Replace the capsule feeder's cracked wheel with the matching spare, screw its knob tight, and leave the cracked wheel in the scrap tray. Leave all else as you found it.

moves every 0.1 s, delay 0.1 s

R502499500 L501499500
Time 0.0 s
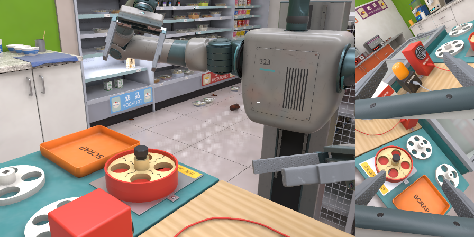C519 R467536473482573434403477500128e444535577 L535558360401507491494539592128e621628400

Le510499496
Le527497490
Le542494484
Le549490481
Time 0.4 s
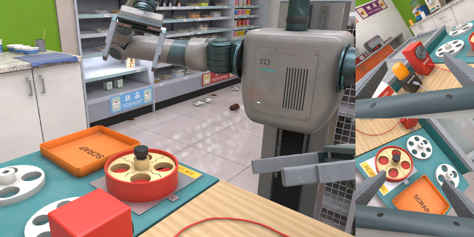C519 R467536473482573434403477500128e444535577 L535558360401508491494539592128e628627398

Le550487480
Le550484480
Le549481481
Le547478481
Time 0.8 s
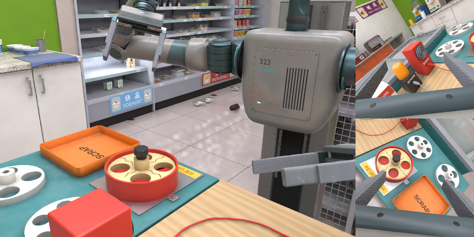C519 R467536473482573434403477500128e444535577 L535558360401508491494539592128e644622391

Le545476481
Le543473481
Le541471481
Le539468481
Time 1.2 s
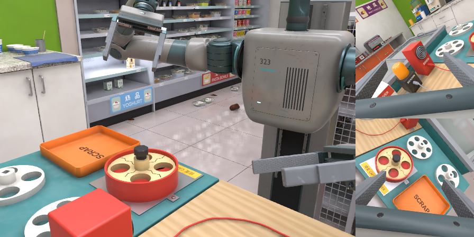C519 R467536473482573434403477500128e444534577 L535558360401508491494539592128e659613385

Le537466482
Le530470485
L502499501
hold
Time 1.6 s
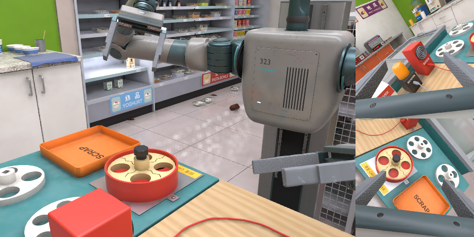C519 R467536473482573434403477500128e444534577 L535558360401507491494539592128e669604380

hold
hold
R487502502500496497489 L499500502497500499500
R471506504499493494473 L497500504493501497500
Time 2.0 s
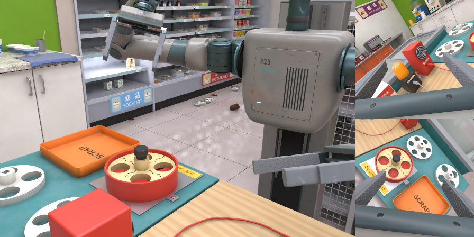C519 R466536473484573434403478499120e444535579 L535558360401508491494540592128e670603379

R453510508499489490500 L495500507489501496500
R443511510498487488487 L494500509486502494496
R440511509497486488500 L493502511483502493500
R442511508497487489492 L491503511480503491500
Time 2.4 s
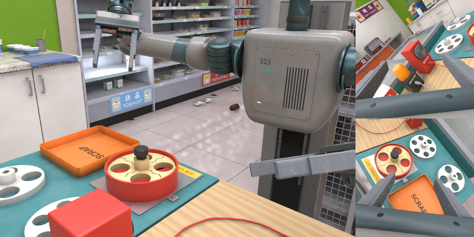C519 R449539475503574432402491485088e454533594 L533558363401512491499553585124e668600377

R452509507497489491500 L490503512478503491500
R462507506498492493500 L490502512478504491496
R478504504499495496500 L491502513478505491500
R490501502 L491502513478505490500
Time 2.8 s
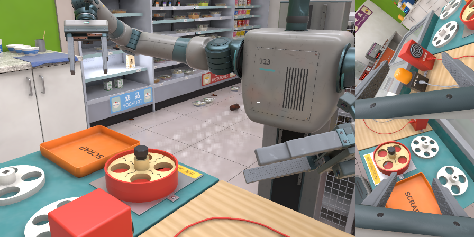C519 R435542477518570431403500474080e453533593 L529560367403521491510574566120e664596372

L491502513478506490500
L491502513478506490497
L491503513478507490500
L491503513479507491500
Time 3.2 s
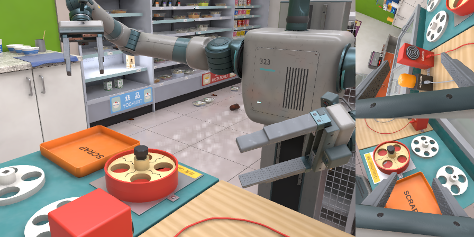C519 R434543477518571432403500474080e453534593 L526561371405529491522585547117e659590367

L490502513479507491500
L490502513479508491496
L491502514479509490500
L491502513479509490500e481477486
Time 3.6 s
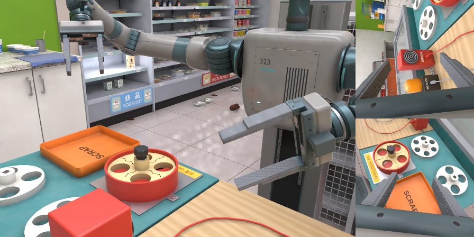C519 R434543477518571432403500474080e453534593 L522562375407537491534591523113e653584363

L491502513479509490500
L491502513479510491496
L491502513480511491500
L491502513480511491500
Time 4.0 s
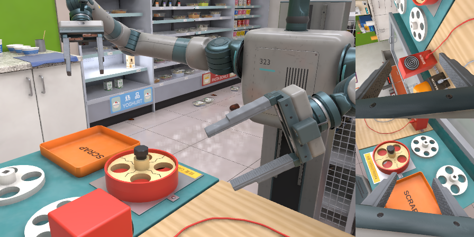C519 R434543477518571432403500474080e453534593 L519563379411545492545589496109e646577359

L491502513481511491500
L492503513481512490496
L491502513481512490500
L491502513481512491500
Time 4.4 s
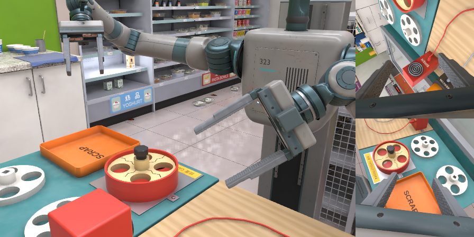C519 R434543477518571432403500474080e453534593 L515564384415553492552580470105e638570356

L491502513481513491500
L492502513482513491497
L492501513482514491500
L492502513482514491500
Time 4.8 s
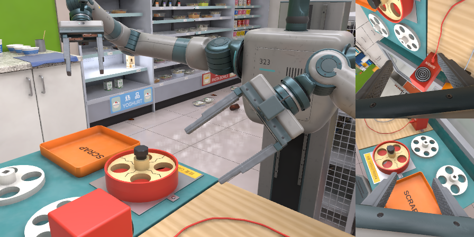C519 R434543477518571432403500474080e453534593 L512565388421561493553563444102e630563354

L491502513482515491500
L491502513483515491496
L491501513483515491500
L492501513484516491500
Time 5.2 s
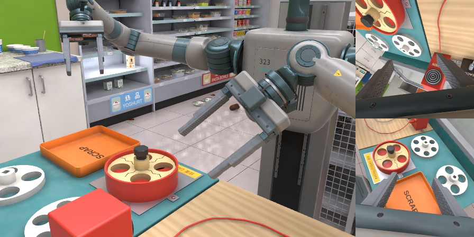C519 R434543477518571432403500474080e453534593 L508566392425566493549547426098e622556354

L492502513484516491500
L492502513484517491496
L492502513484517491500
L491501513485517491500
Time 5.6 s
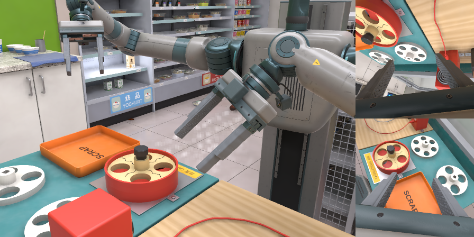C519 R434543477518571432403500474080e453534593 L505567396432573494537527411094e614550354

L491501513485517491500
L492501513486518491497
L492501513486518492500
L492501513487519492500e478479506
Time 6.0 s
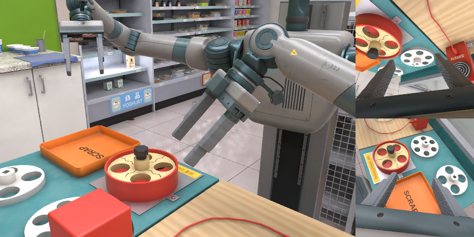C519 R434543477518571432403500474080e453534593 L502568401439579494517506402091e607543355

L492501513487519492500
L492501513487519491496
L492501513487519492500
L492502513488520491500
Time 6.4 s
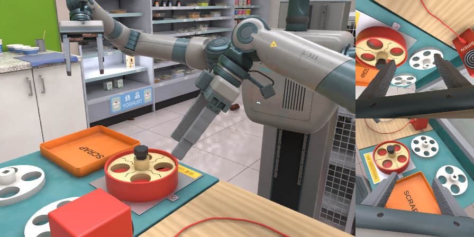C519 R434543477518571432403500474080e453534593 L498568405446584495494490401087e599536358

L492501513488520492500
L492501513489520492496
L492501513489520492500
L492501513490520492500
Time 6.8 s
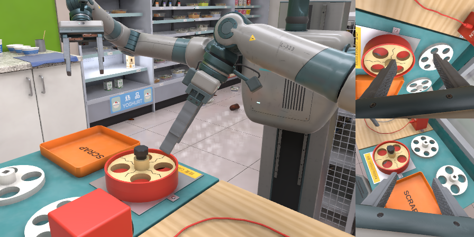C519 R434543477518571432403500474080e453534592 L495569409452588496473481406083e592532361

L492501513490521492500
L492501513491521492496
L492501513491522492500
L492501513492521492500
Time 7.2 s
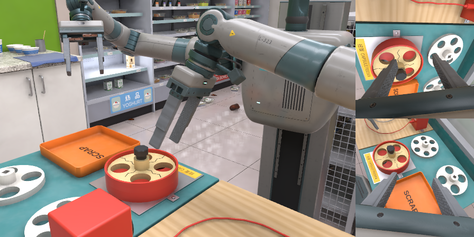C519 R434543477518571432403500474080e453534592 L492570414461592497446474420079e584528365

L492501513492522492500
L492501513492522492497
L492500513493522492500
L492500513493522492500
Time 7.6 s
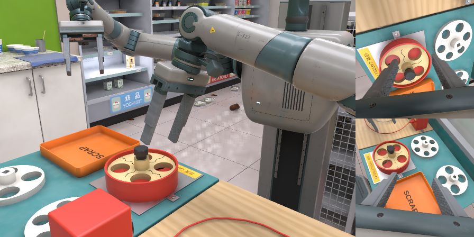C519 R434543477518571432403500474080e453534592 L489570418469595497427474436076e577525370

L492500513494522493500
L492501513494523493496
L492501513495523493500
L492501513496523492500
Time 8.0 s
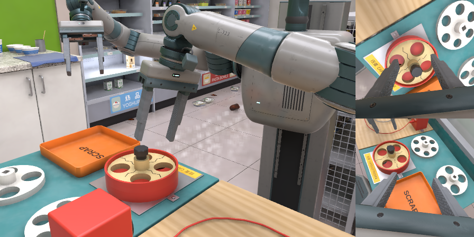C519 R434543477518571432403500474080e453534592 L486571422477597498411478459072e570523375

L492500513496523492500
L492500513496523492496
L492500513497523493500
L492500513497523493500
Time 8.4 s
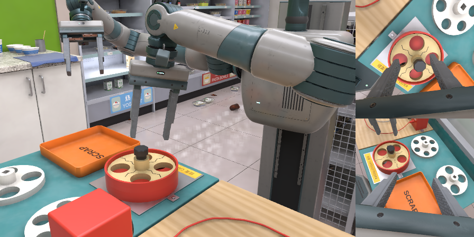C519 R434543477518571432403500474080e453534592 L483571427487599499402487489068e563522382

L492500513498523493500
L492500513498523493497
L493500512499521494500
L494500511499519495500e483496520
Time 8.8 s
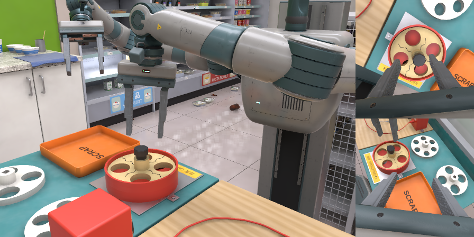C519 R434543477518571432403500474080e453534592 L480572430494600500401494512065e556522389

L496500508500514496500
L497499506500511497500
L498500505500509497500
L498500504500507498500e492494511
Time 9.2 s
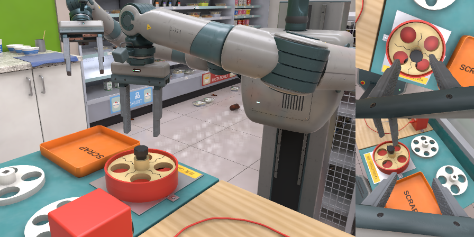C519 R434543477518571432403500474080e453534592 L478572433499600500404499528065e553521393

L499499503500505499500
hold
L502498501500501500500
hold
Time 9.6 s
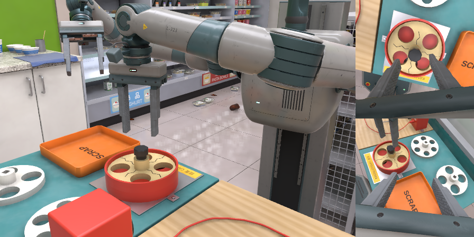C519 R434543477518571432403500474080e453534592 L478572433500600500405500531065e552519394

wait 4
R502498501 L502498500
R502497501 L503498500
hold
R502498500
hold
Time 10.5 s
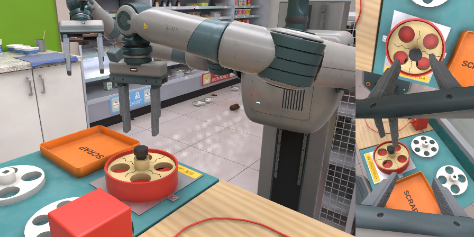C519 R434542478518571432403500474080e453534592 L478572433500600500405500531065e552519394

L501499501
hold
L501506501500500500493
L500518500
L499529500500499500491
L499533500
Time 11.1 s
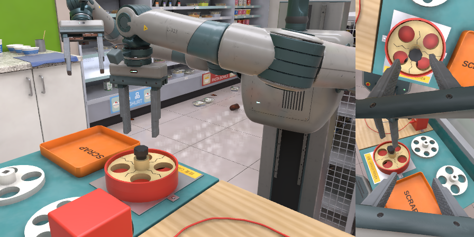C519 R434542478518571432403500474080e453534592 L478575434500600500405500531065e552522394

L500532500
L501527500
L501520500
hold
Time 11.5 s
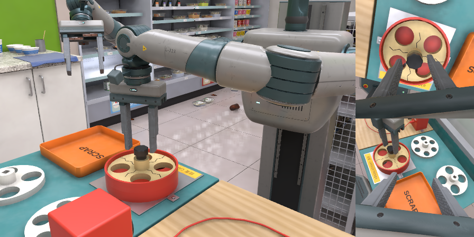C519 R434542478518571432403500474080e453534592 L477585433500600500405500530056e552528393

hold
hold
L502499501500500500460
L502499501500500500460
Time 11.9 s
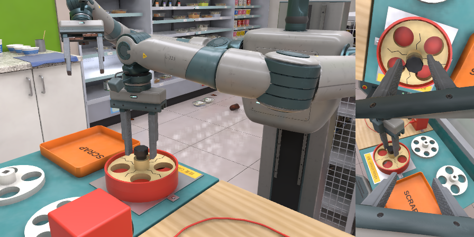C519 R434542478518571432403500474080e453534592 L477587433500600500405500530052e552529393

L502499501500500500464
L501499501
hold
hold
L501499501500477501500e500495501
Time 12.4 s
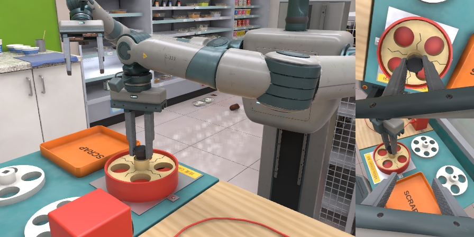C519 R434542477518571432403500474080e453534592 L477587433500600500405500530034e552529393

L501499501500455501500
L501499501500437500500
L501499501500431500500
L501499501500429501500e498498502
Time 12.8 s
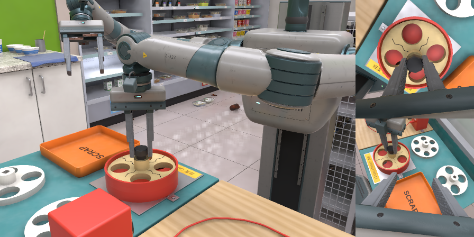C519 R434542477518571432403500474080e453534592 L477587433500600500407500463034e552527393

L501499501500429501500
L501499501500429500500e498494503
L501499501500429500500
L501499501500429500500
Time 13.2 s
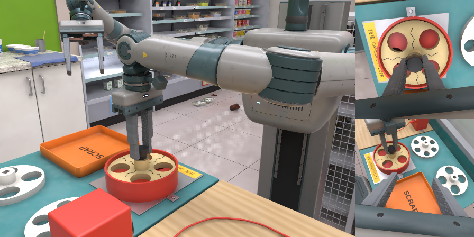C519 R434542477518571432403500474080e453534593 L477587433500600500454500411034e552526393

L501499501500429500500
L501499501500429500500e500494502
L501499501500429500500
L501499501500429500500
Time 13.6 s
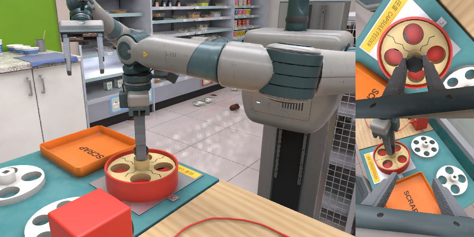C519 R434542478518571432403500474080e453534593 L477587433500600500542500409034e552524393

L501499501500430500500
L501499501500430500500e499493503
L501499501500429500500
L501499501500429500500
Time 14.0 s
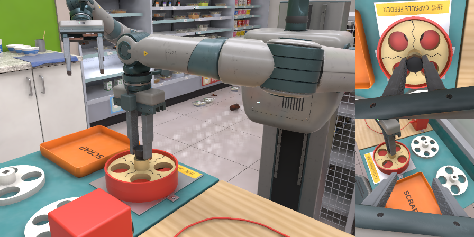C519 R434542477518571432403500474080e453534593 L477587433500600500591500458034e553522393

L501499501500429500500e499491504
L501499501500430500500
L501499501500433500514
L501499501500452500500
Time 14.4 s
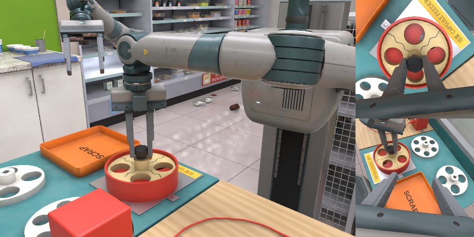C519 R434542478518571432403500474080e453534593 L477587434500600500590500544048e553519394

L501499501500473500500
hold
L502498499500501501500
L502498499500523500500
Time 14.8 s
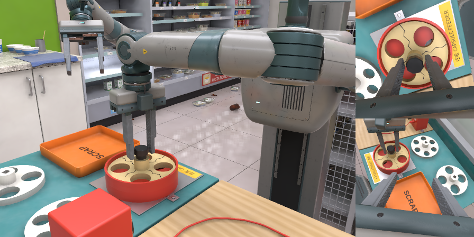C519 R434542478518571432403500474080e453534592 L477587434500600500583500556048e553518394

L501499500500546500500
L501499500500563500500e497509501
L501500500500570500500
L502499500500572500500
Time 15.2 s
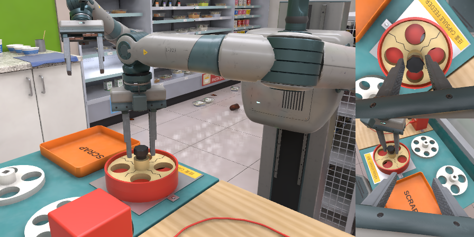C519 R434542478518571432403500474080e453534592 L477587434500600500600500500048e553521393

L502499500500572500500e498507501
L502499500500573500500
L501499500500573500500
L501499500500573500500
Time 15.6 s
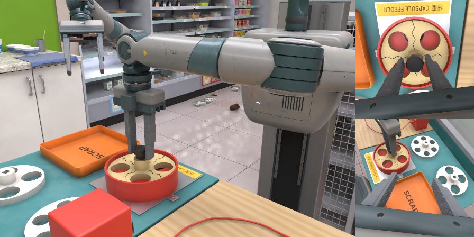C519 R434542478518571432403500474080e453534592 L477587433500600500559500419048e552523393

L501499500500573500500e496506503
L501499500500573500500
L501499501500573501500
L502499501500572501500e498505501
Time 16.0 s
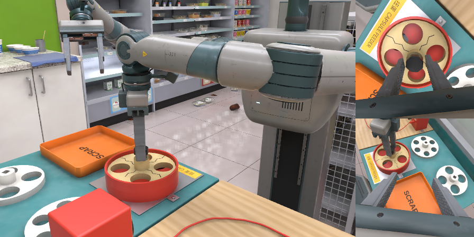C519 R434542478518571432403500474080e453534592 L477587433500600500489500401048e552525393

L502499500499572501500
L501499500499573500500
L501499500499573500500
L501499500500573500500e498504502
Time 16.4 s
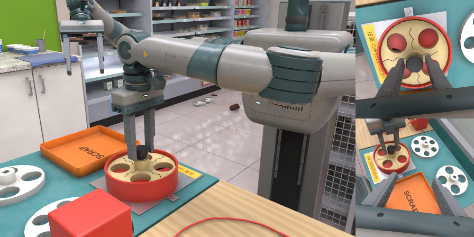C519 R434542478518571432403500474080e453534592 L477587434500600500419500441048e552527393

L501499500500573500500
L501499500500573500500
L501499500500573500500
L501499500500573500500e498503502
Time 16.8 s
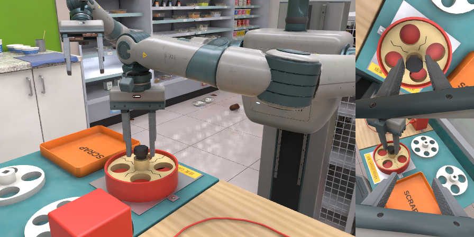C519 R434542478518571432403500474080e453534592 L477587433500600500402500521048e552528393

L502499500500573500500
L502498500500573501500
L502499500500573501500
L501499500500572500500e500502501
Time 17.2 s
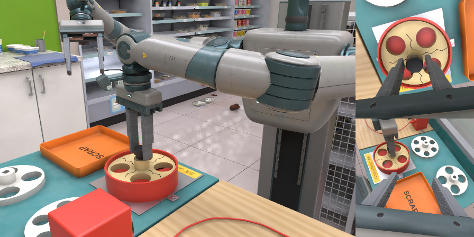C519 R434542478518571432403500474080e453534592 L477587433500600500450500587048e552530393

L501499500500569500500
L501499501500549500500
L501499501500527500500
hold
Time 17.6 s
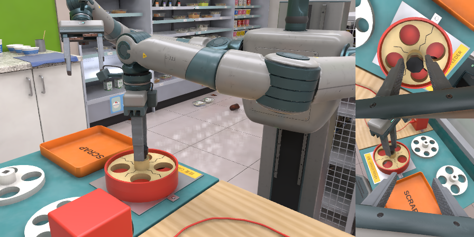C519 R434542478518571432403500474080e453534592 L477587433500600500510500599048e552530393

L501499500500503500460
L501499500500501500460
L502499500500500500460
L502499500500500501490
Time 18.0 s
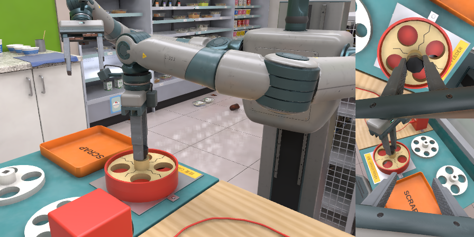C519 R434542478518571432403500474080e453534592 L477587433500600500513500599036e551530393

L502499500500496501490
L502499500500477500490
L502499500500454500500
L502499500500437500500e499496502
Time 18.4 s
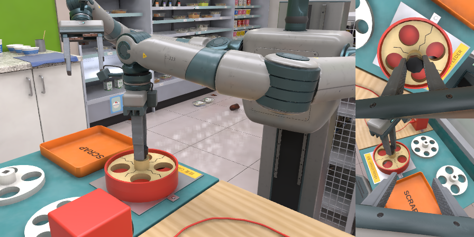C519 R434542478518571432403500474080e453534592 L477587433500600500482500598036e552530393

L502499500500430500500
L502499500500428500500
L501499500500427500500
L501499501500427500500e498497503
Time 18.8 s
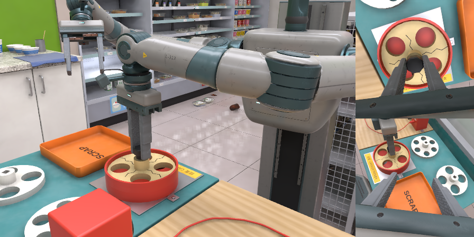C519 R434542478518571432403500474080e453534592 L477587433500600500422500562036e552529393

L501499501500427500500
L501499501500427500500
L501499501500427500500e499496502
L501499501500427500500
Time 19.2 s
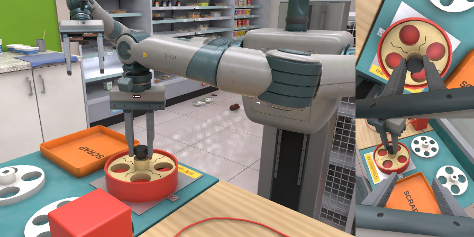C519 R434542477518571432403500474080e453534592 L477587433500600500401500483036e552528393

L500499501500427500500
L500499501500427500500e500496502
L500499501500427500500
L500499501500427500500
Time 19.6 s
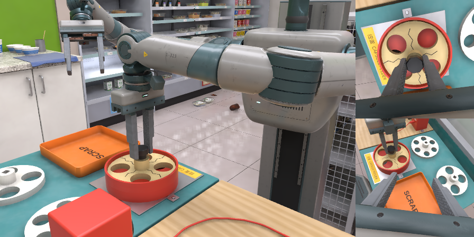C519 R435542478518571432403500474080e453534592 L478587433500600500456500410036e552526393

L500499501500427500500e500495502
L499499500500427500500
L499499500500427500500
L499498500500427501500e498495503
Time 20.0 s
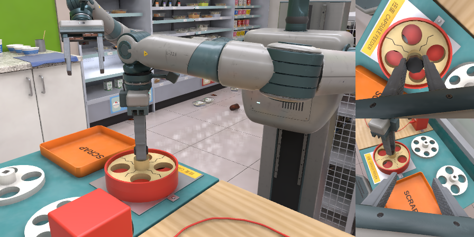C519 R434542478518571432403500474080e453534592 L478587434500600500527500404036e552524393

L499498500500427501500
L499497499500427500500e500490503
L499497499500427500500
L500497499500427500500
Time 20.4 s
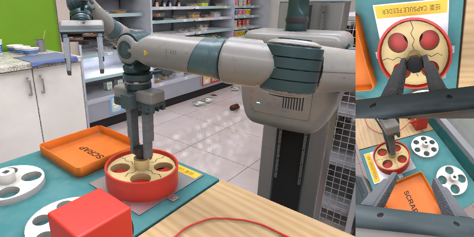C519 R434542478518571432403500474080e453534592 L477587434500600500589500455036e552522393

L500496499500427500500
L500496499500427500500e499490504
L500496499500431500500
L501495499500450500500
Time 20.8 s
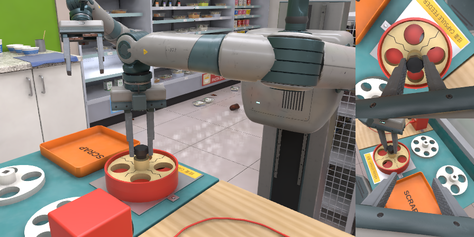C519 R434542478518571432403500474080e453534592 L477587434500600500593500535036e553519394

hold
L501496499500489500500
hold
hold
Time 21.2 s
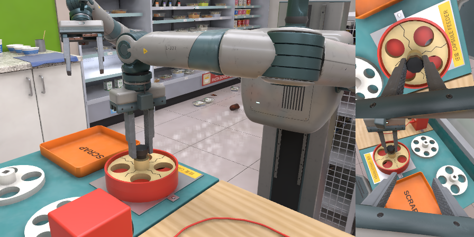C519 R434542478518571432403500474080e453534592 L477587434500600500582500557036e553518394

hold
L501496499500500500512
hold
L501496499500501500500
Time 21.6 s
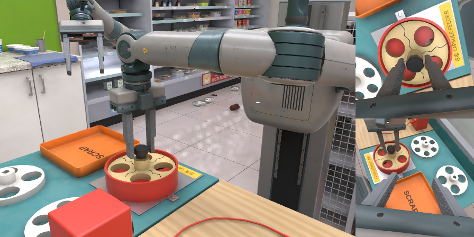C519 R434542477518571432403500474080e453534592 L477586433500600500582500557048e553518394

hold
L501499501500513500500
L502500501500535500500
L502500501500555500500e497509501
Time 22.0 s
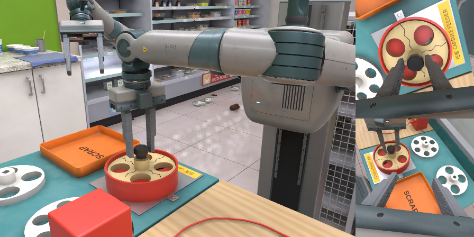C519 R434542478518571432403500474080e453534592 L477586433500600500589500545048e553518394

L502500500500567500500
L501499500500571500500
L501499500500573501500e497507501
L501499500500573501500
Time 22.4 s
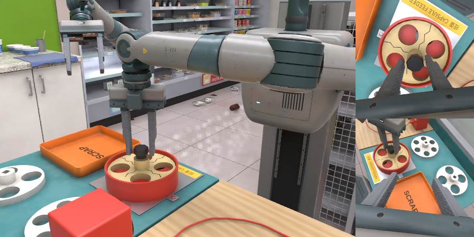C519 R434542478518571432403500474080e453534592 L477586433500600500595500469048e552522393

L502500500500573500500
L502500500499573500500
L501500500499573500500e496507503
L501499501500573500500
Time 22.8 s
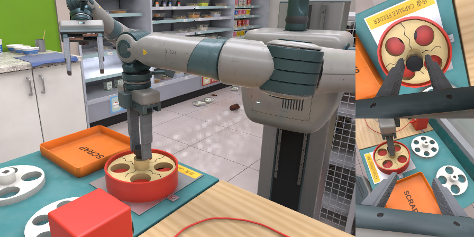C519 R434542477518571432403500474080e453534592 L477586433500600500530500405048e552524393

L502499501500572500500
L502500500500572500500e497506502
L501500500500573500500
L501499500500573500500
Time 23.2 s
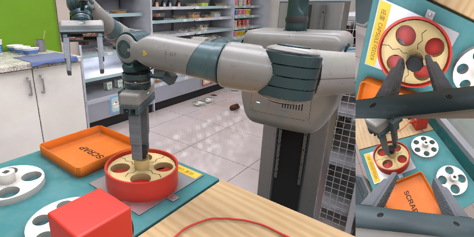C519 R434542478518571432403500474080e453534593 L477587433500600500459500409048e552526393

L501499501500573501500e497505502
L502499500500573501500
L502499500500573501500
L502500500499573500500e497503503
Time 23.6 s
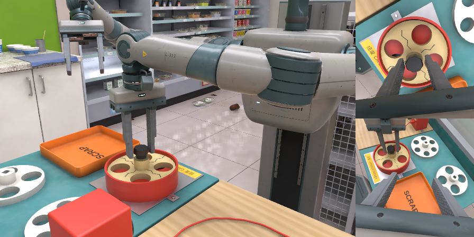C519 R434542478518571432403500474080e453534592 L477587433500600500402500479048e552528393

L501500500499573500500
L501499500500573500500
L501499500500572500500
L501499500500572500500e498503502
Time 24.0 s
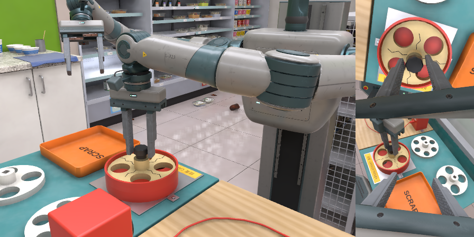C519 R434542478518571432403500474080e453534592 L477587433500600500413500550048e552529393

L501500501500573500500
L501499501500573500500
L502500501500573500500e498503502
L502499500500560501500
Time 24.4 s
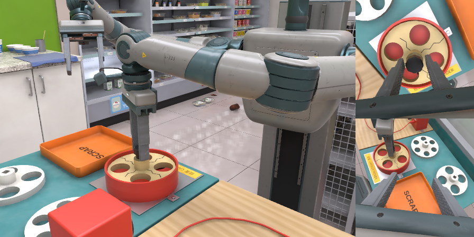C519 R434542478518571432403500474080e453533593 L477587434500600500489500599048e551530393

L502499500500538501500
hold
L501499500
L501499500500501500460
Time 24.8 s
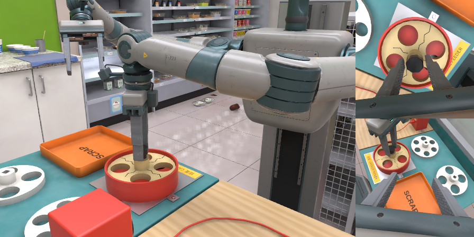C519 R434542478518571432403500474080e453534592 L477587433500600500512500599048e552530393

L501499500500500500460
L501499500500500500464
hold
L501499500500488500500
L501499500500465500500
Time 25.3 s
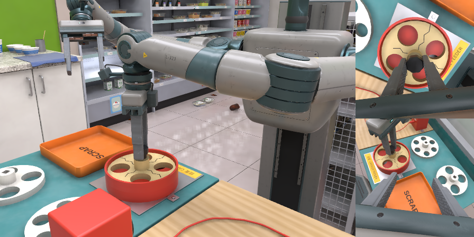C519 R434542478518571432403500474080e453534592 L477587433500600500510500600036e552530393

L501499500500445500500e499499502
L501499500500433500500
L501499500500429500500e498496503
L501499500501427500500
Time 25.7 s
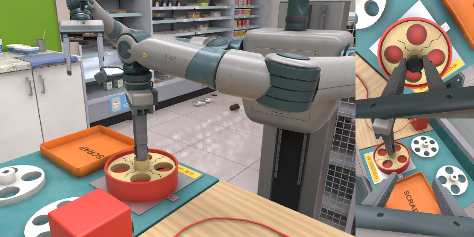C519 R434542478518571432403500474080e453534592 L477587433500600500445500583036e552529393

L501499500501427500500
L501499500500427500500e499498502
L501499501500427501500
L501499501500427501500e500495501
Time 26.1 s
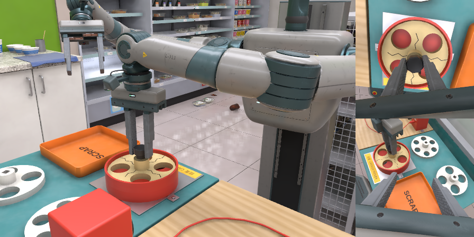C519 R434542478518571432403500474080e453534592 L477587433500600500403500525036e552528393

L501499501500427501500
L500499501500427501500
L500499501500427501500e499496502
L500499501500427501500
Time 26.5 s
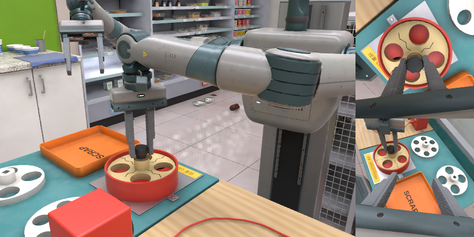C519 R434542477518571432403500474080e453534592 L477587433501600500417500445036e552527393

L500499500500427501500
L500499500500427501500e500495501
L500499500500427501500
L500499500500427501500
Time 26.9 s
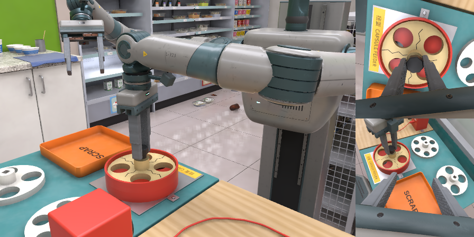C519 R434542478518571432403500474080e453534592 L477587433501600500485500401036e552525393

L500499500500427501500e499494502
L500498500499427501500
L500498500499427500500
L500498500500427500500e499492503
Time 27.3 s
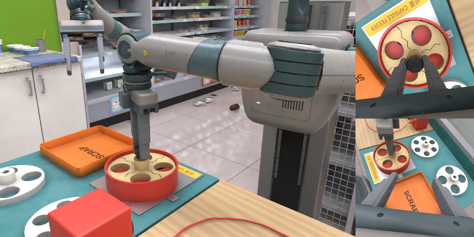C519 R434542478518571432403500474080e453534592 L477587434500600500571500430036e552523393

L500497499499427500500
L500497499499428500500
L500496499500427500500
L500496499500427500500e499490504
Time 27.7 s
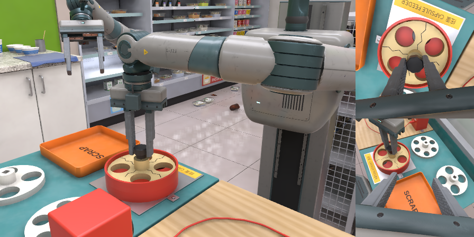C519 R434542478518571432403500474080e453534592 L477587434500600500600500506036e553521393

L501496499500439500500
L501496499500462500500
hold
hold
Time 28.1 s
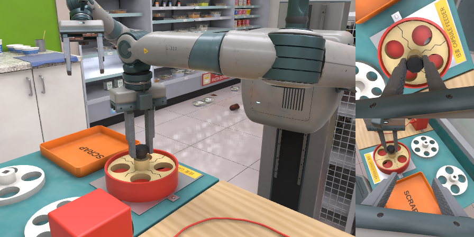C519 R434542478518571432403500474080e453534592 L477587434500600500584500555036e553519394

hold
hold
L501496499500500500512
hold
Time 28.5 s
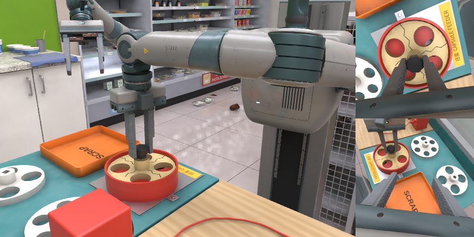C519 R434542478518571432403500474080e453534592 L477587434500600500582500557036e553519393

hold
hold
L501499501500504500500
L501499501500523500500
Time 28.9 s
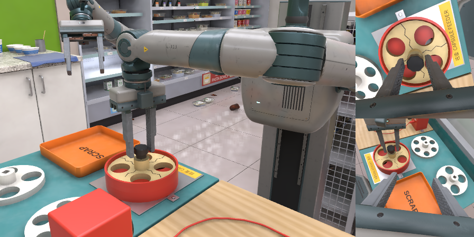C519 R434542478518571432403500474080e453534592 L477586433500600500583500556048e553518394

L502499501499545500500
L502500500499563500500e498507501
L502500500500570500500
L501500500500572500500
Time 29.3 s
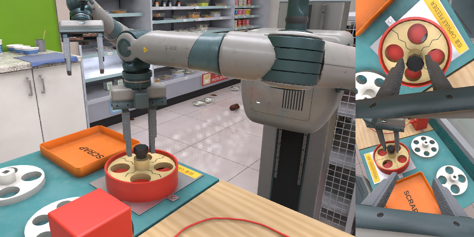C519 R434542478518571432403500474080e453534592 L477586433500600500600500510048e553520393

L501499500500572500500
L501499500500573500500e498508501
L501499501500573500500
L501499500499573500500
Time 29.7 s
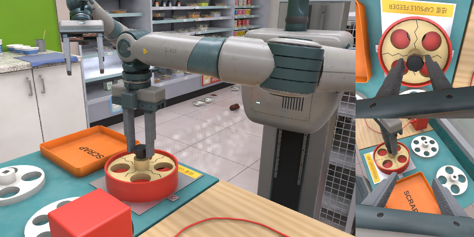C519 R434542478518571432403500474080e453534592 L477586433500600500567500426048e552523393

L502499501499573500500
L502500500500573500500e497506502
L502500500500573500500
L501500500500573500500
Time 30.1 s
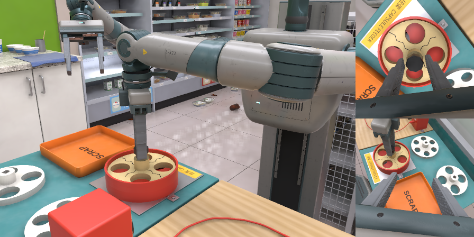C519 R434542478518571432403500474080e453534592 L477586433500600500489500401048e552525393

L501499500500573500500e498505502
L501499501500573500500
L501499500500572500500
L502500501500573501500e498504501
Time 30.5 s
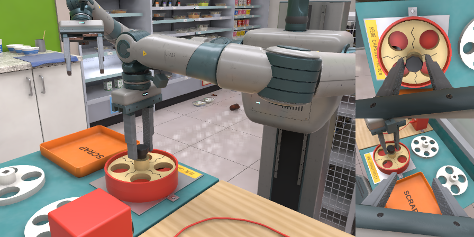C519 R434542478518571432403500474080e453534592 L477586433500600500419501441048e552527393

L502500500500573501500
L502500500500573501500
L501499500500573500500
L501499500499572500500e499503502
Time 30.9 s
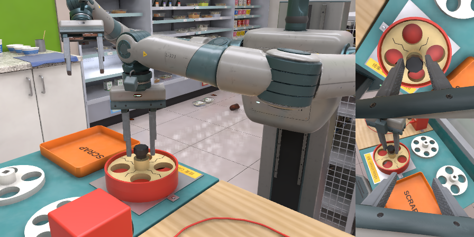C519 R434542478518571432403500474080e453534593 L477587433500600500402500521048e552529393

L501499500499573500500
L501499500500573501500
L501499501500573500500e498504502
L501500500500572500500
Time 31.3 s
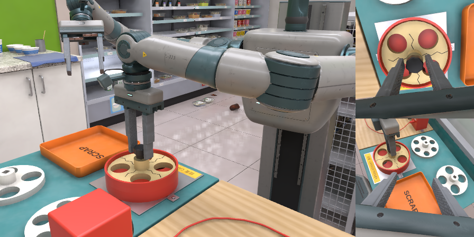C519 R434542478518571432403500474080e453534592 L477587433500600500450500587048e552530393

L502500500500569500500
L502500500500550500500
hold
hold
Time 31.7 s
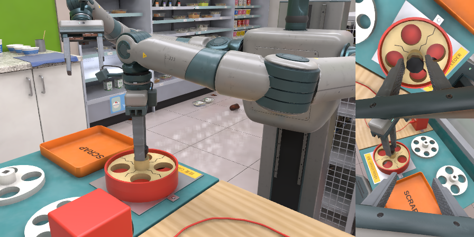C519 R434542478518571432403500474080e453533593 L477587433500600500508500600048e551531393

L501498501500503500460
L501498501500500500460
L501499500500500500464
hold
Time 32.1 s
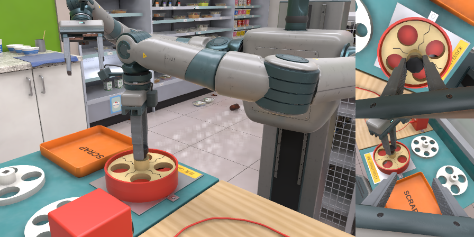C519 R434542478518571432403500474080e453533593 L477587433500600500513500599036e551531393

L501499500500496501500e501497500
L501499500500477500500e499496502
L501499500500454500500
L501498500500437500500
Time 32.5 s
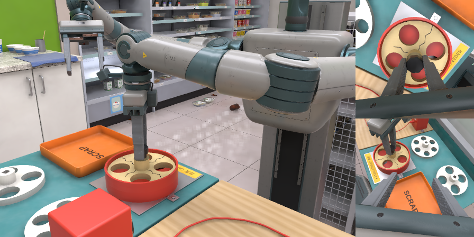C519 R434542478518571432403500474080e453534592 L477587433500600500482500598036e551530393

L501498500500430501500
L501498500500428501500e498497502
L501498500500427500500
L501498500500427500500
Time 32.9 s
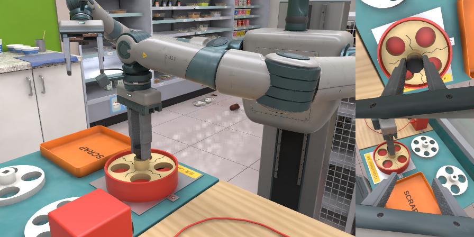C519 R434542477518571432403500474080e453534592 L477587433500600500422500562036e552529393

L501498500500427500500e499496502
L501498501500427501500
L501498501500427500500
L500498501500427500500e498496503
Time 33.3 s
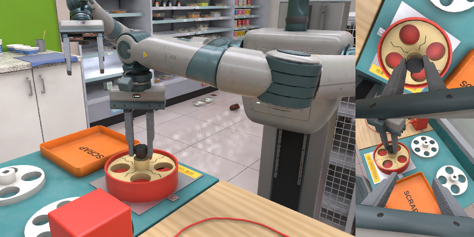C519 R434542477518571432403500474080e453534592 L477587433500600500401500483036e552528393

L500498501500427500500
L500498501500427500500
L500498500500427500500e500494502
L500498500500428500500
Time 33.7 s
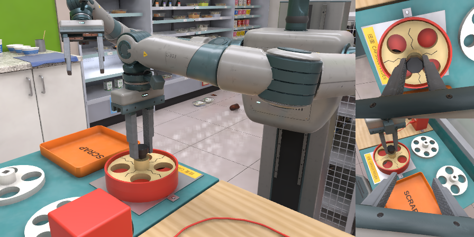C519 R434542477518571432403500474080e453534593 L477587433500600500447500415036e552527393

L500498500500427500500
L500498500500427500500
L500498500500427500500e500494502
L500498500500427500500
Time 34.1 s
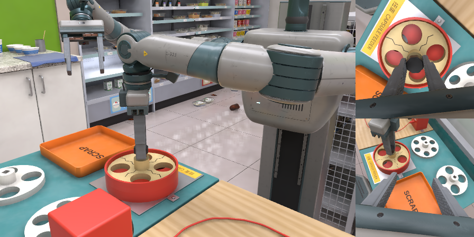C519 R434542478518571432403500474080e453534592 L477587433500600500536500407036e552525393

L500498500500427500500
L500497500500427500500
L500497500500427500500e499493503
L500496499500427500500
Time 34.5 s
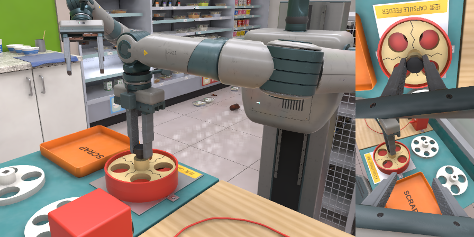C519 R434542477518571432403500474080e453534592 L477587434500600500594500465036e552523393

L500496499500427500500
L500496499500427500500e499489504
L500495499500431500500
L501495499500450500500
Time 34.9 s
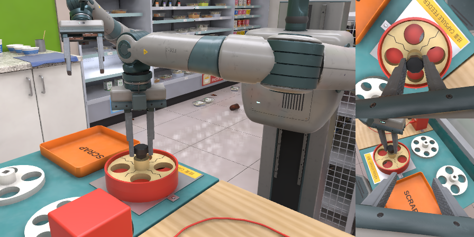C519 R434542478518571432403500474080e453534592 L477587434500600500593500536036e553520394

hold
hold
L501495499500497500500
hold
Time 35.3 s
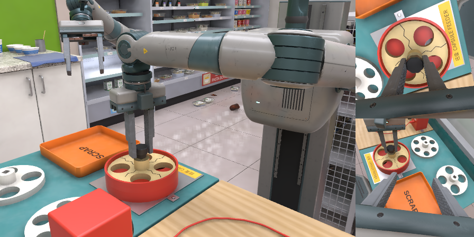C519 R434542478518571432403500474080e453534593 L477587434500600500582500557036e553519394

hold
L501495499500500500512
hold
hold
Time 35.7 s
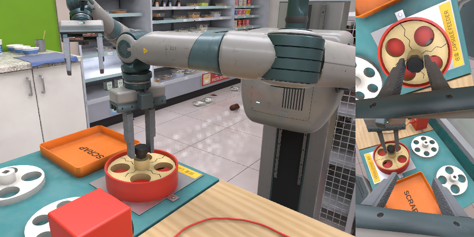C519 R434542478518571432403500474080e453534593 L477586433500600500582500557048e553519394

hold
L501500501500513500500
L501500501500535500500
L501500501500556500500
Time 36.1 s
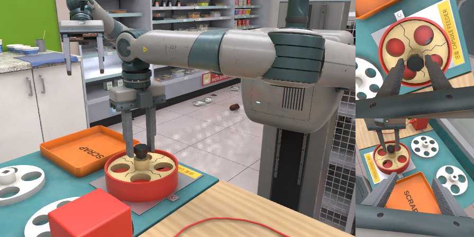C519 R434542478518571432403500474080e453534593 L477586433500600500589500546048e553519394

L502499500500567500500e498507501
L502499500500571501500
L502499500500572501500
L501500500500573500500
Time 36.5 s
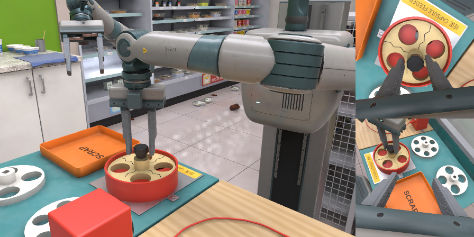C519 R434542478518571432403500474080e453534592 L477586433500600500595500469048e553522393

L501500500499573500500e497508502
L501499500499573500500
L502499501499573500500
L502499501500573500500e499505501
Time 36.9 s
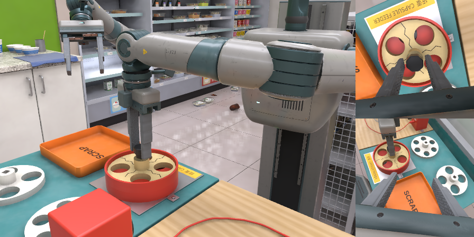C519 R434542478518571432403500474080e453534592 L477586433500600500531500405048e552524393

L501500500500573500500
L501499500500573500500
L501500500500572500500
L502499500500572500500e499504501
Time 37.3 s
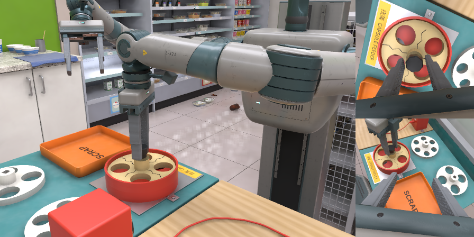C519 R434542478518571432403500474080e453534592 L477586433500600500459500409048e552527393

L502499500500573500500
L501499500499573501500
L501500500500573501500
L501500501500573500500e497504503
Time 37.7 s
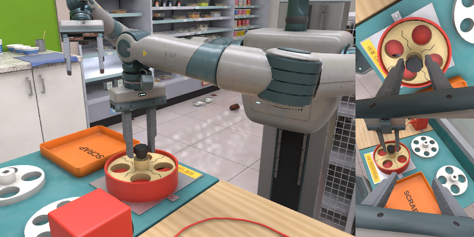C519 R434542478518571432403500474080e453534592 L477586433500600500402500479048e552528393

L501500500500573500500
L501499500499573500500
L502499500500573501500
L502499501500573500500e500502501
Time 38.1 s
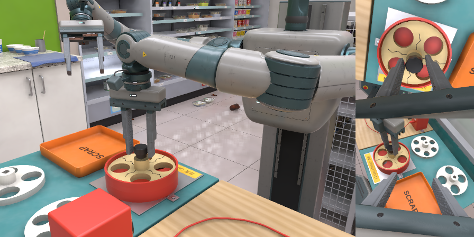C519 R434542478518571432403500474080e453534592 L477586433500600500414500550048e552529393

L501499500500573500500
L501499500500572500500
L501499500500572500500
L501500500500560501500e500502500
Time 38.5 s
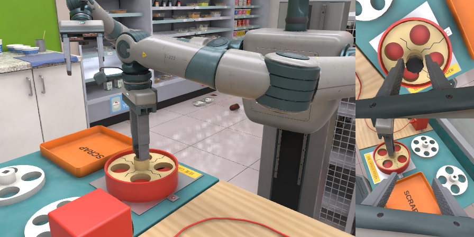C519 R434542478518571432403500474080e453534592 L477587433500600500479500598048e551530393

L501500500500538501500
L502499500500518500500
hold
L501499501500501500460
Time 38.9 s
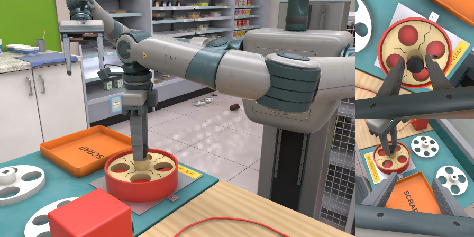C519 R434542478518571432403500474080e453534592 L477587433500600500513500599048e551530393

L501499501500500500460
L501499500500500501463
hold
L501499500500487500500
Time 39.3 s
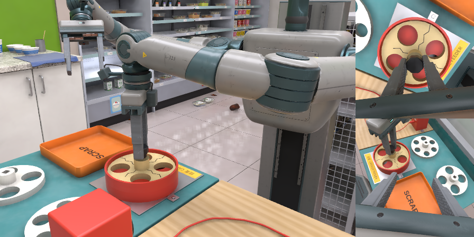C519 R434542478518571432403500474080e453534592 L477587433500600500513500599036e552530393

L501499500500465500500
L501499500500444500500
L501499500500433500500e500499501
L501499500500429500500
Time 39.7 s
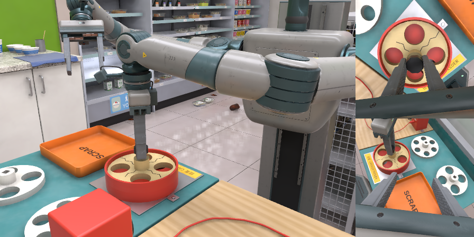C519 R434542478518571432403500474080e453534592 L477587433500600500463500593036e551530393

L501499500500428500500
L501499500500427500500e499496502
L501499500500427500500
L501499501500427500500
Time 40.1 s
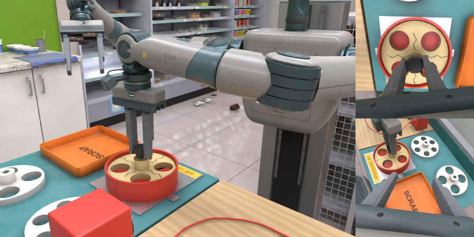C519 R434542478518571432403500474080e453534592 L477587433500600500403500525036e552529393

L501499501500427500500
L501499501500427500500e499496502
L500499501500427500500
L500499501500427500500
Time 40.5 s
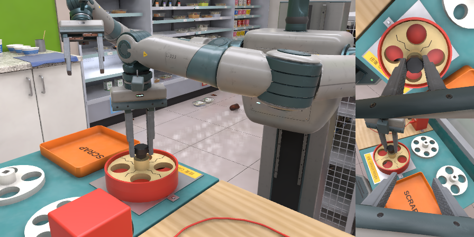C519 R434542477518571432403500474080e453534592 L477587433500600500411500454036e552528393

L500499501500427500500
L500499501500427500500e500494502
L500499500500427500500
L500499500500427500500
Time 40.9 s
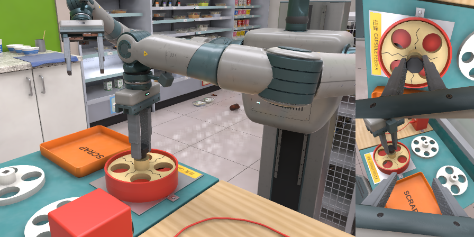C519 R434542477518571432403500474080e453534592 L478587433500600500475500403036e552526393

L500499500500427500500
L500499500500427500500e500494502
L500498500500427500500
L500498500500427500500
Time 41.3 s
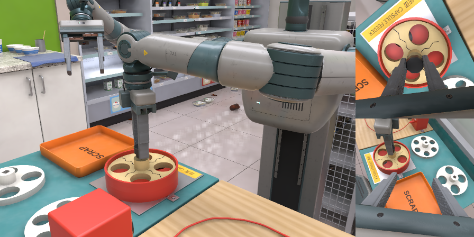C519 R434542478518571432403500474080e453534592 L477586434500600500563500423036e552524393

L500497500500427500500
L500497499500427501500e498493503
L500497499500427501500
L500496499500427500500
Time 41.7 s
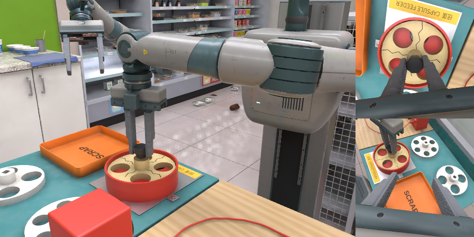C519 R434542478518571432403500474080e453534592 L477586434500600500600500495036e552522393

L500496499500427500500e499490504
L500496499500439501500
L501496500500462501500
L501498500
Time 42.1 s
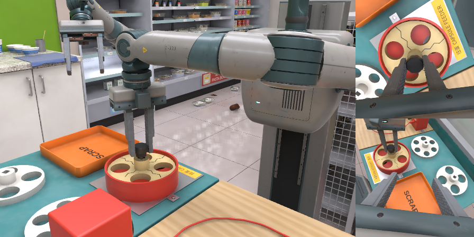C519 R434542478518571432403500474080e453534592 L477586434500600500584500555036e553519394

L501498500500494500500
hold
hold
R511506492 L501489500
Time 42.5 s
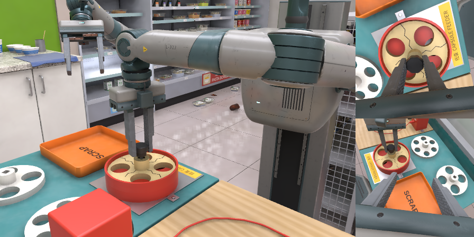C519 R434542478518571432403500474080e453534592 L477586434500600500582500557036e553519394

R521515482 L502478498
R532525472 L508468490
R539531465500500500497 L515466479
R544534461500500500497 L524473465
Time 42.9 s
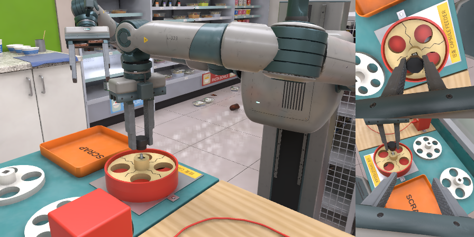C519 R444551468518571432403500474077e451535591 L479576429500600500582500557036e555515392

R546536459 L530484455
R546537459 L534492448e537497464
R546537459 L535495446
R546536460e481522463 L535495447
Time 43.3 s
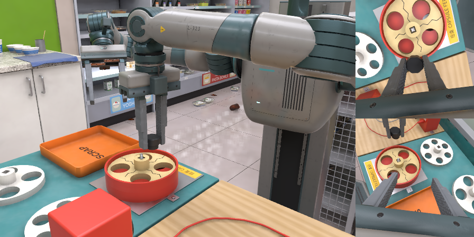C519 R459564454518571432403500474077e446541582 L490573412500600500582500557036e567513381

R545535461 L535496448
R541531464 L533496451
R536527468 L530496455
R529522474 L525497462e527500482
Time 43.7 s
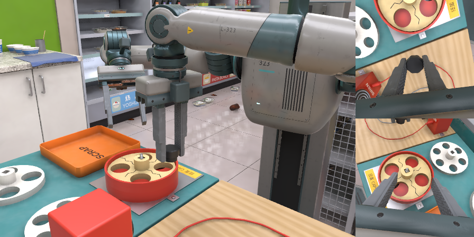C519 R471573443518571432403500474077e441548569 L499572398500600500582500557036e580514371

R523517481 L520497470
R515510488 L513498481
hold
hold
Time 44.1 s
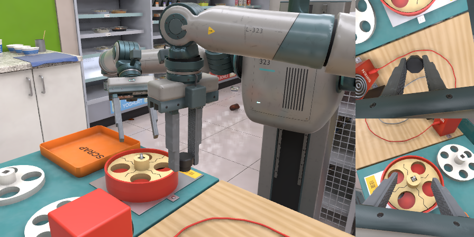C519 R476578438518571432403500474077e439552562 L504572390500600500582500557036e586513367

L502499500
hold
hold
R503509495500500500493
R504520490500500500488
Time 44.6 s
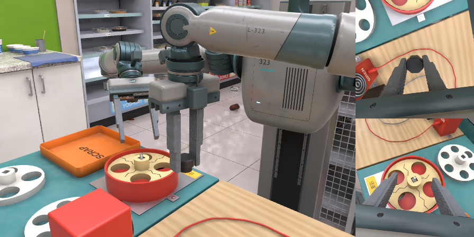C519 R477580437518571432403500474065e439552562 L504572390500600500582500557036e586513367

R505529486
R505530485500500500497
R505527487
R505521489
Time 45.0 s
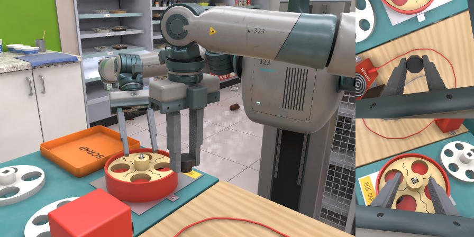C519 R478590433519571432403500474062e438558557 L504572390500600500582500557036e586513367

hold
R502505497
hold
R501500500500500501460
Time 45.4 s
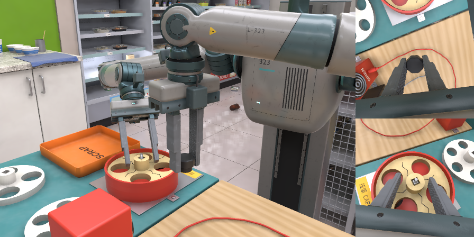C519 R478592431518571432403500474062e438560556 L504572390500600500582500557036e586513367

R501499500500500500460
R502499500500500500460
R502499501500500500490
R501499501500500500490
R501499501500500500490
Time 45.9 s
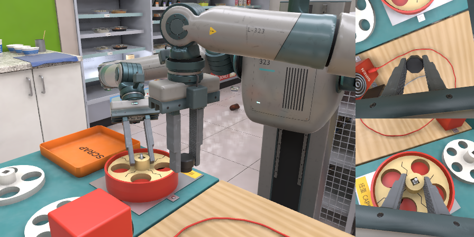C519 R478592431518571432403500474039e438560556 L504572390500600500582500557036e586513367

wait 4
R502489500
R502478500
R502467500
R502462500
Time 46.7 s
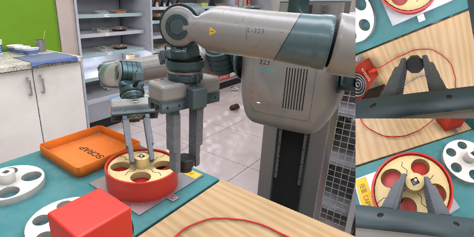C519 R478589431518571432403500474039e438558555 L504572390500600500582500557036e586513367

R502459500
R500458502
R490460511500503500500
R478467522500507500500
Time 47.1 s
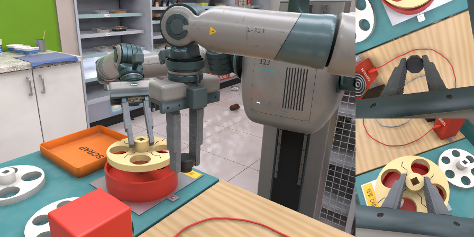C519 R477574432518571432403500475039e436554553 L504572390500600500582500557036e586513367

R465481535500512500500
R457495544500514500500
R452504548501516501500
R451508549501516501500
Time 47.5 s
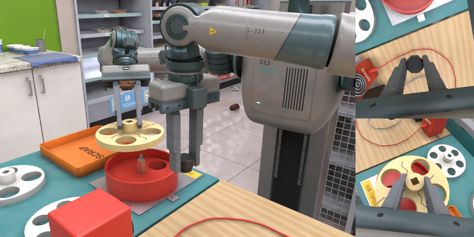C519 R466570443510571430401500487039e441546572 L504572390500600500582500557036e586513367

R450509549501516501500
R450509550500516501500
R450509550500516501500
R452510549500517501500e536466548
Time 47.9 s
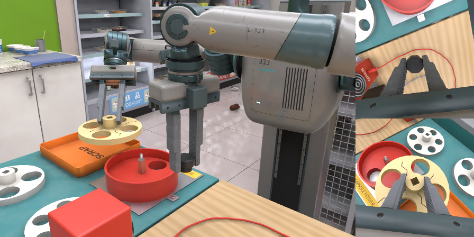C519 R449574459496572430400500505039e453535593 L504572390500600500582500557036e586513367

R457515544499515501500e532472537
R464521537499513500500e525481527
R475526526
R486527516500505500500
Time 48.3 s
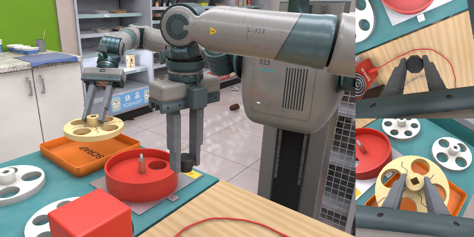C519 R435580473485571431402500522039e462527604 L504572390500600500582500557036e586513367

R495520508
hold
hold
hold
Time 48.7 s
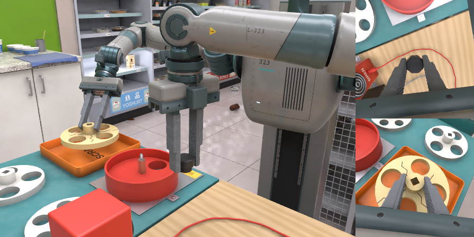C519 R432586476483571432403500525039e463526604 L504572390500600500582500557036e586513367

hold
hold
R501508499
R501518499
R500526499
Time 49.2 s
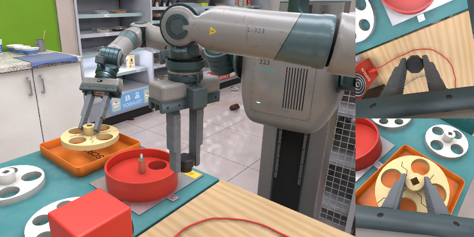C519 R432590476483571432403500525039e463527604 L504572390500600500582500557036e586513367

R500527500
R501523500
R501517500
hold
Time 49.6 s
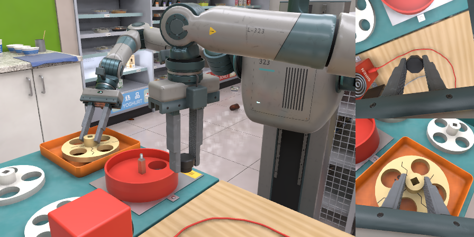C519 R432598475483571432403500525039e461528602 L504572390500600500582500557036e586513367

R501503500
hold
hold
R501500500500499500519
hold
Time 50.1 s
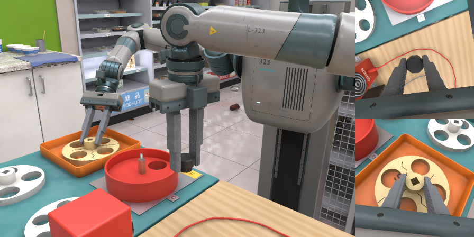C519 R432599475483571432403500524047e461528602 L504572390500600500582500557036e586513367

hold
hold
R502496500499500501503
R502486500
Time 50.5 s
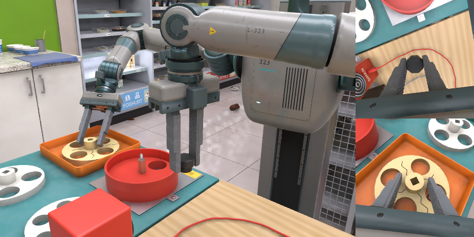C519 R432599475483571432403500524061e461528602 L504572390500600500582500557036e586513367

R501473500500501500505
R497460496
R492455490500503500504
R482464477500509500500
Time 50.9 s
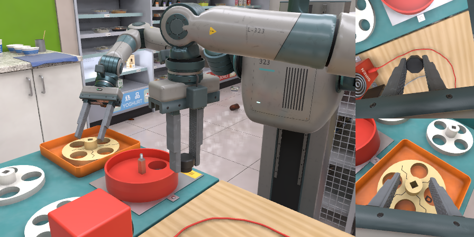C519 R431590475483571432403500525070e461528602 L504572390500600500582500557036e586513367

R473478466501515501503
R465492457500520501500
R460498453500522501504
R458501451499522501500
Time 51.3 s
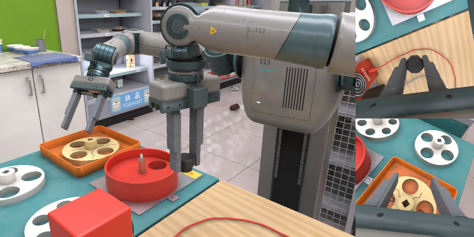C519 R420584462470571437410500543077e450539589 L504572390500600500582500557036e586513367

R458502451498522502503
R460503452498521502500e472538431
R462503454497521503500e477531431
R465502458497519503500e483528438
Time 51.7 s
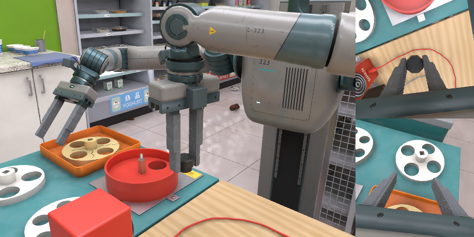C519 R408585448457570444421500561080e440552567 L504572390500600500582500557036e586513367

R470502463497516503504e488523444
R476501471498513503500
R482501478498510502500
R489500486499506502500
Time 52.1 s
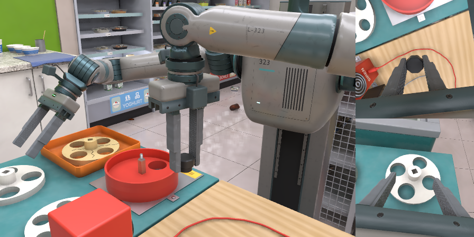C519 R397586435445568451434500575084e437558551 L504572390500600500582500557036e586513367

hold
hold
hold
hold
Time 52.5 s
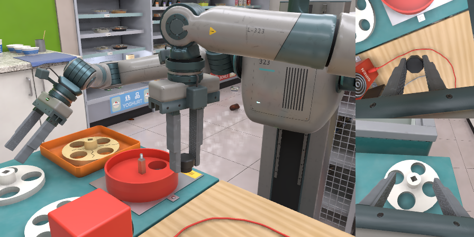C519 R395586433443567452436500577084e437559548 L504572390500600500582500557036e586513367

R497509496500500500491
R493519492500500500482
R489528489
R488529489500500500496
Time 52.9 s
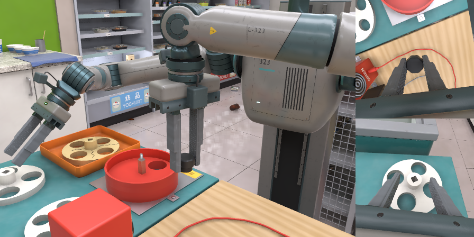C519 R393593430443567452436500577062e437561547 L504572390500600500582500557036e586513367

R490526490
R492519492
R496512495
hold
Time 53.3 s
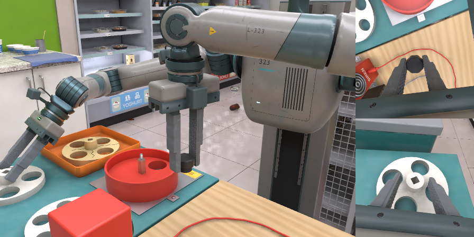C519 R390599428443567452436500577062e437565544 L504572390500600500582500557036e586513367

hold
R501498500500500501460
R501498501500500501460
R501498501500500500460
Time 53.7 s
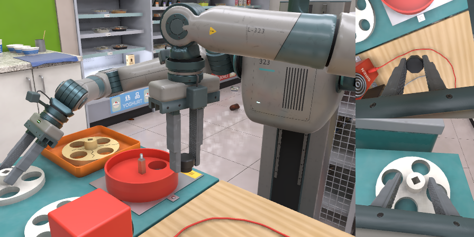C519 R390599428443567452436500577039e437565544 L504572390500600500582500557036e586513367

R501498501500500500490
R501498500500500500490
R501498500500500500490
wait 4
R501486500
R502473500
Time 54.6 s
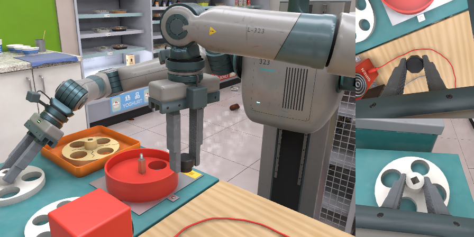C519 R390599428443567452436500577039e437565544 L504572390500600500582500557036e586513367

R503454500e495482494
R507443501
R516440501500497500500
R527446501501493499500
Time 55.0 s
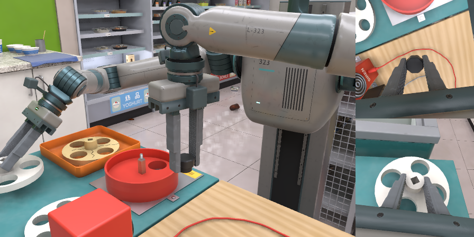C519 R390586428443567452436500576039e436559542 L504572390500600500582500557036e586513367

R538460501503487498500
R546473501504481498500
R554485502504478498500
R561492502503476498500
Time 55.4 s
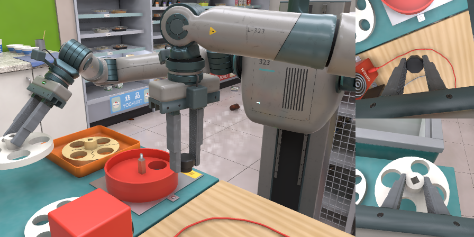C519 R403573428452570447425499566039e435554545 L504572390500600500582500557036e586513367

R565496502502476498500
R567498502502476498500
R567498503501475498500
R567498503501475498500e502497511
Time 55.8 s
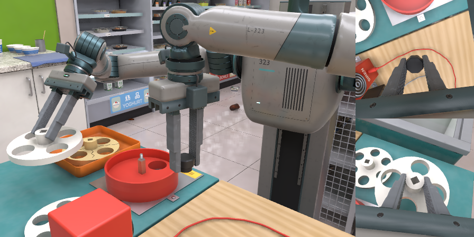C519 R426572429472572437408499540039e436553550 L504572390500600500582500557036e586513367

R567498503500475499500e502496510
R568497503499475499500e501497510
R568498503498475499500
R567497504497475499500
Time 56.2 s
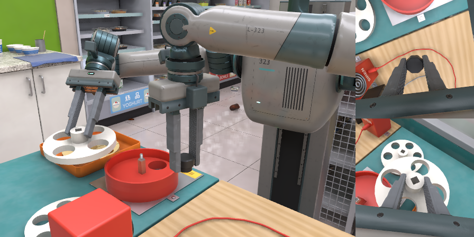C519 R448571430491572431401500513039e436551554 L504572390500600500582500557036e586514367

R567497503496476499500
R566497504496476500500
R559499503495478500500
R549502503495481500500
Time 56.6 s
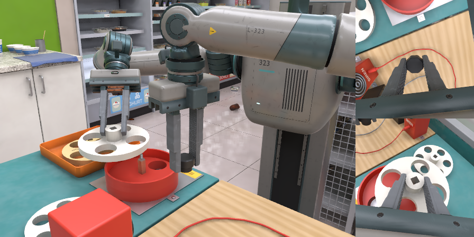C519 R466571431508570429401500489039e437552555 L504572390500600500582500557036e586514367

R535508502496487499500
R523514502
R513512501
R507507501500499500500
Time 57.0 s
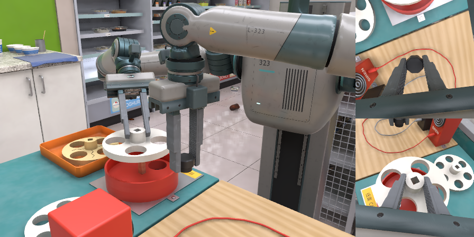C519 R478575431519567428403500475039e437555556 L504572390500600500582500557036e586514367

hold
hold
hold
R501502501
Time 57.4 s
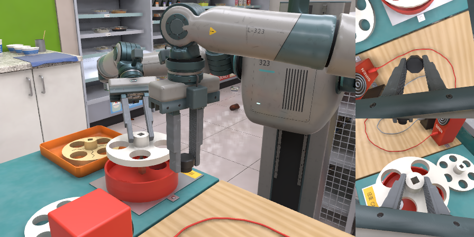C519 R478576431519567428403500474039e437555556 L504572390500600500582500557036e586514367

R500506501
R500510501
R500512501
R501514501
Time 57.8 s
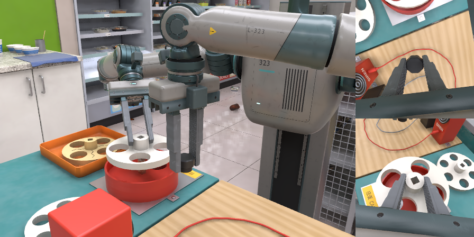C519 R478579432519567428403500474039e438556557 L504572390500600500582500557036e586514367

R501515501
R501517501
R501518501
R501519500
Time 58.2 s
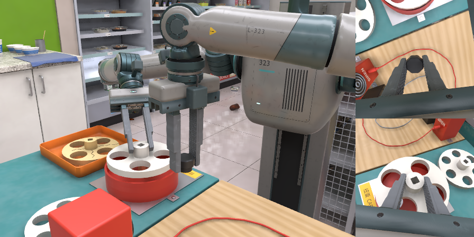C519 R478585432519567428403500474039e438558559 L504572390500600500582500557036e586514367

R502519500
R501518500e502504502
R502514501
R501508501
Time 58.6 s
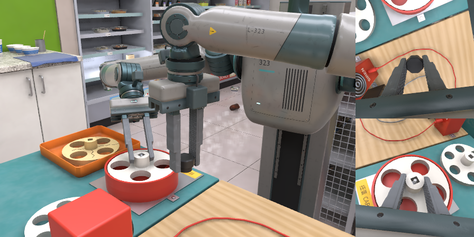C519 R478591432519567428403500474039e439560560 L504572390500600500582500557036e586513367

hold
hold
hold
R502500500500499500521 L494500512
R501498501 L485501526
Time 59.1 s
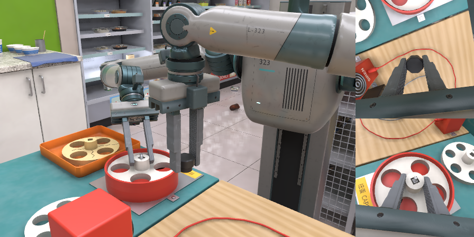C519 R478592432519567428403500474039e439560560 L504572390500600500582500557036e585514367

R500486505 L475502542
R497471511 L469502552
R493455519 L466502559e455498533
R487447526501500500500 L464503561e454499537
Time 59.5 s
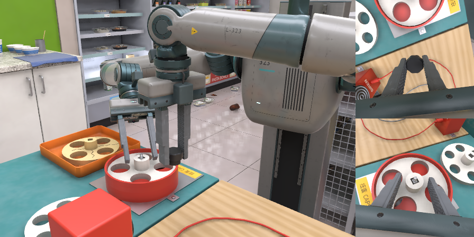C519 R477585435520567428404500474060e439556563 L494573406501600500582499557036e573513375

R476448533 L464503562e454499541
R467453538501500500500 L464504560e455502543
R460458541501500500500 L468509554e461504540
R458460543502500500500 L474515545e467509534
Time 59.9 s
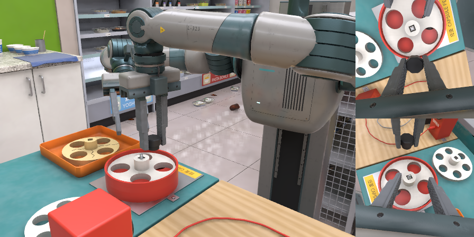C519 R468571445519568429404500474060e443545576 L483574424501600500582499557036e558513389

R457461543 L483521530
R457461543502500501500 L492523516
R457462543 L497517506
R458462542
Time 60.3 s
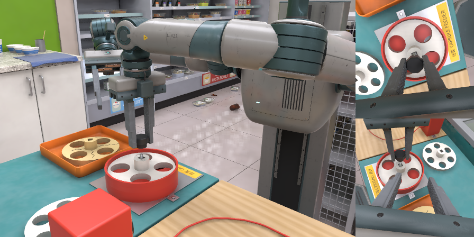C519 R453558459519569430404500474060e449537587 L477581433500600500582500557036e553517394

R460464540501500501500 L501503501
R463467537502500501500
R469473532
R476478525
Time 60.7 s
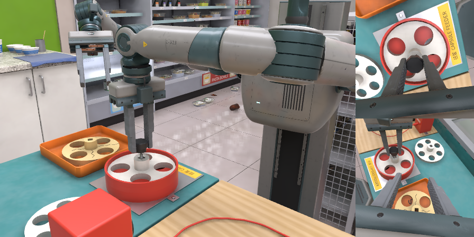C519 R440547472519570431404500474060e452534592 L477583434500600500582500557036e553518394

R486486516
hold
R499497503
hold
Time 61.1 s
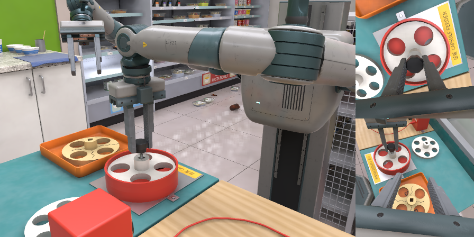C519 R435542478519570432404500474060e453534593 L477583434500600500582500557036e553518394

hold
hold
L502501500
L502503500
L502506500
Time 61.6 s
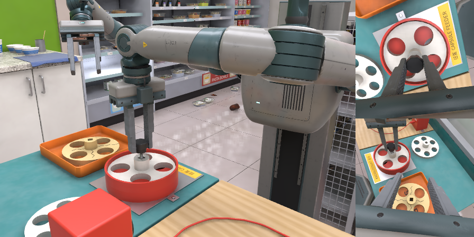C519 R435542478518571432404500474060e453534593 L477584434500600500582500557036e553518394

L502507500
L502507500
L502507500
hold
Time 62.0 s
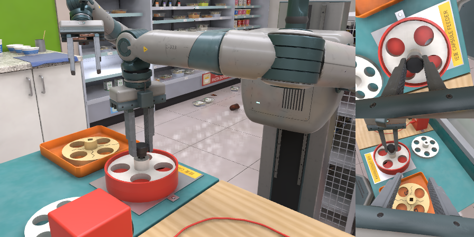C519 R435542478518571432404500474060e453534593 L477586434500600500582500557036e553519394

L501502500
hold
hold
L501501500500524500500
L501501500500547500500
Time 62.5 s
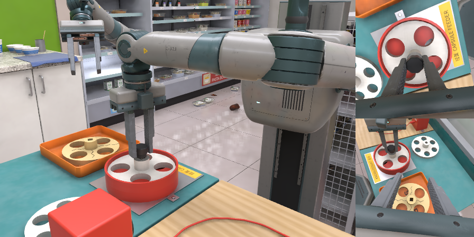C519 R435542478518571432404500474060e453534593 L477586434500600500583500556036e553520394

L501501500500565500500e498507501
L501501500500571500500
L501501500500573500500
L501501500500573500500
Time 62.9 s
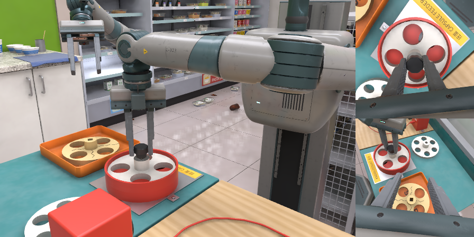C519 R435542478518571432404500474060e453534592 L477586434500600500599500490036e552522393

L501501500500573500500e499509500
L501501500500573500500
L501501500500574500500
L501501500500574500500e498508501
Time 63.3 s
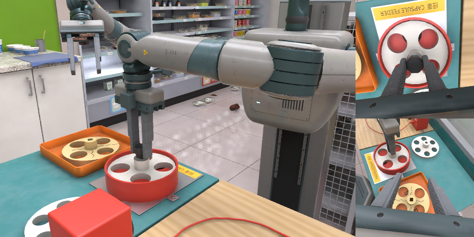C519 R435542478518571432404500474060e453534593 L477586434500600500551500414036e552525393

L500501500500574500500
L500501500500574500500e498505502
L500501500500574500500
L500501501500573500500
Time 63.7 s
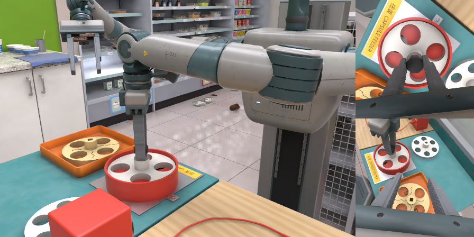C519 R435542478518571432404500474060e453534593 L477587433500600500480500402036e552526393

L500501501500573500500e498505502
L500501501500574500500
L501501501500574500500
L501501501500574500500
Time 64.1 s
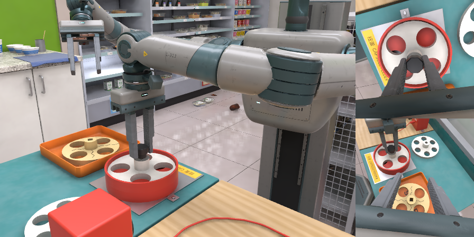C519 R435542478518571432404500474060e453534592 L477587433500600500414500449036e552528393

L501501501500574500500e498504502
L501501501500574500500
L501501501500573500500
L501501501500573500500
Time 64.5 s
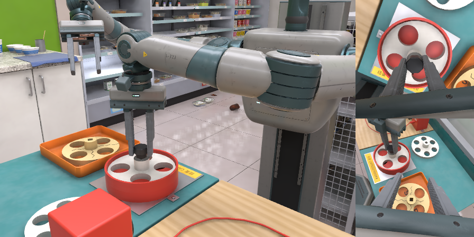C519 R435542478518571432404500474060e453534593 L477587433500600500408500540036e552529393

L501501501500574500500e498504502
L501501501500574500500
L502501501500574500500
L502501501500570500500e498503502
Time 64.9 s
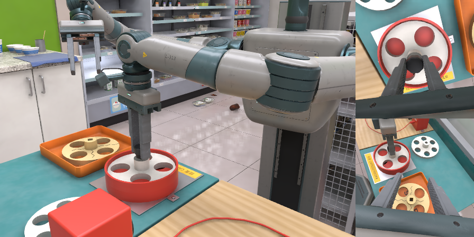C519 R435542478518571432404500474060e453534593 L477587433500600500468500595036e551530393

L502501501500550500500
L502501501500528500500
hold
hold
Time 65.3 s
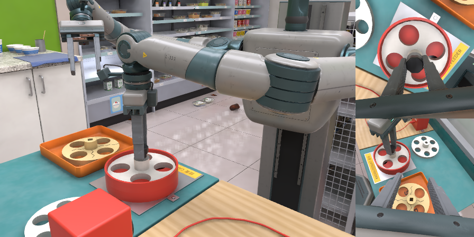C519 R435542478518571432404500474060e453534593 L477587433500600500511500599036e551530393

hold
hold
L502501500500500500512
hold
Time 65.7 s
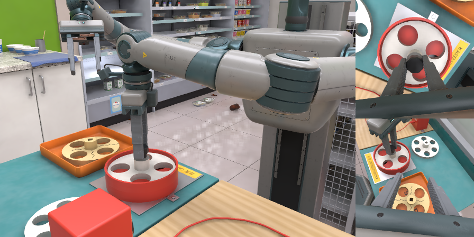C519 R435542478518571432404500474060e453534593 L477587433500600500512500599038e552530393

hold
L501499501
L501499501500488500500
L501499501500466500500
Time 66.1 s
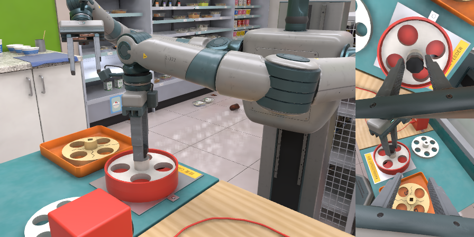C519 R435542478518571432404500474060e453534592 L477587434500600500509500600048e552530393

L501499500500445500500e500499501
L502499500500433500500
L502498500500429500500
L502498500500428500500e500496501
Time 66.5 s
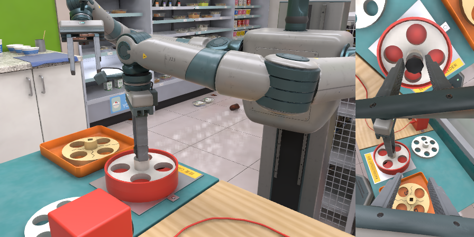C519 R435542478518571432404500474060e453534593 L477587434500600500445500583048e552530393

L501498500500427500500
L501499500500427500500
L501498500500427500500
L501498500500427500500e499496502
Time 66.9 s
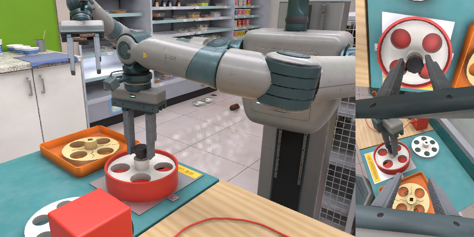C519 R435542478518571432404500474060e453534592 L477587433500600500401500515048e552529393

L502498500500427500500
L502499500500427500500
L502499500500427500500
L501499500500427500500e499496502
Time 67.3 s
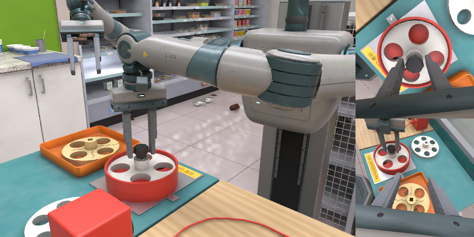C519 R435542478518571432404500474060e453534592 L477587433500600500423500436048e552528393

L501499500500427500500
L501498500500427500500
L502498500500427500500e498495503
L501498500500428500500
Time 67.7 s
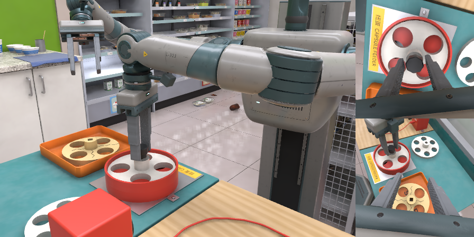C519 R435542478518571432404500474060e453533593 L477587433500600500486500401048e552526393

L501498500500428500500
L501499500500427500500e499494503
L502499500500427500500
L502499500500427501500
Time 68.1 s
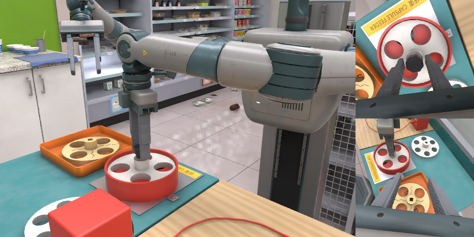C519 R435542478518571432404500474060e453534593 L477587433500600500564500423048e552524393

L502498500500427501500e499494502
L502498500500427501500
L501498500501427500500e499492503
L501499500501427500500
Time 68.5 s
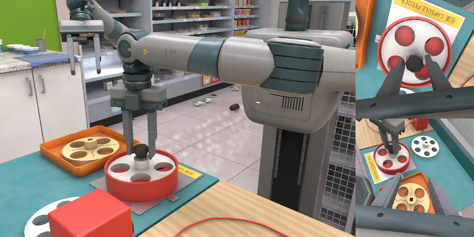C519 R435542478518571432404500474060e453534593 L477586433500600499600500496048e553522393

L501499500501440500500
L502499500500462500500
hold
hold
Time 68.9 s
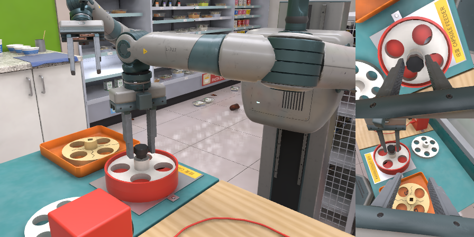C519 R435542478518571432404500474060e453534593 L477586433500600500583500555048e553520393

L501499500500499501460
L501499500500500501460
L501499500500500501464
hold
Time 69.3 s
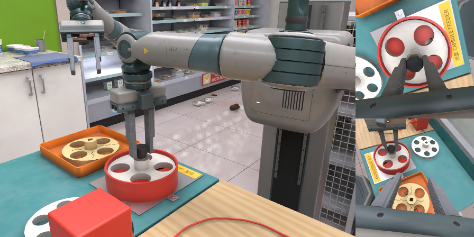C519 R435542478518571432404500474060e453534593 L477586433500600500582500557036e553520393

L501499500500513500500
L501499500500535500500
L501499500500555500500e499504501
L501499500500567500500
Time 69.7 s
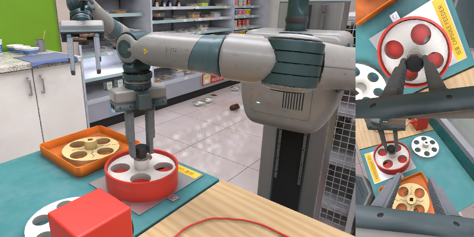C519 R435542478518571432404500474060e453534593 L477586433500600500596500529036e553521393

L501499500500571500500
L501499500500573500500
L501499500500573500500
L502499500500573500500e497506502
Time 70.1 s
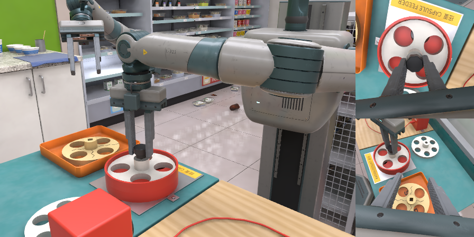C519 R434542478518571432404500474060e453534593 L477586433500600500581500441036e552524393

L502499500500573500500
L502499500500573500500
L502499500500573500500
L502499500500573500500e499505501
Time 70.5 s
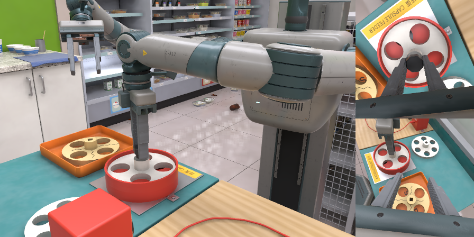C519 R434542478518571432404500474060e453534593 L477587433500600500521500402036e552526393

L502499500500573500500
L502499499500573500500
L502499499500573500500
L502499499500573500500e499504501
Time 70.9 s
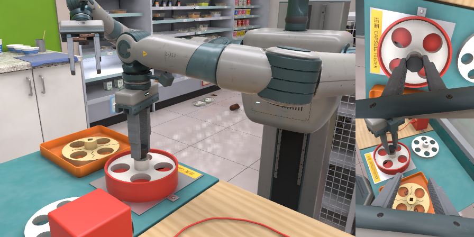C519 R434542478518571432404500474060e453534593 L477587434500600500441500419036e552527393

L502499499500573500500
L502499498500572500500
L502499498500572500500
L502499498500573500500e499503501
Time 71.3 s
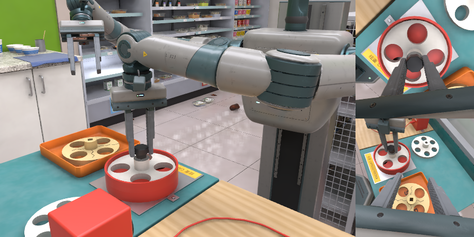C519 R435542478518571432404500474060e453534592 L477587434500600500400500500036e552529393

L501499498500573500500
L501499498500573500500
L501499498500573500500e497502503
L501499498500573500500
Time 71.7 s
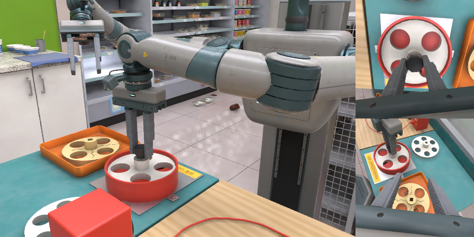C519 R435542478518571432404500474060e453534592 L477587434500600500426500567036e552530393

L501499498500573500500
L500499498500572500500e499500502
L500499499500560500500
L500499499500538501500
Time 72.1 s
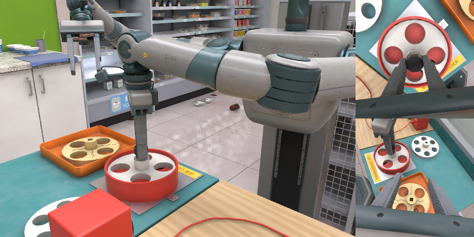C519 R435542478518571432404500474060e453534592 L478587433500600500503500600036e552530393

hold
hold
hold
hold
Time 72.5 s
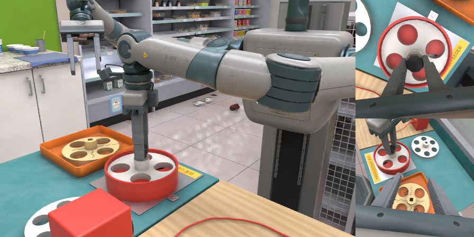C519 R435542478518571432404500474060e453534592 L478587433500600500513500599036e552530393

L500499499500500500512
hold
hold
hold
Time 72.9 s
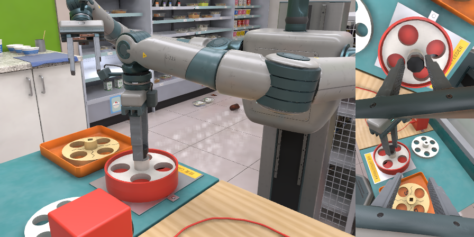C519 R434542478518571432404500474060e453534592 L477587433501600500513500599048e552530393

L502498501500496501500
L502499501500476501500
L501499500500454500500
L501499500500437500500
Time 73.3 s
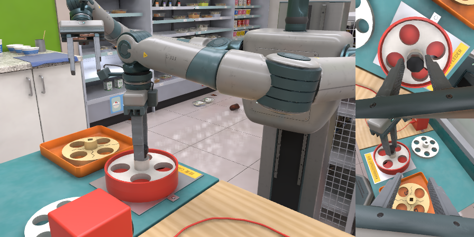C519 R435542478518571432404500474060e453534592 L477587433500600500482500598048e552530393

L501499500500430500500e497498503
L502499501500428500500
L502499500500427500500
L502499500500427500500e500497501
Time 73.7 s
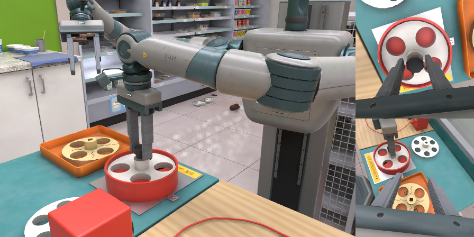C519 R435542478518571432404500474060e453534593 L477587433500600500422500562048e552530393

L501499500500427500500
L501499500500427500500
L501499500500427500500
L502499500500428500500e499495502
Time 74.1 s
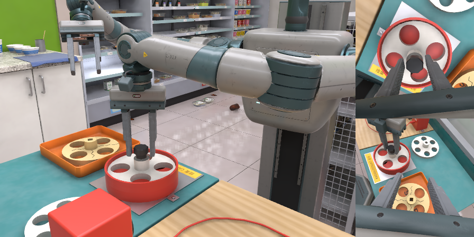C519 R434542478518571432404500474060e453534593 L477587433500600500401500483048e552529393

L502499500500428500500
L501498500500427500500
L501499501500427500500
L501499500500427500500e498496503
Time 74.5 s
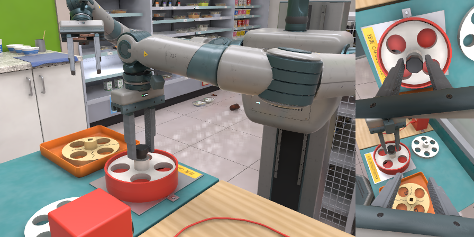C519 R435542478518571432404500474060e453534592 L477587433500600500446500416048e552527393

L502499500500427500500
L502499500500427500500
L502499501500427500500e500494502
L501499501500427500500
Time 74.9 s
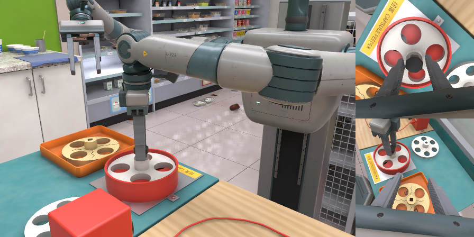C519 R435542478518571432404500474060e453534593 L477587433500600500537500407048e552526393

L501498500500427501500
L501499500500427501500
L502499500501428501500e499496501
L502499500501428500500
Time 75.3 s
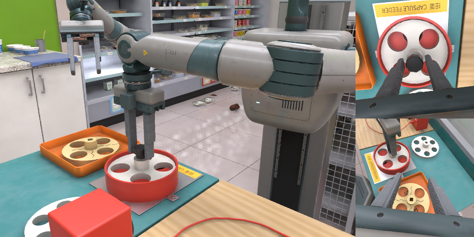C519 R435542478518571432404500474060e453534593 L477587433500600500594500465048e552524393

L501498500501427500500
L501499500500427500500e499494503
L501499500500431500500
L502499501500451500500
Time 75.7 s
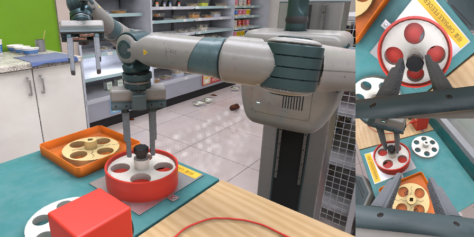C519 R435542478518571432404500474060e453534593 L477587433500600500593500536048e553521393

L502499501500473500500
hold
L501499500500497501460
L501499500500499501460
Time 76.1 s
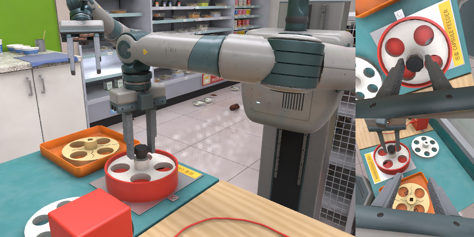C519 R435542478518571432404500474060e453534593 L477587433500600500582500557044e553521393

L501499500500500500460
L501499500500500500490
L501499500500504500490
L501499500500523500490
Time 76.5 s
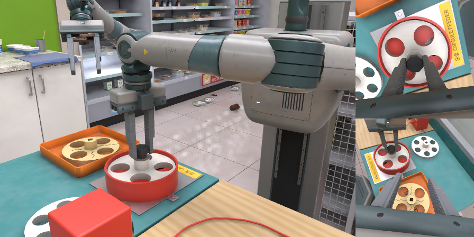C519 R435542478518571432404500474060e453534593 L477587433500600500584500555036e553521393

L501499500500546500500e499504501
L501499500500563500500
L501499500500570500500
L501499500500572500500e498508501
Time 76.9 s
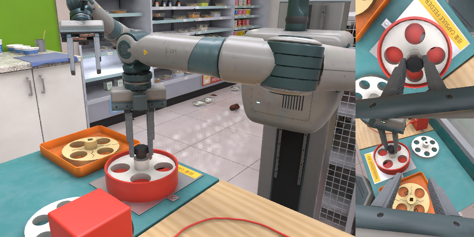C519 R434542478518571432404500474060e453534593 L477587433500600500600500500036e552523393

L501499500500573500500
L501499500500573500500
L501499500500573500500e499506501
L501499500500573500500
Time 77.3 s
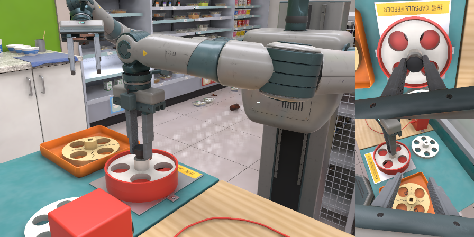C519 R435542478518571432404500474060e453534593 L477587433500600500559500419036e552525393

L502499500500573500500
L502499499500573500500e497505502
L502499499500573500500
L502499499500573500500
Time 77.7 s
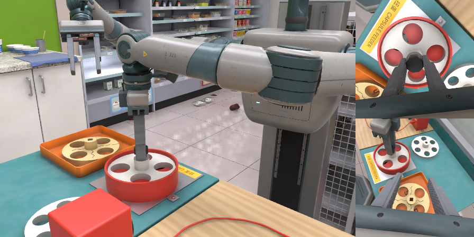C519 R434542478518571432404500474060e453534593 L477587433500600500489500401036e552526393

L502499499500573500500e499504501
L502499499500573500500
L502499499500572500500
L501499499500572500500
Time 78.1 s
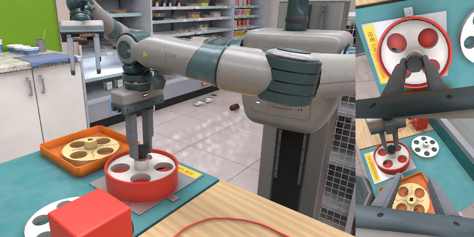C519 R434542478518571432404500474060e453534593 L477587434500600500419500441036e552528393

L501499499500573500500e497503503
L501499499500573500500
L501499499500573500500
L501499499500573500500
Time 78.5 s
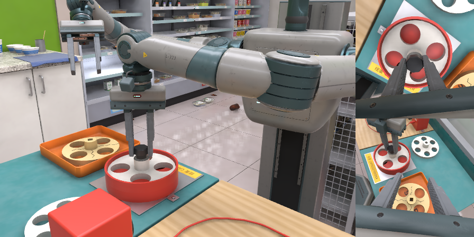C519 R435542478518571432404500474060e453534592 L477587434500600500405500531036e552529393

L501499499500573500500e500500501
L501499499500573500500
L501499499500573500500
L501499499500573500500
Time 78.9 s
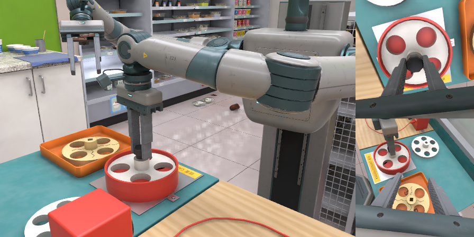C519 R435542478518571432404500474060e453534592 L477587433500600500459500591036e552530393

L501499499500569500500
L501499499500549500500
L501499499500527500500
hold
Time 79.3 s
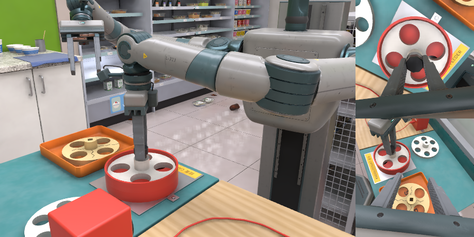C519 R435542478518571432404500474060e453534592 L477587433500600500511500599036e552531393

hold
hold
hold
L501499499500500500512
hold
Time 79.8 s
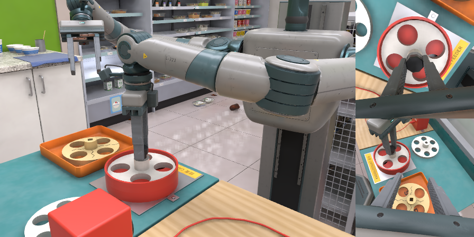C519 R435542478518571432404500474060e453534592 L477587433500600500513500599036e552531393

hold
hold
L501499501500487501500e498496502
L501499501500465501500
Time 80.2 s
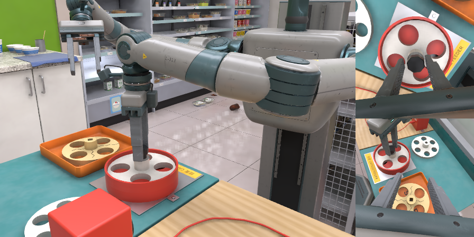C519 R434542478518571432404500474060e453534593 L477587433500600500512500599048e552531393

L501499500500444500500
L502499500500433500500
L502499500500429500500e500498501
L501499501500428500500
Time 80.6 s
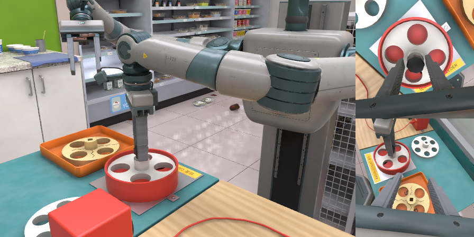C519 R434542478518571432404500474060e453534593 L477587433500600500445500583048e552530393

L501498501500427500500
L501498500500427500500e499497502
L502499500500427500500
L502499500500427500500
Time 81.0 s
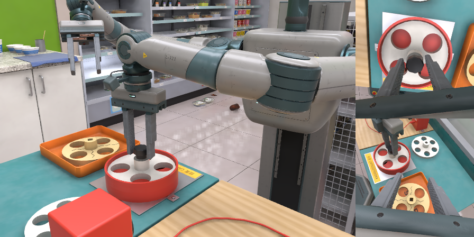C519 R434542478518571432404500474060e453534592 L477587433500600500403500525048e552529393

L502499500500427500500e500497501
L501499500500427500500
L501499500500427500500
L501499501500427500500e500495502
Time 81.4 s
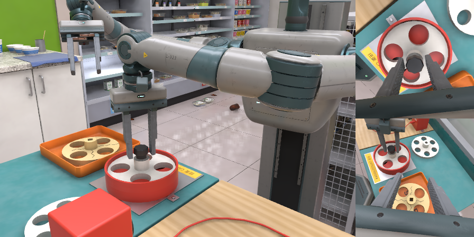C519 R435542478518571432404500474060e453534593 L477587433500600500423500436048e552528393

L501499501500427500500
L501499500500427500500
L502499500500427500500
L502499500500427500500e499496502
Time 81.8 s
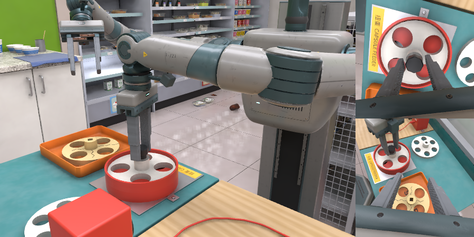C519 R435542478518571432404500474060e453534592 L477587433500600500486500401048e552527393

L502498500500428500500
L501498500500428500500
L501499500500427501500e500496501
L501500500500427501500
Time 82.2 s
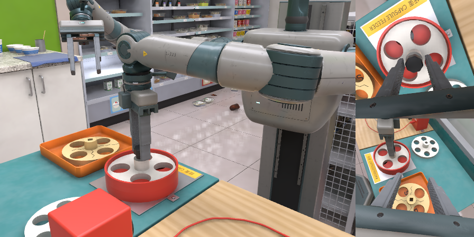C519 R435542478518571432404500474060e453534593 L477587433500600500563500423048e552525393

L502499500500427501500e500494501
L502499500501427500500
L501498500501427500500
L501499500500427500500e500492503
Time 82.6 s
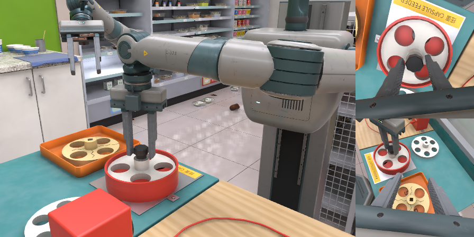C519 R435542478518571432404500474060e453534593 L477587433500600500600500496048e553523393

L501499500500440500500
L501499501500462500500
L502499501
hold
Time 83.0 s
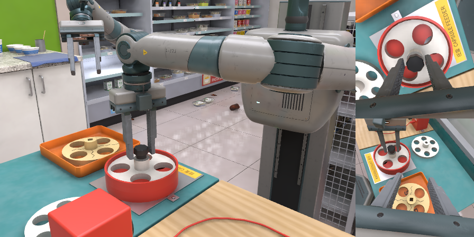C519 R435542478518571432404500474060e453534593 L477587433500600500583500555048e553521393

L502499500500499501460
L501499500500500501460
L501499500500500501460
hold
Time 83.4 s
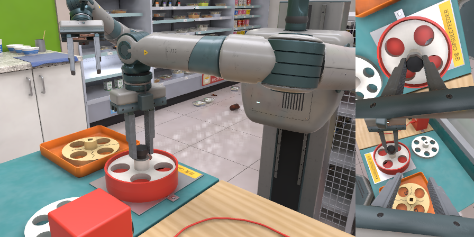C519 R435542478518571432404500474060e453534593 L477587433500600500582500557036e553521393

L501499500500513500500
L501499500500535500500
L501499500500555500500
L501499500500567500500e497507502
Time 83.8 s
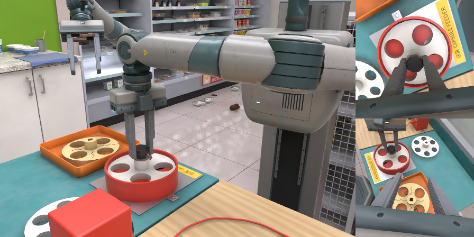C519 R435542478518571432404500474060e453534593 L477587433500600500592500538036e553522393

L501499500500571501500
L501499500500573501500
L501499500500573500500
L501499500500573500500e499506501
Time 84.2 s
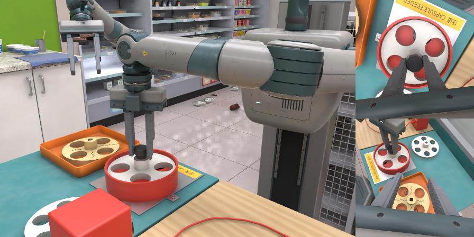C519 R434542478518571432404500474060e453534593 L477587433500600500587500450036e552525393

L502499500500573500500
L502499500500573500500
L502499500500573500500e499505501
L502499500500573500500
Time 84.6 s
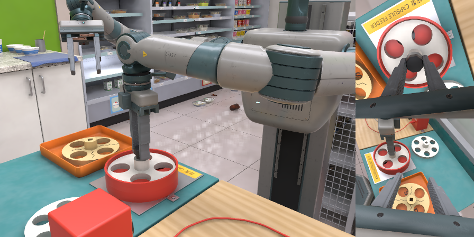C519 R434542478518571432404500474060e453534593 L477587433500600500521500402036e552526393

L502499499500573500500
L502499499500573500500e499504501
L502499499500573500500
L502499499500573500500
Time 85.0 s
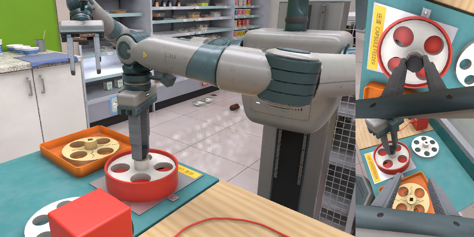C519 R434542478518571432404500474060e453534592 L477587434500600500441500419036e552528393

L502499499500573500500
L502499499500573500500e499503501
L502499499500573500500
L501499498500572500500
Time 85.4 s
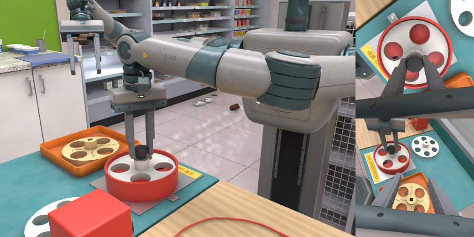C519 R435542478518571432404500474060e453534592 L477587434500600500401500490036e552529393

L501499498500572500500
L501499498500573500500e498503502
L501499498500573500500
L501499498500573500500
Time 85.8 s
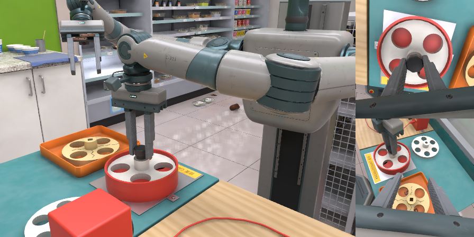C519 R435542478518571432404500474060e453534592 L477587434500600500426500567036e552530393

L501499498500573500500e498502502
L501499499500573500500
L500499499500560500500
L500499499500538500500
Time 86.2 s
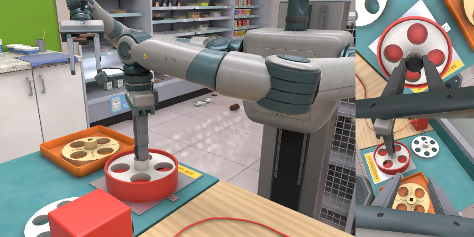C519 R435542478518571432404500474060e453533593 L478587433500600500497500600036e552531393

hold
hold
hold
hold
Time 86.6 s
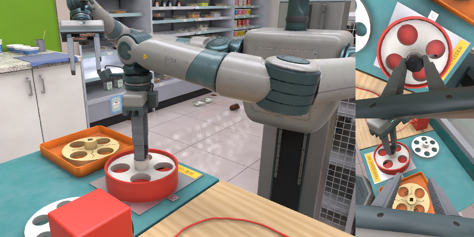C519 R435542478518571432404500474060e453533593 L478587433500600500513500599036e552531393

L500499499500499500512
hold
hold
hold
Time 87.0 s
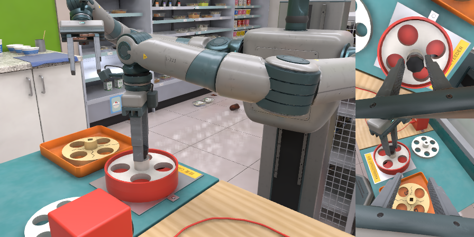C519 R434542478518571432404500474060e453533593 L477587433500600500512500599048e551531393

L502498501500497501500
L502498501500478501500e499498501
L502499500500457500500
L502499500500441500500
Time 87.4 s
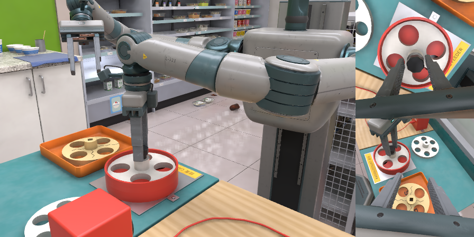C519 R435542478518571432404500474060e453533593 L477587433500600500492500600048e552531393

L501499500500434500500e499497502
L501499501500432500500
L501499500500431500500
L502499500500431500500
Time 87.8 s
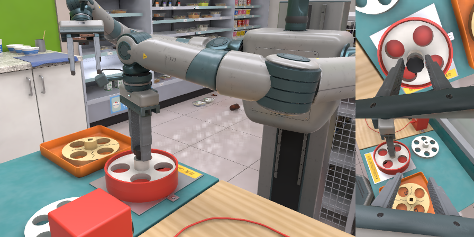C519 R435542478518571432404500474060e453534593 L477587433500600500425500566048e552530393

L502499500500431500500e500497501
L502499500500431500500
L501499500500431500500
L501499500500431500500
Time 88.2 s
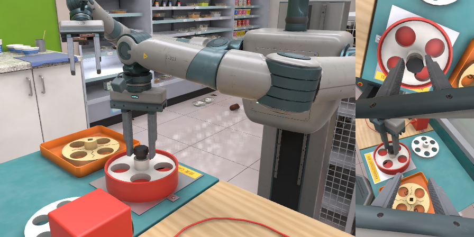C519 R435542478518571432404500474060e453534592 L477587433500600500400500503048e552529393

L501499501500431500500e499497502
L502499501500432500500
L502498501500432500500
L502499500500431500500e499496502
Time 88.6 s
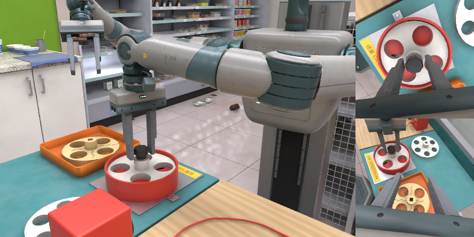C519 R435542478518571432404500474060e453534593 L477587433500600500427500431048e552528393

L501499500500431500500
L501499500500431500500
L501499500500435500500
L501499500500453500500e498497503
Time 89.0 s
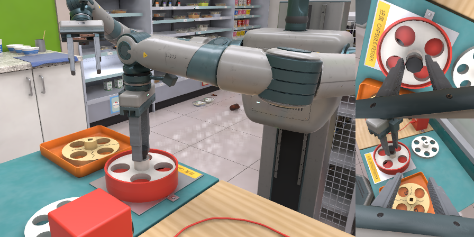C519 R435542478518571432404500474060e453534593 L477587433500600500498500400048e552527393

hold
hold
L502499501500498501460
L502499500500499501460
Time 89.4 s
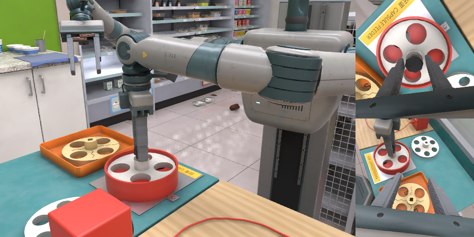C519 R435542478518571432404500474060e453534592 L477587433500600500529500404048e552526393

L502499500500500500460
L502499499500500500490
L502499499500504500490
L502499500500522500490
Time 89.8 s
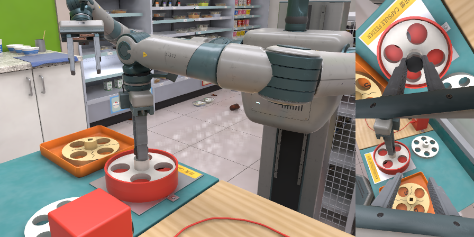C519 R434542478518571432404500474060e453534593 L477587433500600500528500404033e552526393

L502499500500544500500
L502499499500560500500
L502499499500567500500e497505502
L502499499500569500500
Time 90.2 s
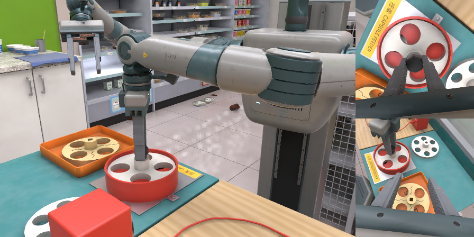C519 R434542478518571432404500474060e453534592 L477587433500600500481500402033e552528393

L502499499500570500500
L502499499500570500500e498502502
L502499499500570500500
L502499499500570500500
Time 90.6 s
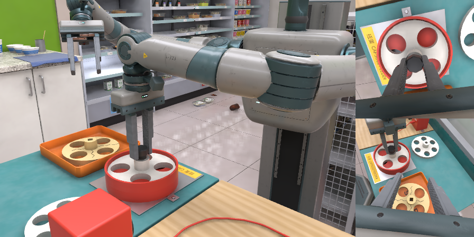C519 R435542478518571432404500474060e453534593 L477587434500600500417500445033e552529393

L502499499500570500500
L501499499499570500500e499501502
L501499499499570500500
L501499498499570500500
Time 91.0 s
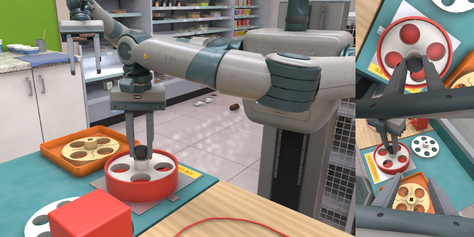C519 R435542478518571432404500474060e453534592 L477587434500600500405500531033e552529393

L501499498500570500500
L501499498500570500500
L501499499499570500500e499500502
L501499499499569500500
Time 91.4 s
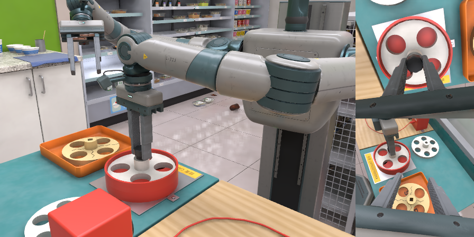C519 R435542478518571432404500474060e453534592 L477588434500600500447500585033e552531393

L501499499500566500500
L501499499500548500500
hold
L502499499500513501490
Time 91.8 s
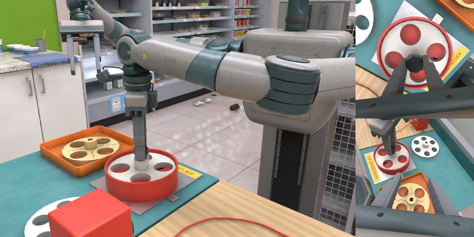C519 R434542478518571432404500474060e453534592 L477588433500600500509500600036e551531393

L502499499500506501490
L502499499500504500490
hold
hold
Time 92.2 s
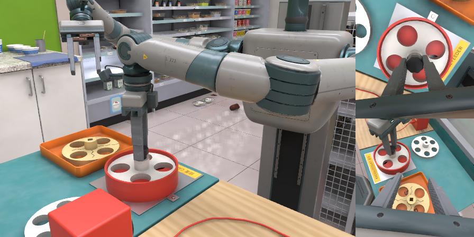C519 R435542478518571432404500474060e453534592 L477588433500600500514500599035e552531393

hold
L502499499500503500523
hold
hold
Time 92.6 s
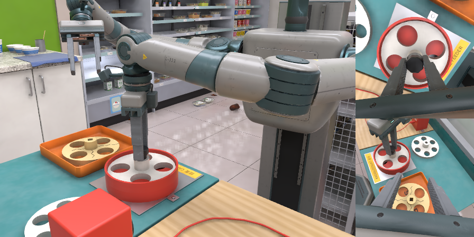C519 R435542478518571432404500474060e453534592 L477588433500600500516500599058e552531393

hold
L501492501500501500504
L501481501
L502467499500500500508
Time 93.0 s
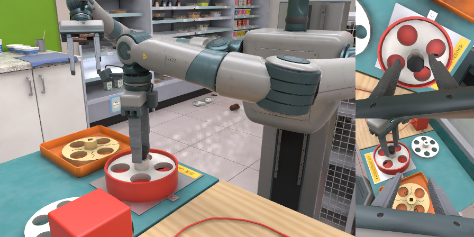C519 R434542478518571432404500474060e453534592 L477586433500600500517500599062e552530393

L505455496
L510451487499497501500e509468496
L518456474499493500500e521461486
L525465462500489500500e528465477
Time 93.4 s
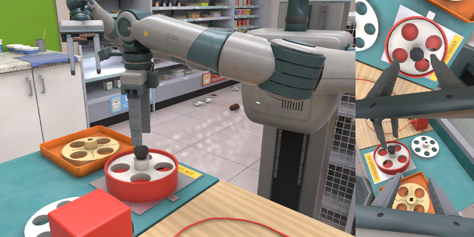C519 R434542478518571432404500474060e453534592 L481570428500600500512501599070e554520391

L530473455500488500500e532476472
L531478454500488500500e533486471
L529482457500489500500e530492474
L525485463500490500500e526493479
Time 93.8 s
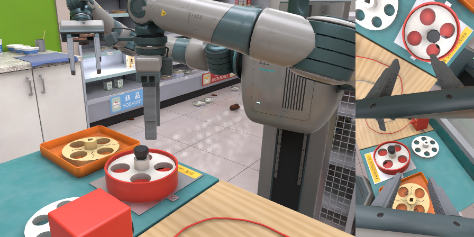C519 R435542478518571432404500474060e453534593 L490563413499600500499500600070e566513381

L521488469500492500500
L516491478500494500500
L510494487
hold
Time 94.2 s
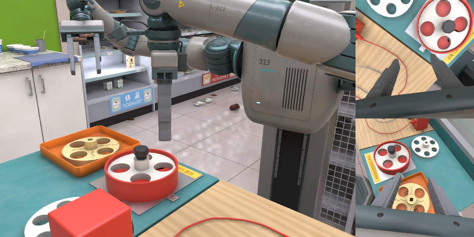C519 R435542478518571432404500474060e453534593 L494560406499600500492500600070e572512376

hold
hold
hold
hold
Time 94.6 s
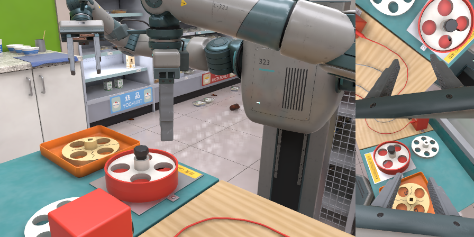C519 R434542478518571432404500474060e453534593 L495560406500600500492500600070e573512376

hold
hold
hold
hold
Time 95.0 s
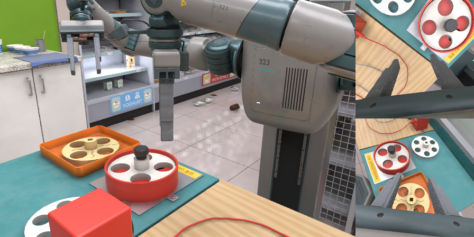C519 R435542478518571432404500474060e453534593 L495560406500600500492500600070e573512376

done
